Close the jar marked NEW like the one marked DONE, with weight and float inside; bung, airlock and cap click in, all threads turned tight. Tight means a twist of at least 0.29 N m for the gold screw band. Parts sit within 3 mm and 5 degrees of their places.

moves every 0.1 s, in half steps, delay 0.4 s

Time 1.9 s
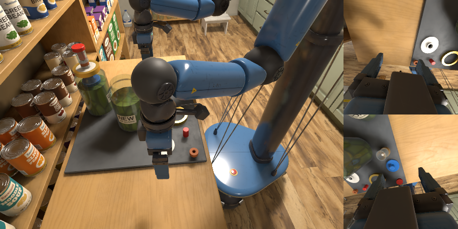C545 R474608428500600500501500600094e544565463 L493608315500600500501500600094e557571358

hold
B500499504
B499496515
B497491530
B496486545
B496483556
B496481563
B495480568
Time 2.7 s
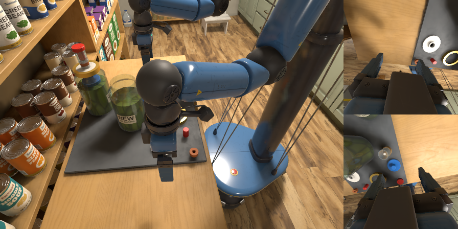C545 R474608423500600500496500600094e543565462 L498609311500600500496500600094e561571357

B495479570
B496480569
L500500500 B496482563
B497484554
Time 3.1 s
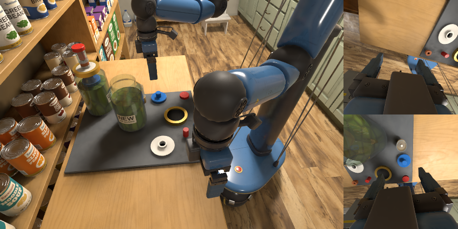C545 R480608407500600500477500597094e540565458 L525608302500600500477500597094e577571358

B497487542
B498492529
B499497514
hold
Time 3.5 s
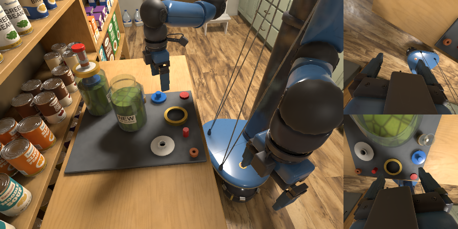C545 R489608391500600500459500591094e538565453 L553608296500600500459500591094e593571362

R500500498
hold
hold
hold
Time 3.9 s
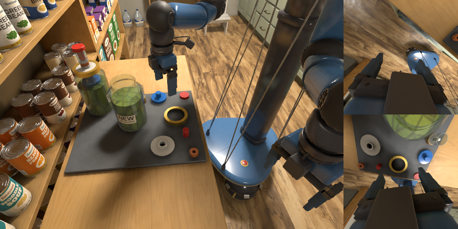C545 R492608387500600500454500589094e537565451 L561608296500600500454500589094e598571364

R497506514500498500460
R491516527500494500460
R483532551500490500460
R475546572500486500460
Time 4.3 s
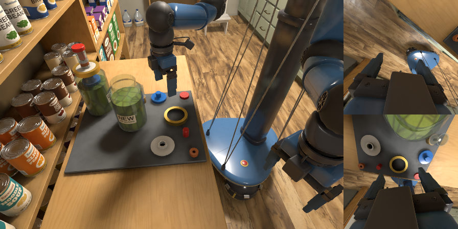C545 R492608387500600500454500589094e537565451 L561608296500600500454500589094e598571363

R469558587500484500468
R469564589500482500500
R475562574500484500500
R480552554500488500500
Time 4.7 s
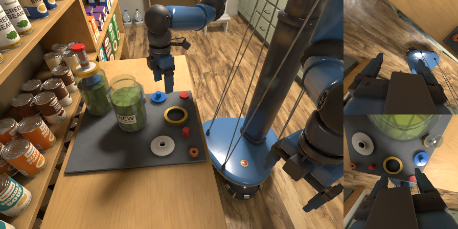C545 R488615397500600500448500585061e539569459 L561608296500600500454500589094e598571363

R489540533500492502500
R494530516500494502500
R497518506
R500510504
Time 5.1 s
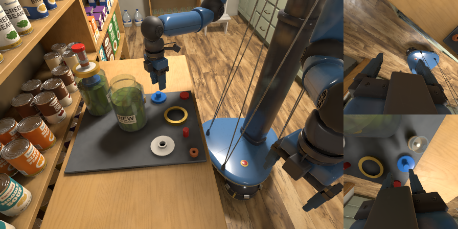C545 R482628414501600500438501578043e541572468 L561608296500600500454500589094e598571363

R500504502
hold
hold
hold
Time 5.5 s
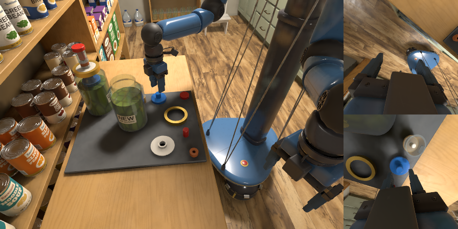C545 R482633416500600500436500577043e541573470 L561608296500600500454500589094e598571363

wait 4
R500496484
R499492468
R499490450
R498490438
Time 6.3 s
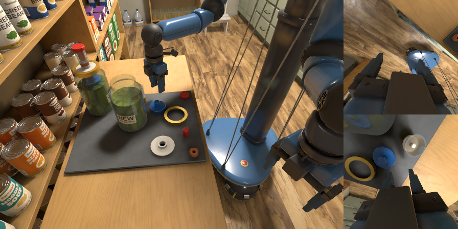C545 R481633416500600500436500577043e541573470 L561608296500600500454500589094e598571363

R497496445
R499506466
R500508484500500500500
R501506494
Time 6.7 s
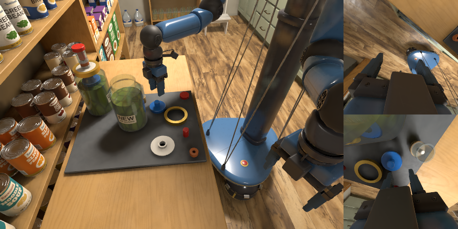C545 R481631406500600500436500577043e538570463 L561608296500600500454500589094e598571363

R500504498
hold
hold
hold
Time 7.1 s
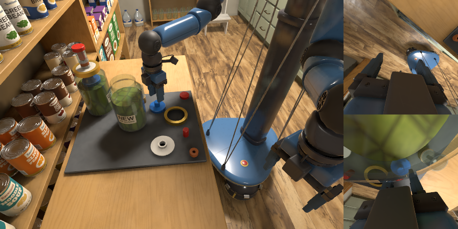C545 R481633401500600500436500577043e536568459 L561608296500600500454500589094e598571363

R500508500
R500516500
R500526500
R500534500
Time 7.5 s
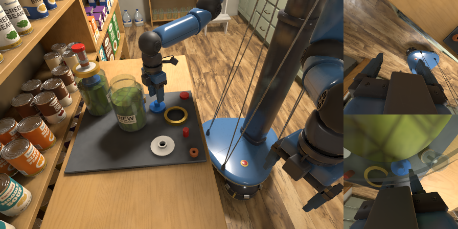C545 R481633401500600500436500577043e536568459 L561608296500600500454500589094e598571363

R500530500
R500518500
R500508500
hold
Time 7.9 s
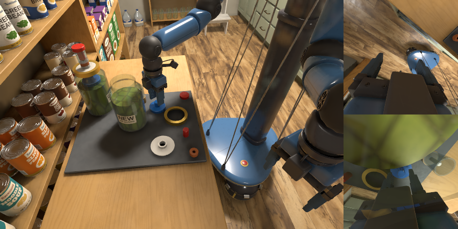C545 R481639401500600500436500577043e535567458 L561608296500600500454500589094e598571363

hold
R500498502500500500460
R500498502500500500460
R500500500500500500460
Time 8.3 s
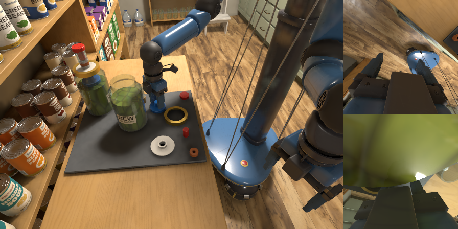C545 R481641401500600500436500577043e535567458 L561608296500600500454500589094e598571363

hold
R500498500500500500460
R500498500
hold
hold
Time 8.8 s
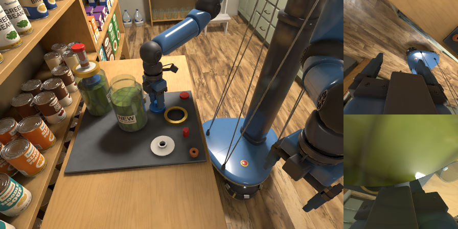C545 R481641401500600500436500577026e535567458 L561608296500600500454500589094e598571363

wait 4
R502484500
R504464498
R511436495496498502500
R519410490492496503500
R524386482487494505500
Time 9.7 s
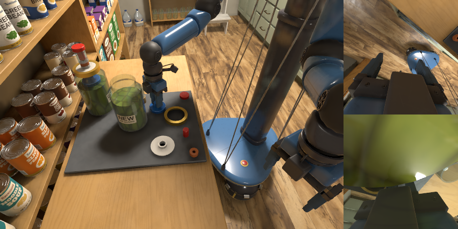C545 R481641401500600500436500577023e535567458 L561608296500600500454500589094e598571363

R525374474485492507500
R518370466485492509500
R504370458487490509500
R477378451491488507500
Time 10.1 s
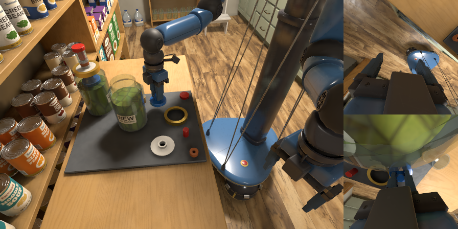C545 R484625399498600495434502575023e539570461 L561608296500600500454500589094e598571363

R449394449497490506500
R418426456508492501500
R399458466514492497500
R405488480517494494500
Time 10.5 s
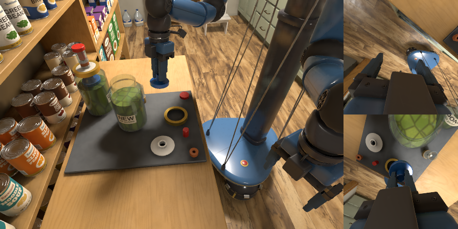C545 R486597391492598484429505570023e536567456 L561608296500600500454500589094e598571363

R424510494517496492500
R449518503513498491500
R471516505507500495500
R485512505504500498500
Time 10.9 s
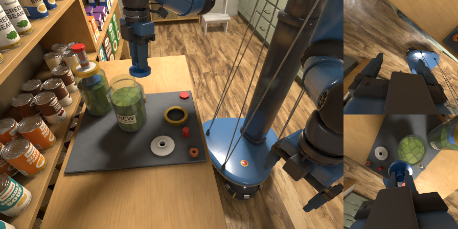C545 R468583382494599491424501565023e520550442 L561608296500600500454500589094e598571363

R494508501
R498504500500500500500
hold
hold
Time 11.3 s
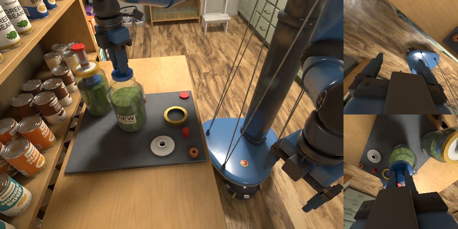C545 R458587382500600499424500565023e513541439 L561608296500600500454500589094e598571363

hold
hold
hold
hold
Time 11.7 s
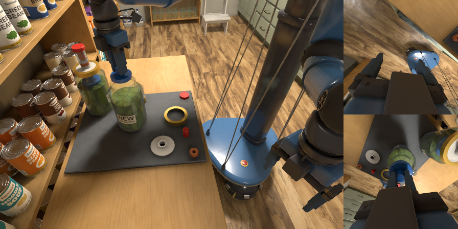C545 R457588382500600500424500564023e513541438 L561608296500600500454500589094e598571363

R502498502
hold
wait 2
R500506500
R500514502
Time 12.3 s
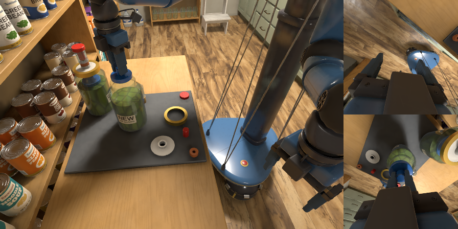C545 R457588383500600500424500564023e513541439 L561608296500600500454500589094e598571363

R500522502
R500526502
R500538500
R500548500
R500552500
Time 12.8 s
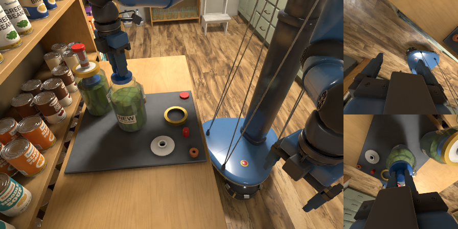C545 R457590383500600500424500564023e513542439 L561608296500600500454500589094e598571363

R500552500
R500538500
R502522500
R502508500
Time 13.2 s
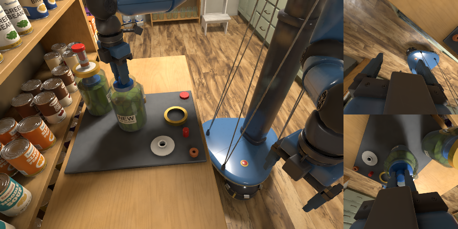C545 R457600383500600500424500564023e514542439 L561608296500600500454500589094e598571363

hold
hold
R500500502500500500510
R500500502500500500507
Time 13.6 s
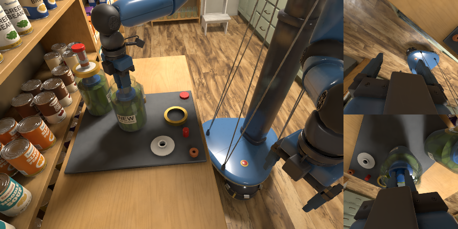C545 R457608383500600500424500564023e514542439 L561608296500600500454500589094e598571363

hold
hold
hold
hold
hold
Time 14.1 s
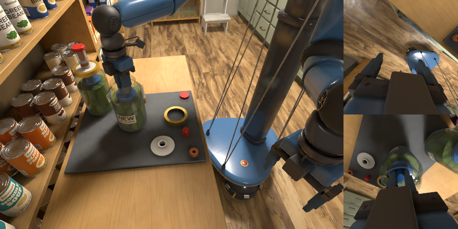C545 R457608383500600500424500564032e514542439 L561608296500600500454500589094e598571363

hold
R500486500 L489502509500500500460
R500470500 L474508518500500500460
R500446500 L454516534500502500460
R504430502 L435522546500504500500
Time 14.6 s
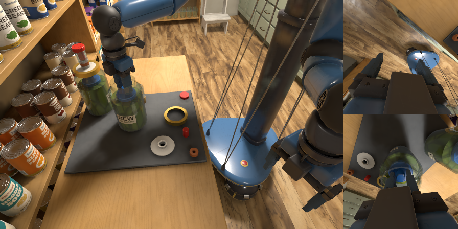C545 R457608383500600500424500564030e514542439 L561608296500600500454500589094e598571363

R523442512496500504500 L433524550500504500471
R544466522489500507500 L439522548500504500500
R554478527487498509500 L441520544500506502500
R561488532482498514500 L437522548500506502500
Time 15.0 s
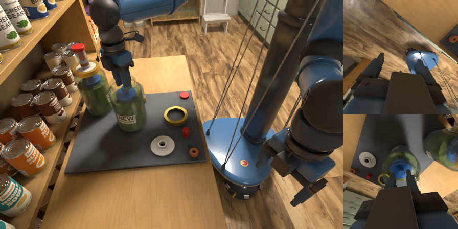C545 R457599383500600500424500564030e514543440 L553611301500600500455500589074e595572366

R571506537478500520500 L430524553500504500500
R578520542474502521500 L424526559500504500500
R578536542472500521500 L413530566500506502500
R576546540472498521500 L404534575500506502500
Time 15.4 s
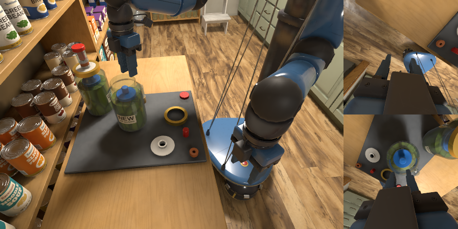C545 R466591387493599491423500564030e525558449 L539616311500600500458500591052e591572370

R565542533478498518500 L400536576500504502500
R550534525485498513500 L402536575500504502500
R535524516491498507500 L406536571500504500500
R523516508495498506500 L411536567502504500500
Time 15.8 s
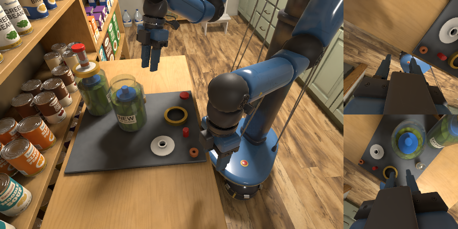C545 R483597396477593472423501564030e548575471 L521623325500600500462500592052e584570373

R512508505 L426532555
R506506503498500500500 L444526541500502502500
R506502503 L463520526
L478514518
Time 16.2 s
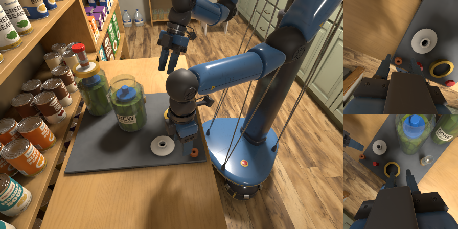C545 R493603401470587462422500563030e559578483 L500631342501600499465501594052e570564376

L489508509
L494506503
hold
hold
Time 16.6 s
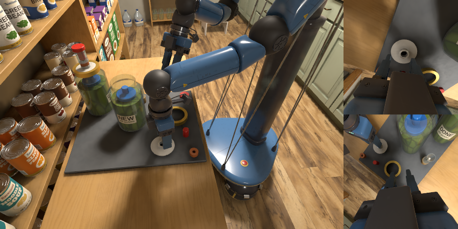C545 R494604402469587461422500562030e560578484 L489637350501600500466501594052e562559377

R500500500 L500500500
hold
hold
L500512500
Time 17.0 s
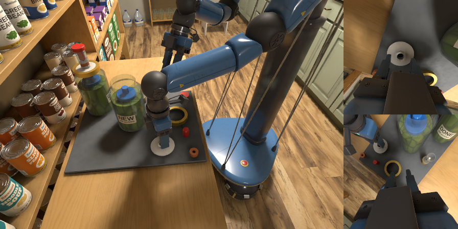C545 R494604402469587461422500562030e560578484 L488638351500600500466500594052e561559377

L500524498
L500526498
L500524500
L500514500
hold
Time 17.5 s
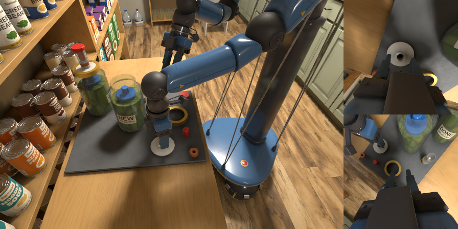C545 R495604402469587461422500562030e560578484 L488640351500600500466500594052e560558376

L500498500
L502500502500502500460
L502500500500502500460
L500500500500500500460
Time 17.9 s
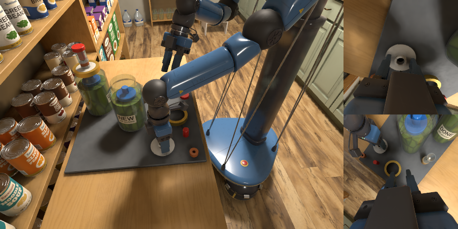C545 R494604402469587461422500562030e560578484 L488644351500600500466500594052e558556375

hold
L500498500500500500460
hold
hold
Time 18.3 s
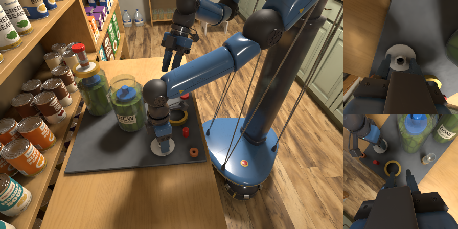C545 R495604402469587461422500562030e560578484 L488644351500600500467500594047e558556375

hold
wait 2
L500484502
L498466502
L493438509500502500500
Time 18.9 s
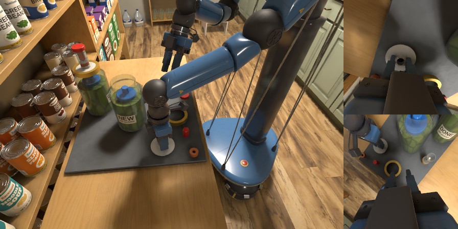C545 R495604402469587461422500562030e560578484 L488644351500600500466500594030e558556375

L488412519500506500500
L481388524500510498500
L477376526502512498500
L471370527502514498500
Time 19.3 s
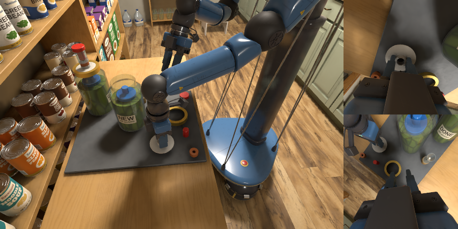C545 R494604402469587461422500562030e560578484 L487637352500600500467500594030e561559377

L469372529500516498500
L458378536500518500500
L445392549500520500500
L431424565500520500500
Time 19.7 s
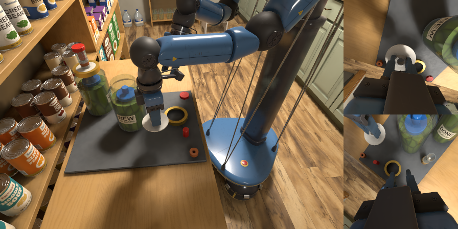C545 R495604402469587461422500562030e560578484 L482611357500600500476500597030e559558379

L424458579500520500500
L430490573500516500500
L446510559500512502500
L464516539500508502500
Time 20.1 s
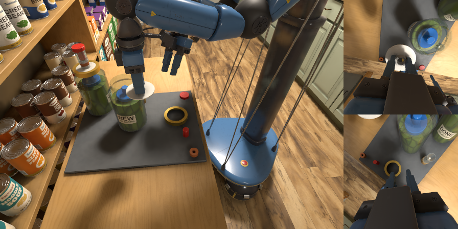C545 R495604402469587461422500562030e560578484 L471588368500600500490500599030e547547382

L480516522
L491512511
L495508506
L498504502
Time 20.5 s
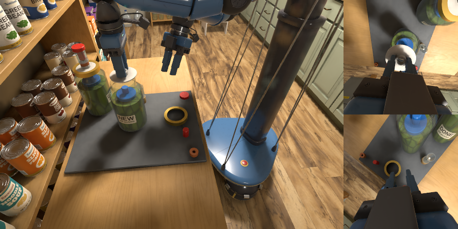C545 R494604402469587461422500562030e560578484 L458589381500600499500501600030e538536388

L500502500500502500500
hold
hold
hold
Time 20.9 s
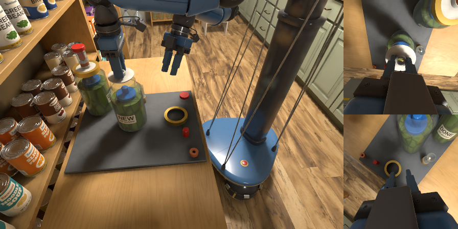C545 R495604402469587461422500562030e560578484 L457591383500600500500500600030e537534389

hold
hold
L502498500
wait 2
L500506500
L500512500
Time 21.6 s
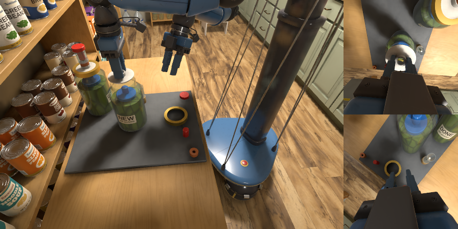C545 R495604402469587461422500562030e560578484 L457591383500600500501500600030e537534389

L500516500
L500518500
L500518500
L500512500
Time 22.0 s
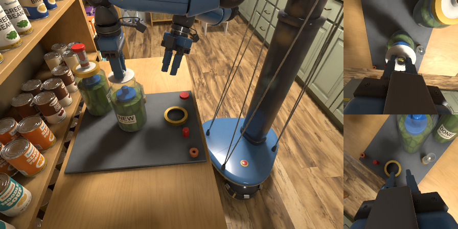C545 R495604402469587461422500562030e560578484 L457592383500600500501500600030e537534389

L502506500
hold
hold
L500500500500500500512
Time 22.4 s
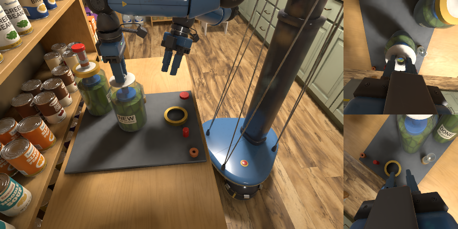C545 R494604402469587461422500562030e560578484 L457596383500600500501500600030e537534389

hold
hold
hold
hold
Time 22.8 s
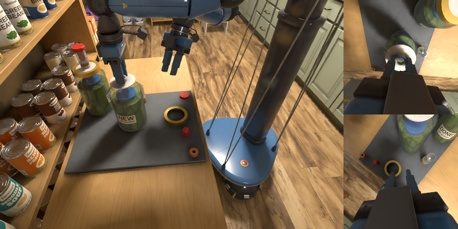C545 R495604402469587461422500562030e560578484 L457596383500600500501500600030e537534389

hold
R502506496506492503540 L500484500
R505514488512480505540 L504470496500498500500
R512528479521464506540 L521468468500490500500
R519542470531448507540 L543472434500484500500
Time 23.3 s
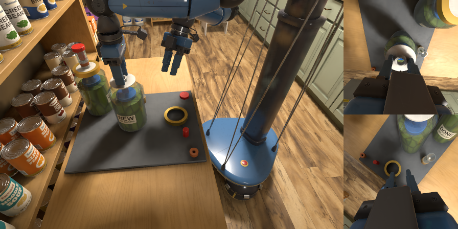C545 R495604402469587461422500562030e560578484 L457596383500600500501500600042e537534389

R522556460538432506540 L561484408500476500500
R525564454542420504540 L571500393500472500500
R524566456540414502528 L573524391500472498500
R524564460538414498500 L571542395500472498500
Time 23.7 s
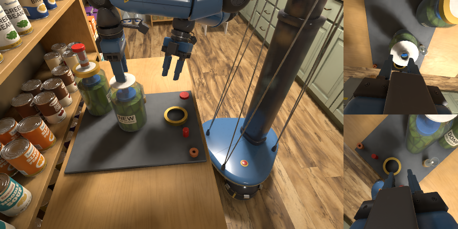C545 R497610398475591468409488539051e557578479 L461590376500600499494501600042e541539386

R521558466533418495500 L564552402500472500500
R517552474525424492500 L557552409500474500500
R514544481519438492500 L550544425500480500500
R509536489513452493500 L540530440500484500500
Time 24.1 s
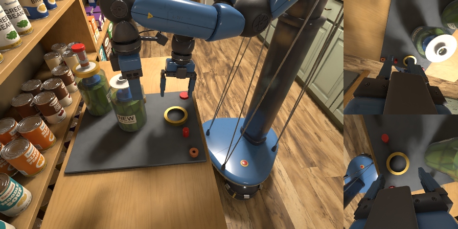C545 R502625388489598486405485473093e550574465 L477594352500600500473500596042e552551376

R507528495507468495500 L528518459500488500500
R504520496502482496500 L519510474498492500500
R500514498500492498500 L510506485498496498500
R500508500 L505502490
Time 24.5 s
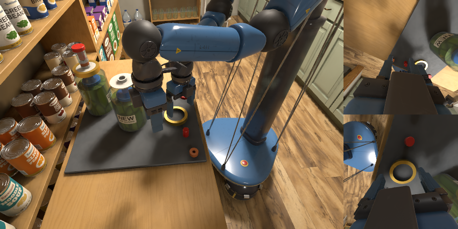C545 R505635383498600499429498430093e545568454 L488603335500600500458499591042e560555369

R500504502500500500500 L502500496500498500500
L502500498
hold
hold
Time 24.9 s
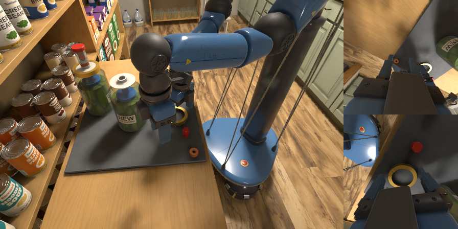C545 R505639383500600500435500424093e544567452 L491605331500600500454500589042e561555367

hold
hold
hold
L500498502
hold
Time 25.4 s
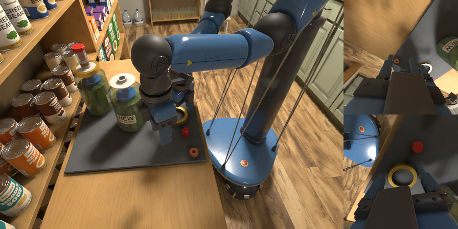C545 R505639383500600500435500424093e544567452 L491605330500600500453500589042e561556367

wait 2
R500510498
R500520500
R498526502
R496526504
R493522505
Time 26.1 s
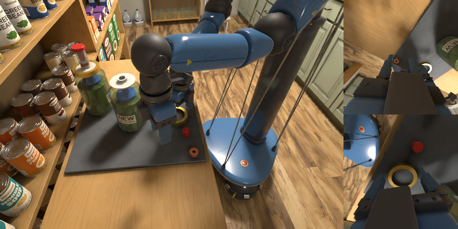C545 R505640383500600500435500424093e543567451 L491605331500600500453500589042e561556367

R491516507
R493508505
hold
hold
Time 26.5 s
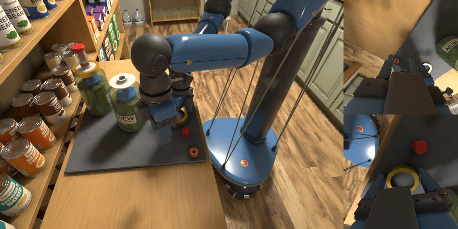C545 R505646383500600500435500424093e543566451 L491605330500600500453500589042e561556367

R500500502500500500490
R500500502500500500490
R500500500500500500490
hold
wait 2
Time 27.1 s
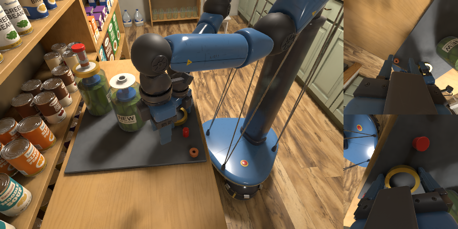C545 R504647384500600500435500424094e542566451 L491605330500600500453500589042e561556367

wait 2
R500486500
R500470500500498500500
R498446502500488502500
R496422502500478502500
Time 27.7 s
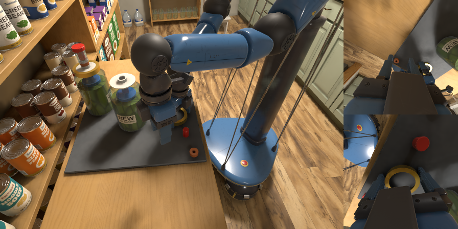C545 R503647384500600500435500424092e542566451 L491605331500600500454500589042e561556367

R492400499502464504500
R486384495501452508500
R481378488501444510500
R471380485503440510500 L500500500
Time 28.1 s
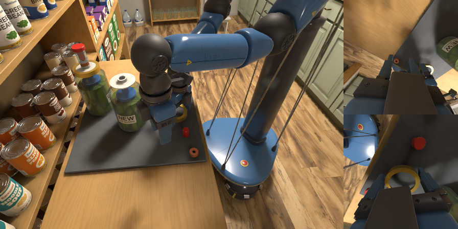C545 R503638384499600499440499420092e543568453 L491605330500600500453500589042e561556367

R455384485505438509500
R439394486505436507500
R418414492506438503500
R401436502506442499500
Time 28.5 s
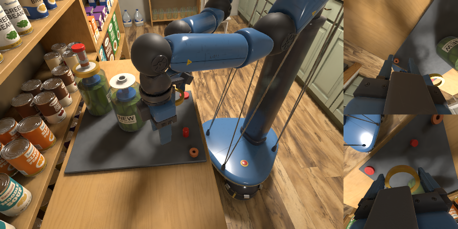C545 R500613382493600498474497404092e542566451 L491605331500600500453500589042e561556367

R398462512505450492500
R406484517505458490500
R424500517503470492500
R444506515501480494500
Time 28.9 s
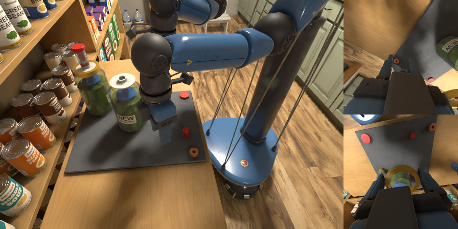C545 R484592380491600499521500402092e531557443 L491605330500600500453500589042e561556367

R465510511500486496500
R479508506500492498500
R490508503
R496506502500498500500
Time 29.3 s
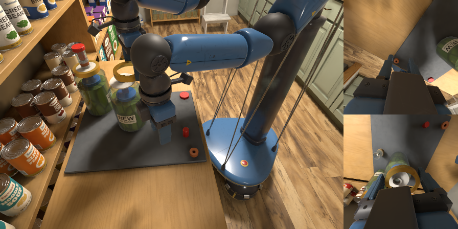C545 R465589384498600500547501412092e519548441 L490605331500600500454500589042e561556367

hold
R500500500
hold
hold
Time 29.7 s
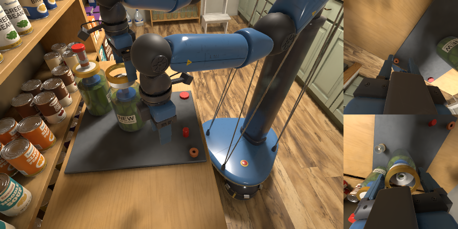C545 R461591385500600500552500415092e516546441 L491605331500600500453500589042e561556367

R502506502
R502514502500500498500
R500522502
R500524500
R502522500
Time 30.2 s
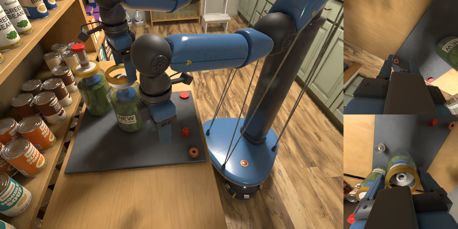C545 R461592385500600500552500415092e517547441 L491605331500600500454500589042e561556367

R502516500
R500508500
R500502500
hold
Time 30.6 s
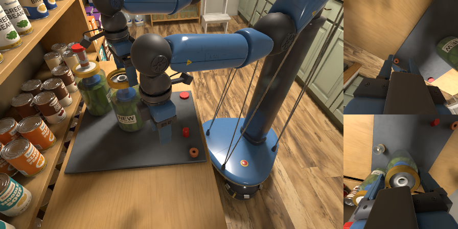C545 R461597385501600500552500415092e517547442 L491605331500600500453500589042e561556367

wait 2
R500502498500516502500
R503504494500534502500
R503504490500560500500
R501504486500584500500
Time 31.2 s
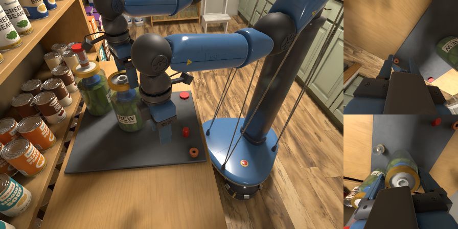C545 R461598385501600500552500415092e517547442 L491605331500600500454500589042e561556367

R500504484500598500500
R498504484500604500500
R493504485500606500500
R491504487500606500500
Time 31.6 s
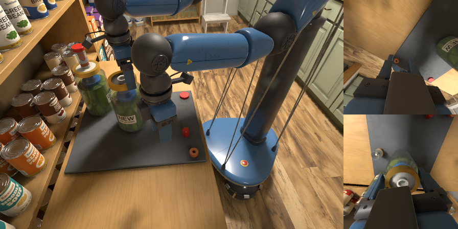C545 R462598384500600500521500402092e517546440 L491605331500600500453500589042e561556367

R487504489500608500500
R485504490500608500500
R484504494500606500500
R484504498500606500500
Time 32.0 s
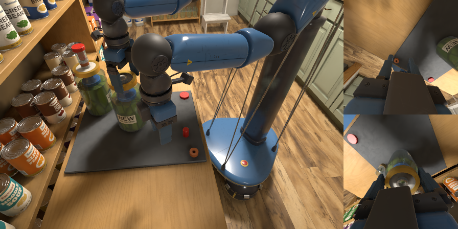C545 R461598380500600500446500416092e515543438 L491605330500600500453500589042e561556367

R484504502500606500500
R483504506500606500500
R485504509500606500500
R487504513500606500500
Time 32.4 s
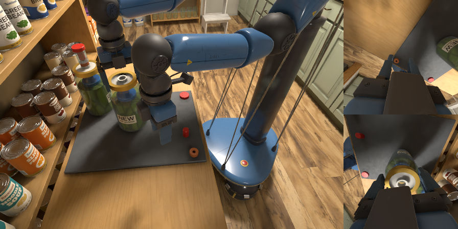C545 R458598378500600500402500481092e513538436 L491605331500600500453500589042e561556367

R490504515500606500500
R492504517500606500500
R496504518500606500500
R500504520500606500500
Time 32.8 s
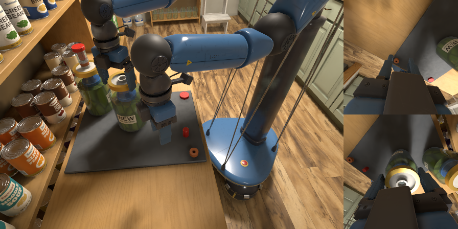C545 R454599379500600500419500558092e510535436 L491605330500600500454500589042e561556367

R504504519500606500500
R506504519500606498500
R510504517500606498500
R513504515500606500500
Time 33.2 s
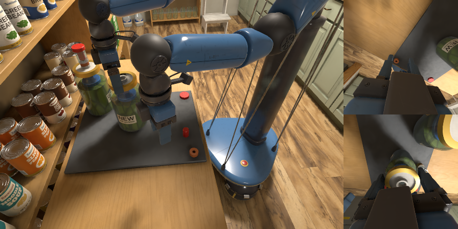C545 R452599382500600500486500599092e510537438 L491605331500600500454500589042e561556367

R515504512500606500500
R517504508500604500500
R518504506500604500500
R518504502500606500500
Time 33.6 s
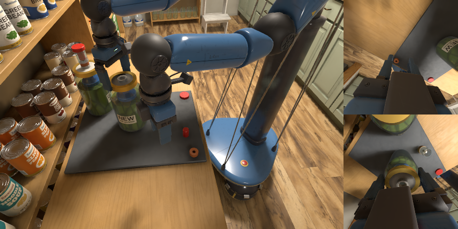C545 R453599386500600500563500578092e512542441 L491605331500600500454500589042e561556367

R518504498500602500500
R517504496500592500500
R513504495500570500500
R506504497500544500500
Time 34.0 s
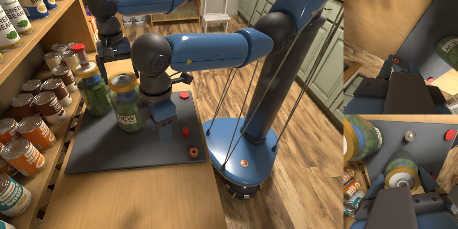C545 R456599388500600500600500510092e515546443 L491605331500600500453500589042e561556367

R504504498500520500500
R500504498500506500500
hold
hold
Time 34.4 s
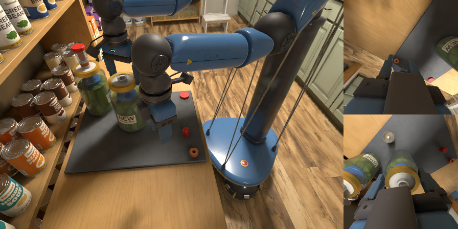C545 R459599387500600500587500451092e516548443 L491605331500600500453500589042e561556367

R500502500500500500510
R500500500500498500500
R501500506500484500500
R501498512500468500500
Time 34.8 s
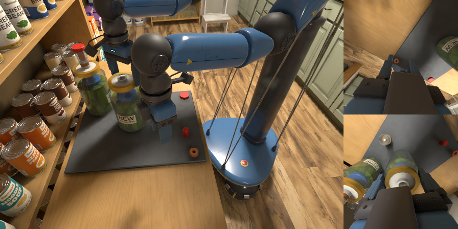C545 R460599387500600500584500446092e516548443 L491605331500600500454500589042e561556367

R492498515500438500500
R483498512500410500500
R477498506500396500500
R474498497500390500500
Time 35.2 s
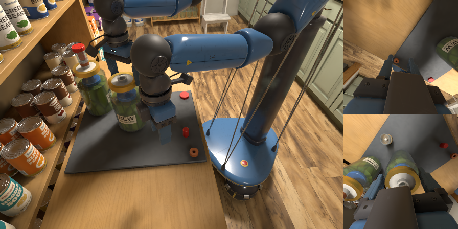C545 R460600388500600500590500456094e517549444 L491605330500600500453500589042e561556367

R475500491500390500500
R477500486500390500500 L500500500
R482500482500388500500
R486498479500388500500
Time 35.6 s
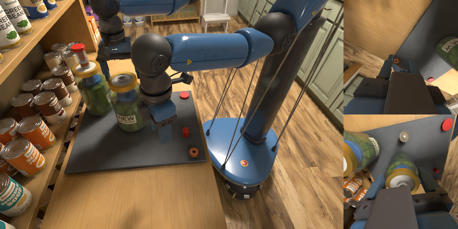C545 R455599389500600500595500530094e514546443 L491605331500600500453500589042e561556367

R492498477500390500500
R496498476500392500500
R504498478500404500500
R512498483500422500500
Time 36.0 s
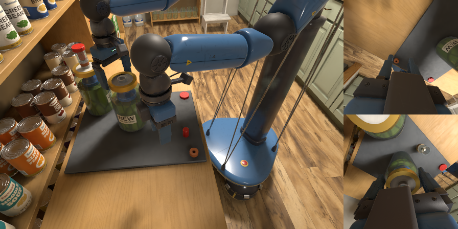C545 R451599385500600500541500591094e509538439 L491605331500600500453500589042e561556367

R513500493500448500500
R512500499498470500460
R508500501498486500460
R502500502500496500460
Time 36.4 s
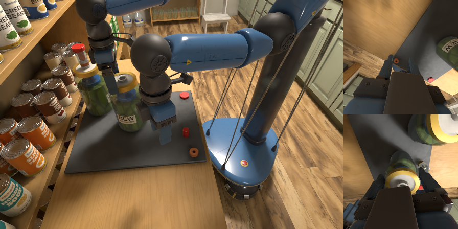C545 R451599381500600501471500596094e508533436 L491605331500600500454500589042e561556367

hold
hold
hold
hold
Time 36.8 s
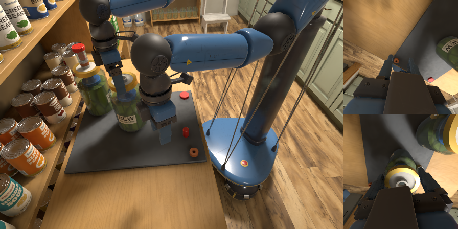C545 R453599381500600500457500590093e510535436 L491605331500600500453500589042e561556367

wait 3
R498500504500514500500
R497500506500530500500
R497500510500554500500
R497502514500576500500
R498502516502590500500
R502502516502596500500
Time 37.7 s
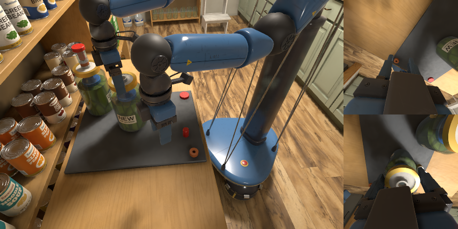C545 R453599381500600500464500593093e510536437 L491605331500600500453500589042e561556367

R504504517502598500500
R507504515502598500500
R511506513502600500500
R511506511502598500500
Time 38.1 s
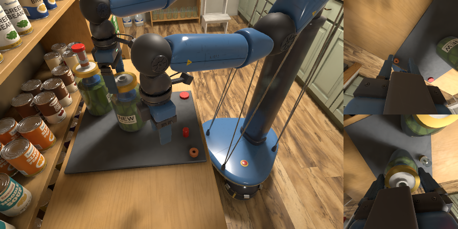C545 R452600384500600500522500597093e510539439 L491605331500600500453500589042e561556367

R511506509502588500500
R511506507502574500500
R508508505500554500500
R506508503500538500500
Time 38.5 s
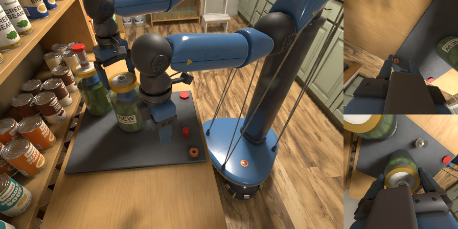C545 R454600386500600500583500556093e513544442 L491605331500600500454500589042e561556367

R504508502502532498500
R504508502502528498500
R504508502500526500500
R504508502500522498500
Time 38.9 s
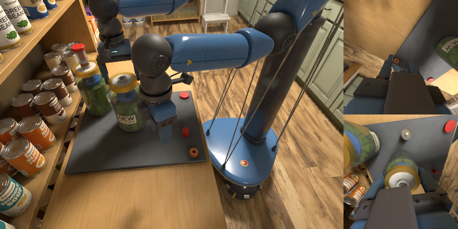C545 R456600387500600499600500509093e514546443 L491605330500600500453500589042e561556367

R502508502502512498500
hold
hold
hold
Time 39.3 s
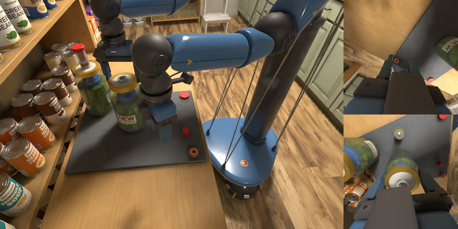C545 R457600387500600499599500489093e515547443 L491605331500600500453500589042e561556367

R500504502
R500500502502504498510
hold
hold
R500500502500504500500
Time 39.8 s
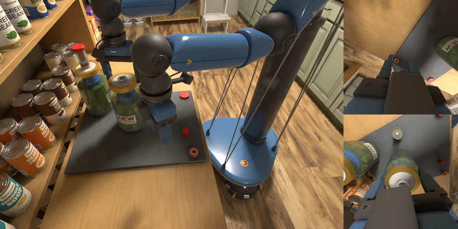C545 R457600387500600500599500487093e515547443 L491605331500600500453500589042e561556367

hold
hold
hold
hold
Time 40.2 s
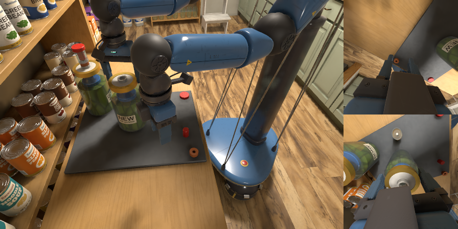C545 R457600387500600500599500486094e515547443 L491605331500600500454500589042e561556367

R501488508 L510510505500500500506
R503476514500498500500 L523524510
R506460521498484502500 L542544520500498500500
R514448525495464506500 L560562528
R522458536493434509500 L573580533500498500500
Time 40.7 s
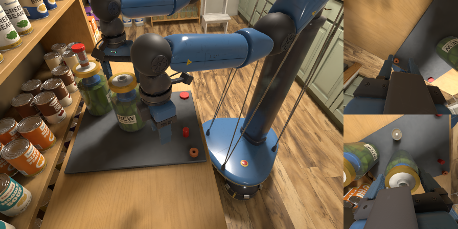C545 R458599388500600500599500485094e515547443 L491606331500600500454500589042e562556368

R529478549495408514500 L575586534500496500500
R533496554496396516500 L561580528
R533508554500396516500 L544566520500498500500
R531520549504396519500 L527550513
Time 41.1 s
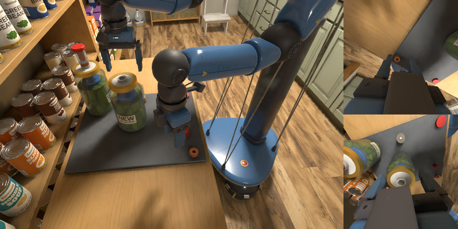C545 R460590394496600496599505513094e519554448 L503619336500600500452500588048e574566374

R529530547506396519500 L513534507
R532544545508396519500 L506520503
R532554541510396519500 L504512502
R532562539512400519500 L502504500
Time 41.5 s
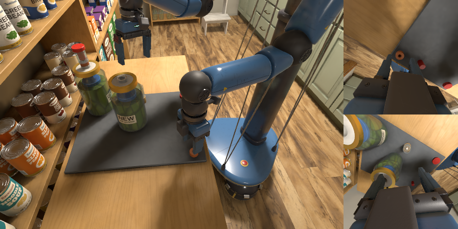C545 R467591405488599489559516579094e529565460 L514634341500600500451500587048e584572379

R529566535514410520500
R523564526512426517500 L500500500
R518556518509442513500
R513542511505462509500
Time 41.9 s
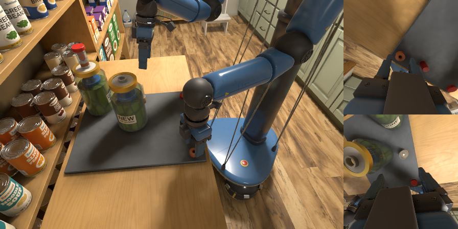C545 R474602415484598485483512598094e541573471 L515638342500600500451500587048e585572379

R507528507503478506500
R504518504502488502500
R502510502502494500500
hold
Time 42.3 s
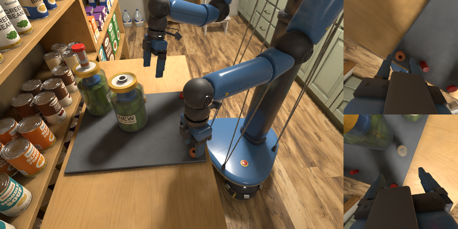C545 R478615419481597484441502581094e550577478 L515638342500600500451500587048e585572379

hold
R500500500
hold
hold
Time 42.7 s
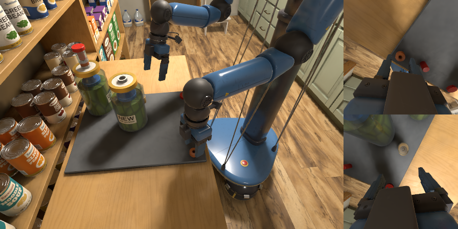C545 R479617420480597484437500577094e551577479 L515638341500600500451500587048e585572379

L500512500
L502526500
L502530500
L500526500
L500514500
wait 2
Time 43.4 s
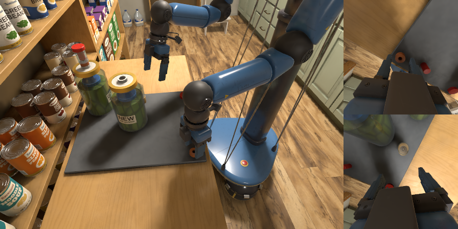C545 R479617420480597484437500577094e551577479 L515641342500600500451500587048e585572379

L500498500500498500460
L500500500500498500460
L500500500500500500460
hold
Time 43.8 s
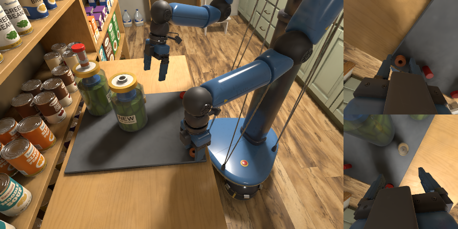C545 R479617420480597484437500577094e551577479 L515644341500600500451500587048e584572379

L500498500500500500460
L502498500500500500469
hold
L500500500
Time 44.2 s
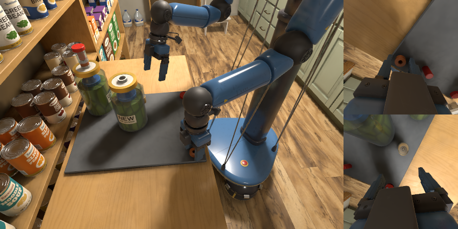C545 R479617420480597484437500577094e551577479 L515644341500600500450500587031e584572379

hold
hold
hold
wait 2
L498486502
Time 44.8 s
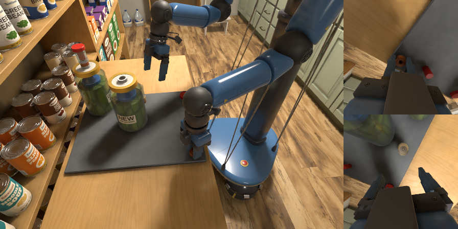C545 R479617420480597484437500577094e551577479 L515644341500600500450500587028e584572379

L491470507500502502500
L474452521500506500500
L454436536500510500500
L439418544500514500500
L433406550500518500500
L429400551500520500500
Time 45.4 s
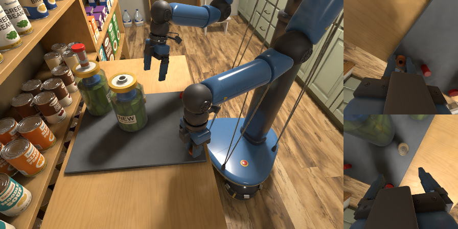C545 R479617420480597484437500577094e551577479 L513640343500600500451500587028e583572379

L429400549500520500500
L429400549502520498500
L429402549502522498500
L425406551500524500500
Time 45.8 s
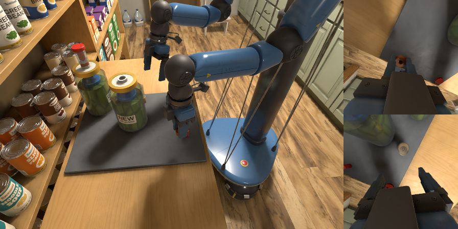C545 R479617420480597484437500577094e551577479 L500621353499600499462500592028e573567381

L420412554500524500500
L416428560500524500500
L416446560500522502500
L426470553500518502500
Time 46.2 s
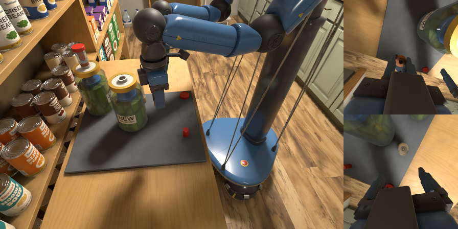C545 R479617420480597484437500577094e551577479 L484599364500600500478500597028e557557382

L440490542502512502500
L459506528502508502500
L476510518
L489510509500502500500
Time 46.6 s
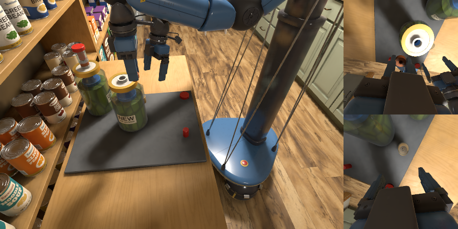C545 R479617420480597484437500577094e551577479 L465585377500600500495500600028e542541387

L496508504
hold
L500502500
hold
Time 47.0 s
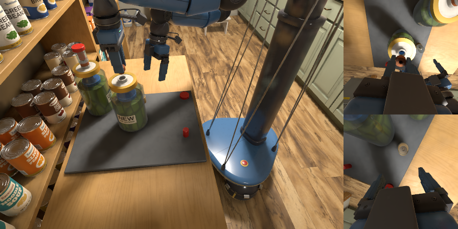C545 R479618420480597484437500577094e551577479 L457586382500600500500500600028e537534389

L500500500
hold
hold
L502508500
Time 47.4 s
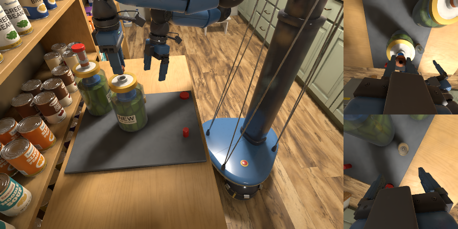C545 R479617420480597484437500577094e551577479 L457587383500600500501500600028e537533389

L502518500
L500524500
L500526500
L500528500
L502534500
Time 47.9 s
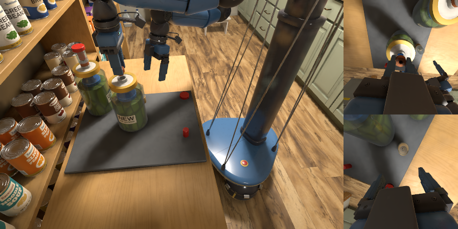C545 R479617420480597484437500577094e551577479 L457589383500600500501500600028e537534389

L500544500
R494504497500500500500 L498546500
hold
L500542500
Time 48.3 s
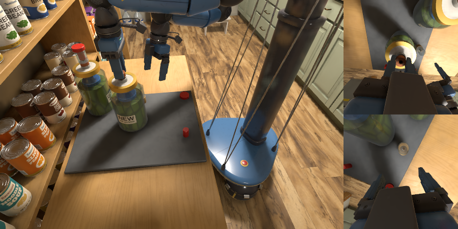C545 R480617420480597484437500577094e551577479 L457592383499600500500500600028e536533389

hold
L500534500500500498500
L500532500
L500522500
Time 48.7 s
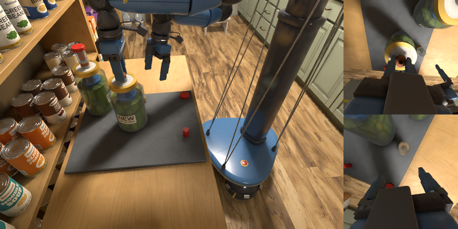C545 R480617420480597484437500577094e551577479 L457594383499600500500500600028e536532389

L500512500
L500504500
L500500500500500498512
hold
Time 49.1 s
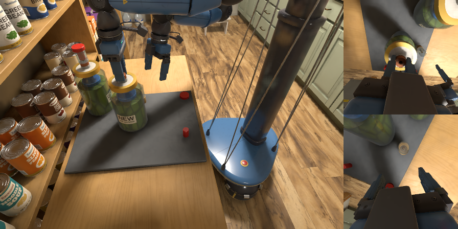C545 R479617420480597484437500577094e551577479 L457594383499600500500500600028e536533389

hold
L500498500
hold
hold
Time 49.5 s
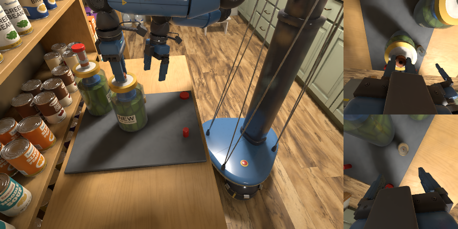C545 R479617420480597484437500577094e551577479 L457594383500600500500500600031e537534389

hold
hold
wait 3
R490498495502494500462 L502486500
R477494490502488500500 L506474499500500500503
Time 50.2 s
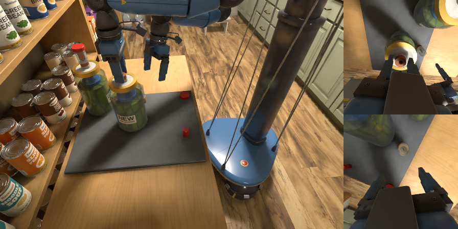C545 R479617420480597484437500577094e551577479 L457593383500600500500500600040e537534389

R460492482504480496500 L529474493500496500500
R446494477507472495500 L558478488500492502500
R444500474507468495500 L583500478500488502500
R450512475505468494500 L600532470500486500503
R464518482505474494500 L602564466500484500500
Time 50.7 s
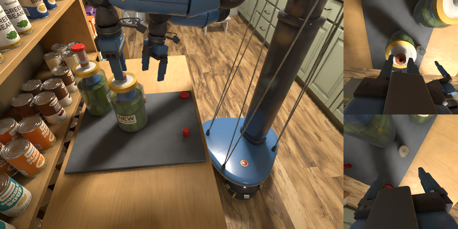C545 R475617418481597484432499573080e546575475 L458590382500600500500500600040e539537389

R481518490502484498500 L592586467500484500500
R492516497500492500500 L584600466500486498500
R498510500 L576604467500486498500
R500504500 L571600469500484500500
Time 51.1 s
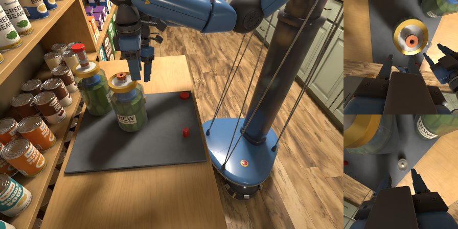C545 R463618413490598485417500555056e533570468 L476593377498600499491500600043e557557387

R500502500 L569594469500482500500
L561582474500484498500
L550564479500488498500
L536544485500490500500
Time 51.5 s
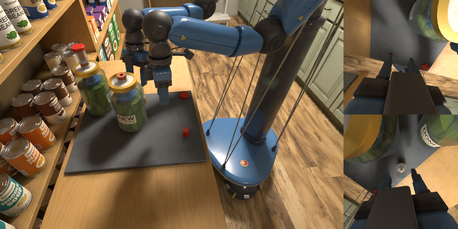C545 R462621412492598485414500550056e532569467 L494614370499600500479500598043e574569386

L523530492500494500500
L515518495
L508510497500498500500
L502504498
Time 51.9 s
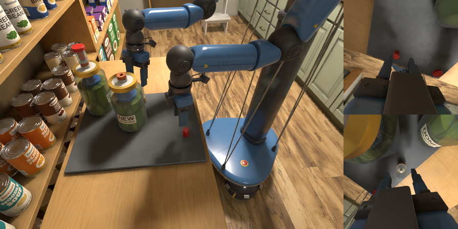C545 R462622412491598485414500550056e532569467 L507631364500600500469500595043e584573386

L500502500
hold
hold
hold
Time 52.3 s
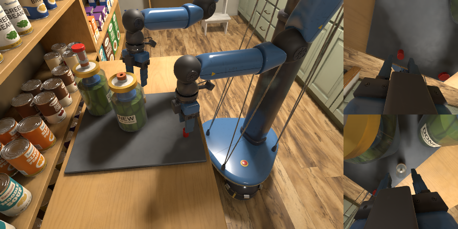C545 R462622412491598485414500550056e532569467 L509635363500600500466500594043e586574386

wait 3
R500510500
R502524500
R502538500
R500548500
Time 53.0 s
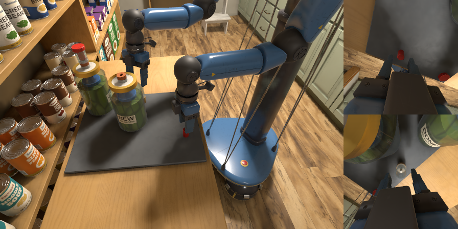C545 R462622412491598485414500550056e532569467 L509635363500600500466500594043e586574386

R500540500
R500524500
R500510500
hold
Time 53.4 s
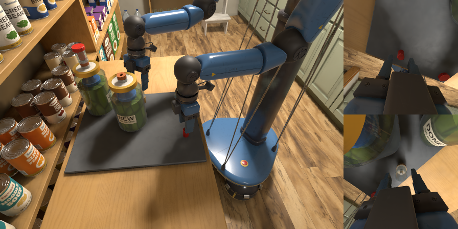C545 R462629412491598485414500550056e532569467 L509635363500600500466500594043e586574386

hold
R500500500500500500460
R500500500500500500460
R500500500500500500460
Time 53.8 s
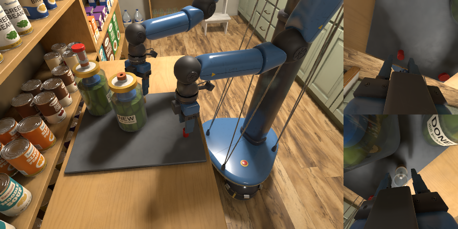C545 R462633412491598485414500550056e532569467 L509635363500600500466500594043e586574386

hold
R502498500500500500460
R502498500500500500462
hold
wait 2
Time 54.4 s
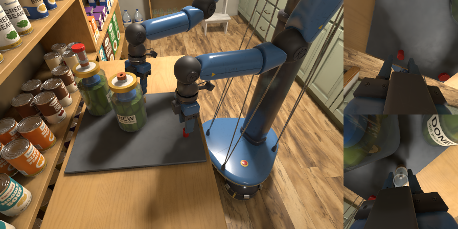C545 R462633412491598485414500550035e532569467 L509635363500600500466500594043e586574386

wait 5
R500486500
R500468500
R500444500
R498422498
R488398495502498502500
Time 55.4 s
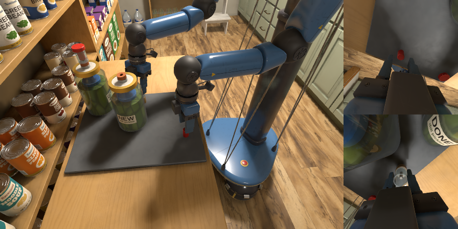C545 R462632412491598485414500550034e532569467 L509635363500600500466500594043e586574386

R479382488
R474380479500502502500
R473380469500506504500
R474382455500508502500
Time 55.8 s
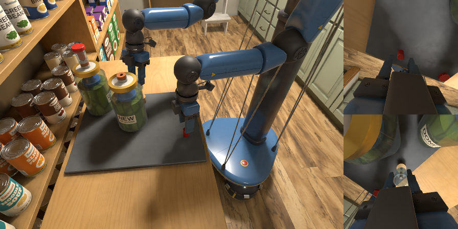C545 R461615411490598485413499550034e531568466 L509635363500600500466500594043e586574386

R480388444500510500500
R489404431500512500500
R500424422500514498500
R509454427500514498500
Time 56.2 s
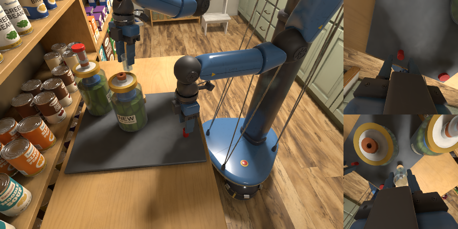C545 R455588404488598485415498553034e522561458 L509635363500600500466500594043e586574386

R514482439498512498500
R514502457498508498500
R513510475498504498500
R507510489
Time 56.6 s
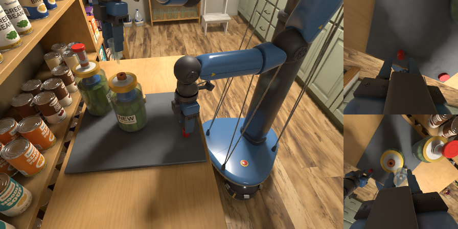C545 R454572389488598487421498561034e515548445 L509635363500600500466500594043e586574386

R502506496
R500504500
hold
hold
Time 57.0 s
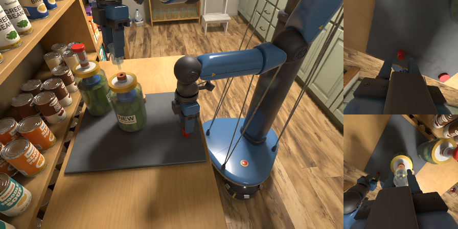C545 R457573382488598487424500565034e516546442 L509635363500600500466500594043e586574386

hold
R500508502
R500516502
R500522500
R500524500
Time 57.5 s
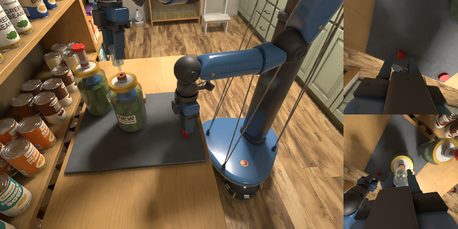C545 R457574382489598486424500564034e516547442 L509635363500600500466500594043e586574386

R502528500
R502528500
R502528500500500498500
R500528500
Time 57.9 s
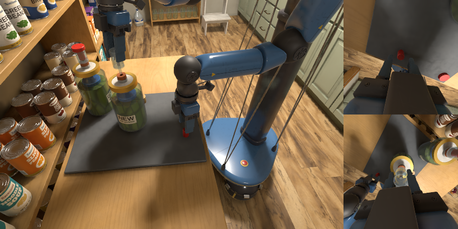C545 R457578382489598486424500564034e517548443 L509635363500600500466500594043e586574386

R500526500
R502526500
R502528500
hold
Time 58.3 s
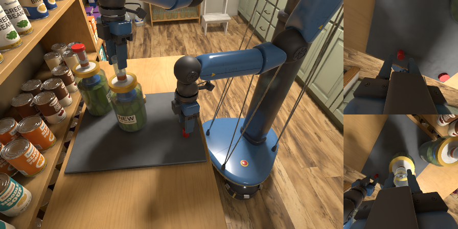C545 R457584382489598487424500564034e517549443 L509635363500600500466500594043e586574386

hold
R502518500
R502510500
R502504500
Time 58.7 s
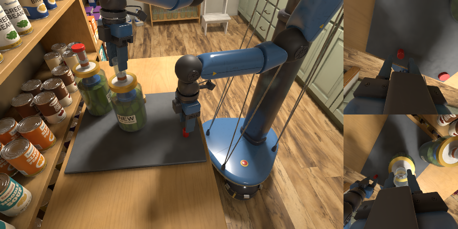C545 R457584382488598486424500565034e517549444 L510635364499600500466500594043e586574386

R502500500500500498511
hold
hold
hold
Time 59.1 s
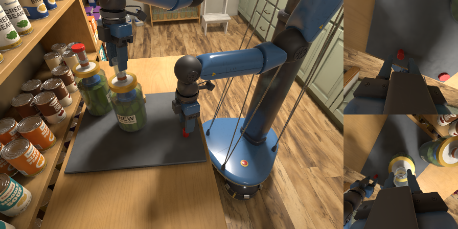C545 R457584382489598486424500565034e518549444 L509635363500600500466500594043e586574386

hold
hold
hold
hold
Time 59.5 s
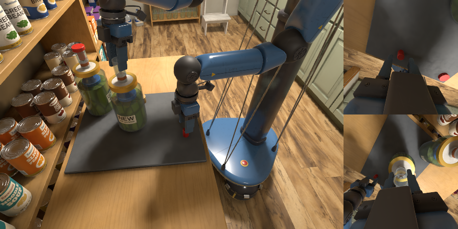C545 R457584382489598487424500564043e518550444 L509635363500600500466500594043e586574386

R500486500 L500512502
R500470502 L500524502
R496452516500504502500 L500526500
R494444538497508506500 L500522500500500500460
R488462575495514512500 L502512500500500500460
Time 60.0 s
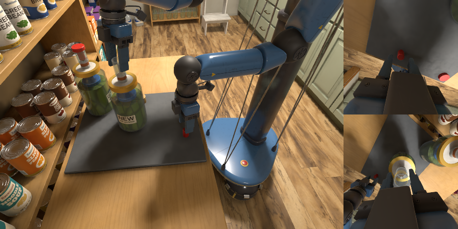C545 R457584382489599487424501565045e517549443 L509635363500600500466500594043e586574386

R487492609490522515500 L502502502500500500460
R488522623486528519500 L500498502498500500460
R490542620486528521500 L500498502
R491556606486526521500 L502500502500500500500
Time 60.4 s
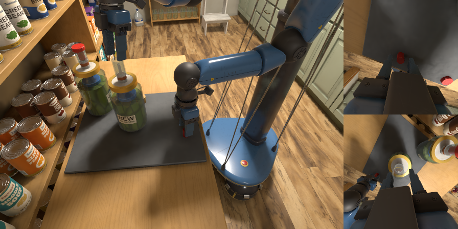C545 R456573388485598485426499568045e518552447 L509641363500600500466500594043e586573386

R491560590486524517500 L502500500
R493552572489518513500 L500500498
R495540554491512509500
R496526538495508506500
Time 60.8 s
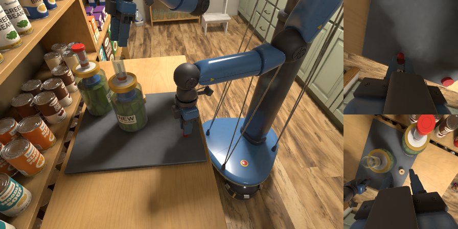C545 R453579414468593480442497581045e530568466 L509640364500600500466500594021e586573386

R497516526498504504500
R499508514498502502500
R499506508
R500502504
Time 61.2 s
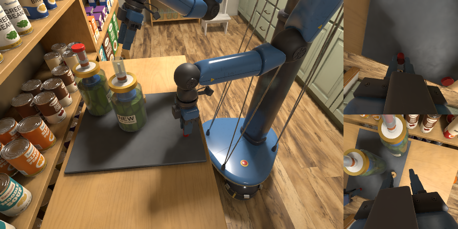C545 R452590428458588477452500588045e540574477 L509641363500600500466500594021e586573386

R500500502500500502500
hold
R500500500
hold
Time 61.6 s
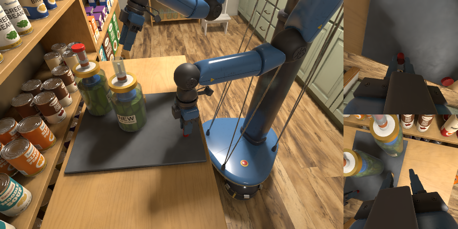C545 R451592431456587477454500589045e541575478 L509641363500600500466500594021e586573386

hold
L500486500
L496470502
L480446504
L461424506502502500500
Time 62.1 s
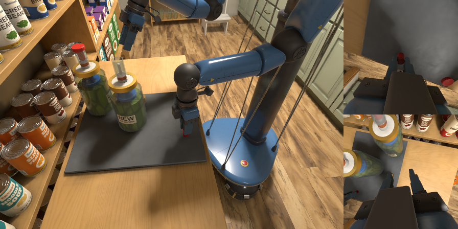C545 R451592431456587477454500589045e541575478 L509641364500600500466500594021e586573386

L445408503502506500500
L434398499500508502500
L426394497500508502500
L422398496500510500500
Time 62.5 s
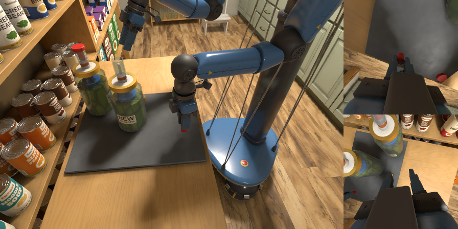C545 R451592431455587477454500589045e541575478 L505629364500600500467500594021e582572386

L420400494500512500500
L420400494500512500500
L418400496500512500500
L416400500500514502500
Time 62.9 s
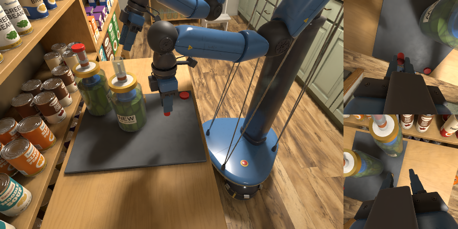C545 R451592431456587477454500589045e541575478 L489607364499600500473499596021e566563383

L417402508500516502500
L420406520500516500500
L434416542500518500500
L452432561498518500500
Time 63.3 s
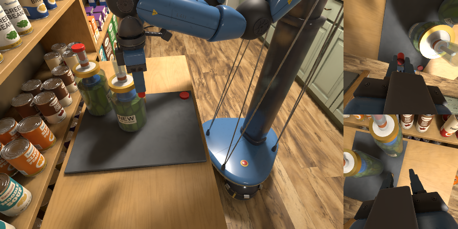C545 R451592431456587477454500589045e541575478 L471585363499600501483499599021e547546380

L479462568498512500500
L502486562500508500500
L510504545
L509508527500502500500
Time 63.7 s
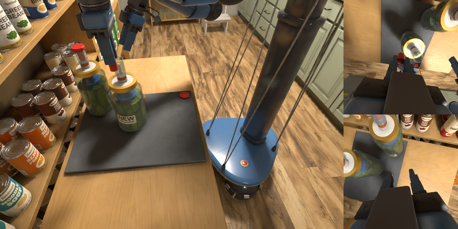C545 R451592431456587477454500589045e541575478 L456567371500600500496500600021e533526383

L507508513
L503508506
hold
L500502502
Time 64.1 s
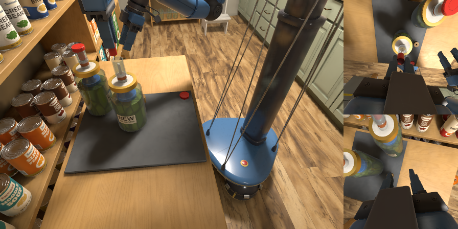C545 R451592431456587477454500589045e541575478 L457566382499600500500500600021e534528388

hold
hold
hold
L502508498
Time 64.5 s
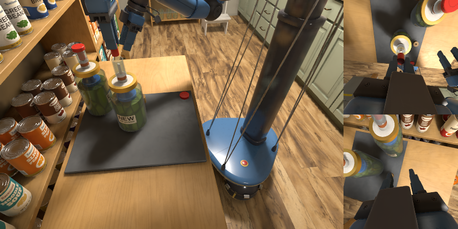C545 R451592431456587477454500589045e541575478 L457567383500600500500500600021e534529389

L502518498
L502526500
L502530500
L502528500
L500522500
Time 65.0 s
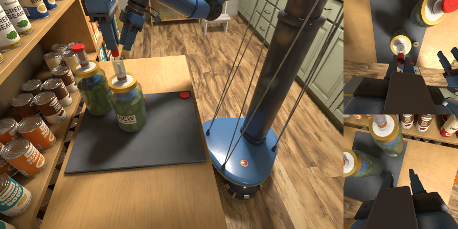C545 R451592431456587477454500589045e541575478 L457568383499600500500500600021e535530389

L500516500
L500508502
L500504502
hold
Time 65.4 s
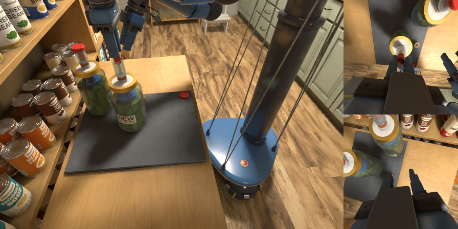C545 R451592431456587477454500589045e541575478 L457574383500600500500500600021e536532389

hold
hold
L500498498
L500498496500500498510
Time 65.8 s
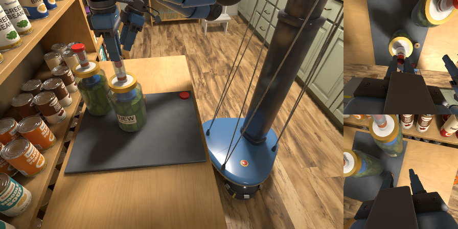C545 R451592431456587477454500589045e541575478 L457576383499600500500500600021e536532389

hold
L500500500500500500500
hold
hold
hold
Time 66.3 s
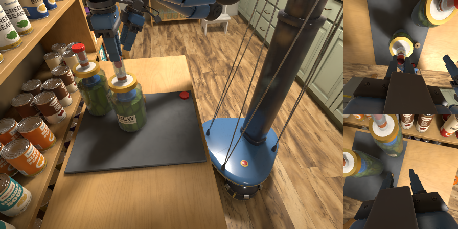C545 R451592431456587477454500589045e541575478 L457576382500600500500500600029e535531389

hold
hold
L508488501500500504500
L516480500499498510531
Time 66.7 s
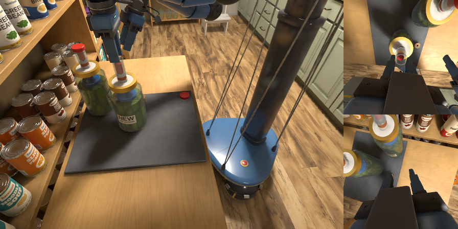C545 R451592431456587477454500589045e541575478 L457576382500600500500500600031e535532389

L532488503498498516500
L548500507498500522500
L559510512498500524500
L574534525498504520500
L588562541499508514500
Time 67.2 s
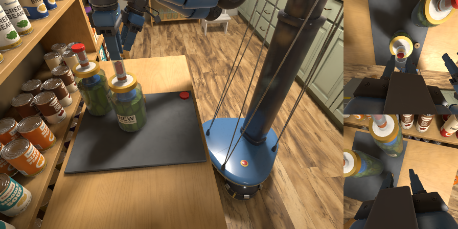C545 R451592431456587477454500589045e541575478 L459574382495600499499501600031e541540389

L587584551498512504500
L581594556497512494500
L570600559497512488500
L566604561499512486500
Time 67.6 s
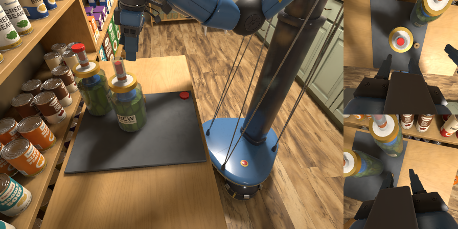C545 R451592431456587477454500589045e541575478 L474579387479598498501502600061e560561393

L562606561502510484500
L558606560502508484500
L557606558502506484500
L553602554501504486500
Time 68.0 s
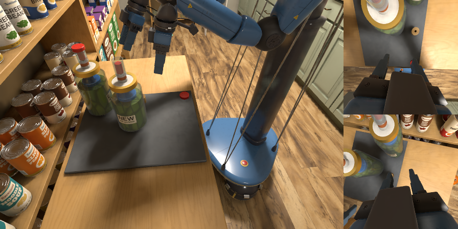C545 R451592431456587477454500589045e541575478 L491600399483598498511504599062e578571397

L542586544501504490500
L529568533501502492500
L518550522
L511534513502500498500
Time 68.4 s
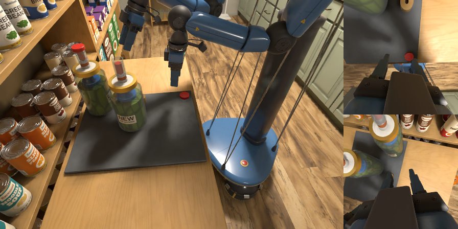C545 R451592431456587477454500589045e541575478 L504624412495600499517502599062e586574400

L505520507
L502510502
L500504500
hold
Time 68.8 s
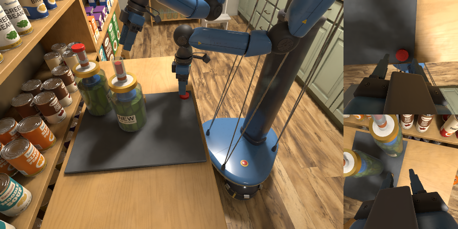C545 R451592431456587477454500589045e541575478 L510638419500600499518501598062e588574401

hold
L502514500
L502526500
L502530500
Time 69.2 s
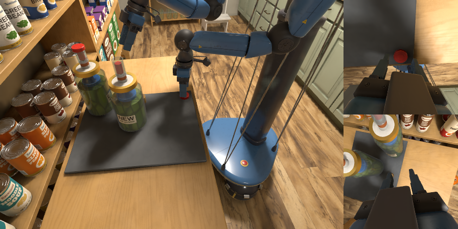C545 R451592431456587477454500589045e541575478 L510640419500600500518500598062e588574401

L500524500
L500514500
hold
hold
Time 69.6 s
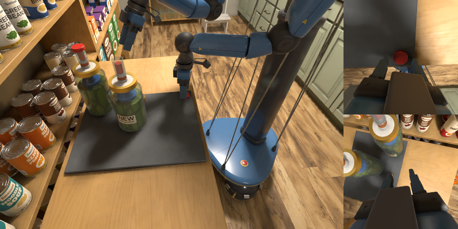C545 R451592431456587477454500589045e541575478 L510644419500600500518500598062e588574401

L502500500500500500460
L502500500500500500460
L500500500500500500460
hold
L500498500500500500460
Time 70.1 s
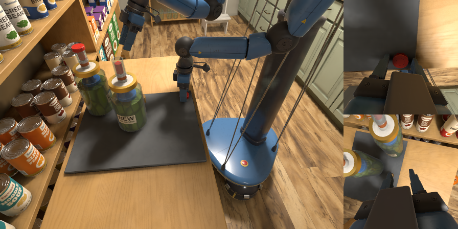C545 R451592431456587477454500589045e541575478 L510647419500600500518500598062e587574401

L500498500500500500460
L500500500500500500490
L500500500500500500490
L502500500500500500490
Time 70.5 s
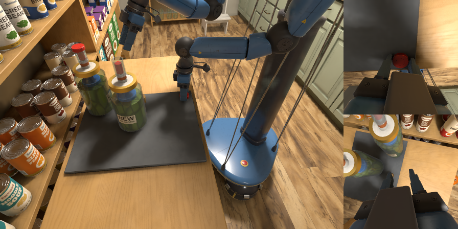C545 R451592431456587477454500589045e541575478 L511647419500600500518500598042e587574402

hold
hold
L500498500
hold
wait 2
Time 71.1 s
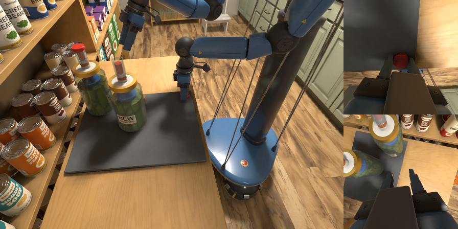C545 R451592431456587477454500589045e541575478 L511647419500600500518500598042e587574401

L498486500
L494470495
L487448485500498502500
L477426474500498504500
L466408462499498506500
L456396457501496508500
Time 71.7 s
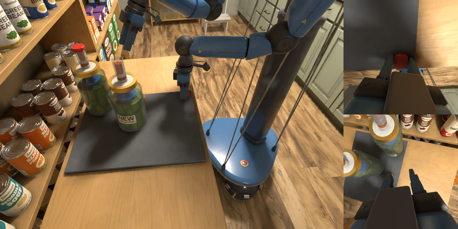C545 R451592431456587477454500589045e541575478 L510644419500600500518500598042e587574401

L452390455501496512500
L448388457501496514500
L446390458500494516500
L442390458500494518500
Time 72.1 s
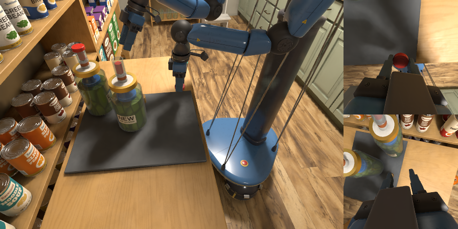C545 R451592431456587477454500589045e541575478 L503624411495600501516500599042e585573400

L440394460500496518500
L436396459500496516500
L428402461501494512500
L420410460501492506500
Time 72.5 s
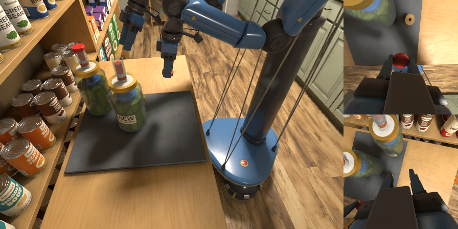C545 R451592431456587477454500589045e541575478 L491599402482598501512501599042e576570397

L416428457501492494500
L420450458502492482500
L433474463501492474500
L451492471499494472500
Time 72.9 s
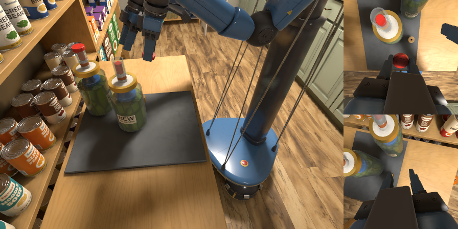C545 R451592431455586477454500589045e541575478 L475578393474596501507501600042e560560394

L468502479498496478500
L483508486500498484500
L494508495499498492500
L498506498
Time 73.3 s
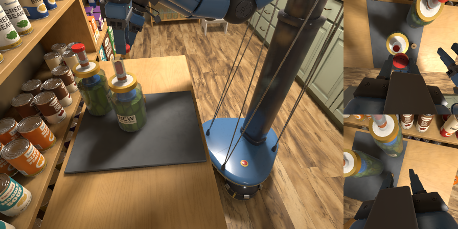C545 R451592431456587477454500589045e541575478 L460571385492600500502500600042e540539390

L500504500500500498500
hold
L500500500500500500500
hold
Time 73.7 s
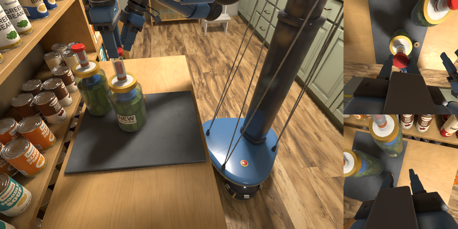C545 R451592431456587477454500589045e541575478 L457573383499600500500500600042e535532389

hold
hold
L502510502
L502518502
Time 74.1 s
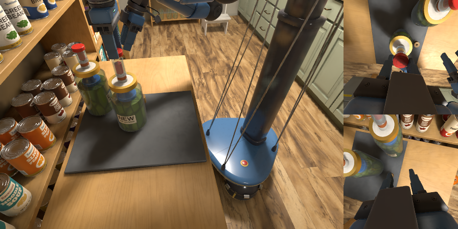C545 R451592431456587477454500589045e541575478 L457573383500600500500500600042e535531389

L500520500
L500518500
L500512500
hold
hold
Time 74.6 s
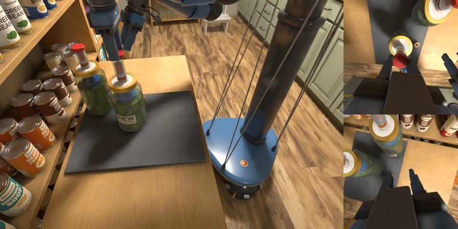C545 R451592431456587477454500589045e541575478 L458576383500600500500500600042e536532389

hold
L502506500
L502514500
L500518500
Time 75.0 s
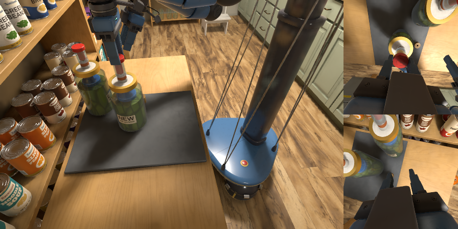C545 R451592431456587477454500589045e541575478 L457578383500600500500500600042e536533389

L502520500
hold
hold
hold
L500526500
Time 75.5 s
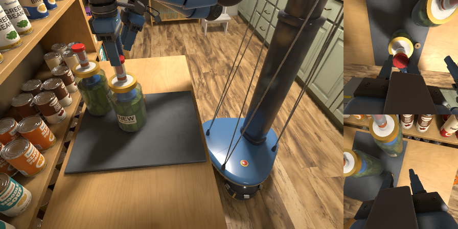C545 R451591431455586477454500589045e541575478 L457579383500600500500500600042e536533389

L502530500
hold
hold
hold
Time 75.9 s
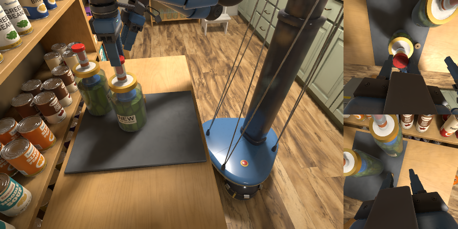C545 R451592431455586477454500589045e541575478 L457579383499600500500500600042e536532389

L502520500
L502510500
L502504500
L502500502500500498512
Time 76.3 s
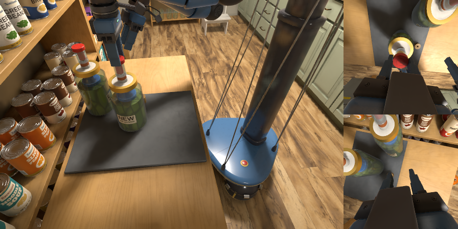C545 R452591431455586477454500589045e542575478 L457579383499600499500501600042e536533389

hold
hold
hold
hold
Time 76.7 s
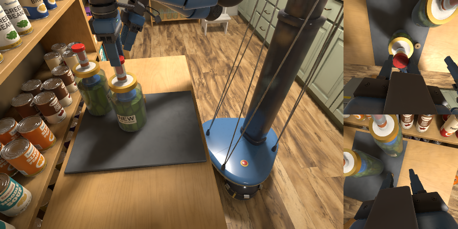C545 R451592431456587477454500589045e541575478 L457579383500600500500500600042e536533389

L500498500
hold
hold
hold
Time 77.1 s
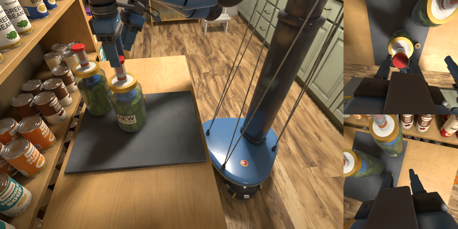C545 R451592431456587477454500589045e541575478 L458579383500600500500500600054e536533389

hold
L500488500
L502474500500500502500
L508458503501498514500
L514450503499496526500
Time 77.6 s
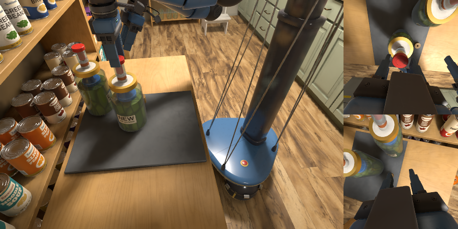C545 R451592431456587477454500589045e541575478 L457579383500600500500500600054e536533389

L523446506499496532500
L533448509498496538500
L537450510498496540500
L537454510498496536500
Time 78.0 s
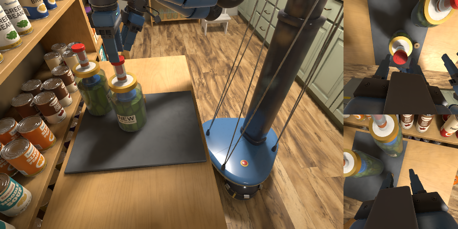C545 R451592431456587477454500589045e541575478 L458572383493600500499500600054e540539389

L535460510499498530500
L527470507500498522500
L520480506501498514500
L512488503501498508500
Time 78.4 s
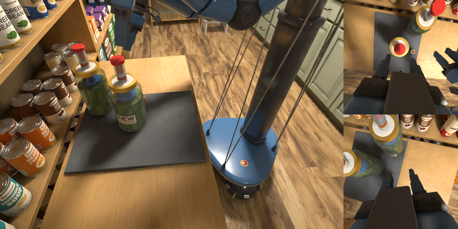C545 R451592431456587477454500589045e541575478 L465561385465594498496501600054e552553391

L506494501
L504496500
L502498500500500500500
hold
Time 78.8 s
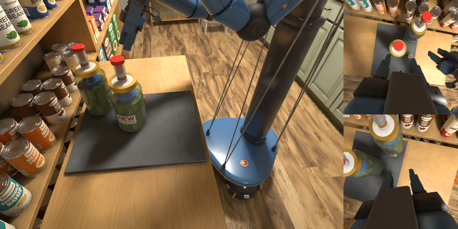C545 R451592431456587477454500589045e541575478 L471555386451587497494500600054e558559392

hold
hold
hold
hold
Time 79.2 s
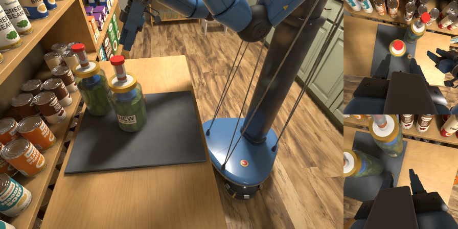C545 R451592431456587477454500589045e541575478 L471554386450587497494500600054e558559392

hold
hold
hold
hold
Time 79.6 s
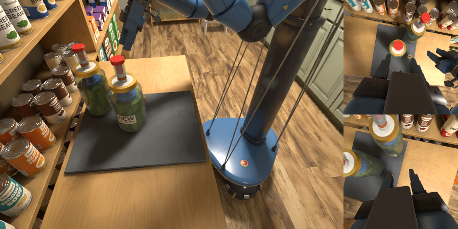C545 R451592431456587477454500589045e541575478 L471554386450587497494500600054e558559392

hold
hold
hold
hold
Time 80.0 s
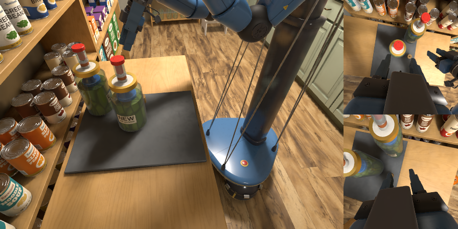C545 R451592431456587477454500589045e541575478 L471554386450587497494500600054e558559392

done
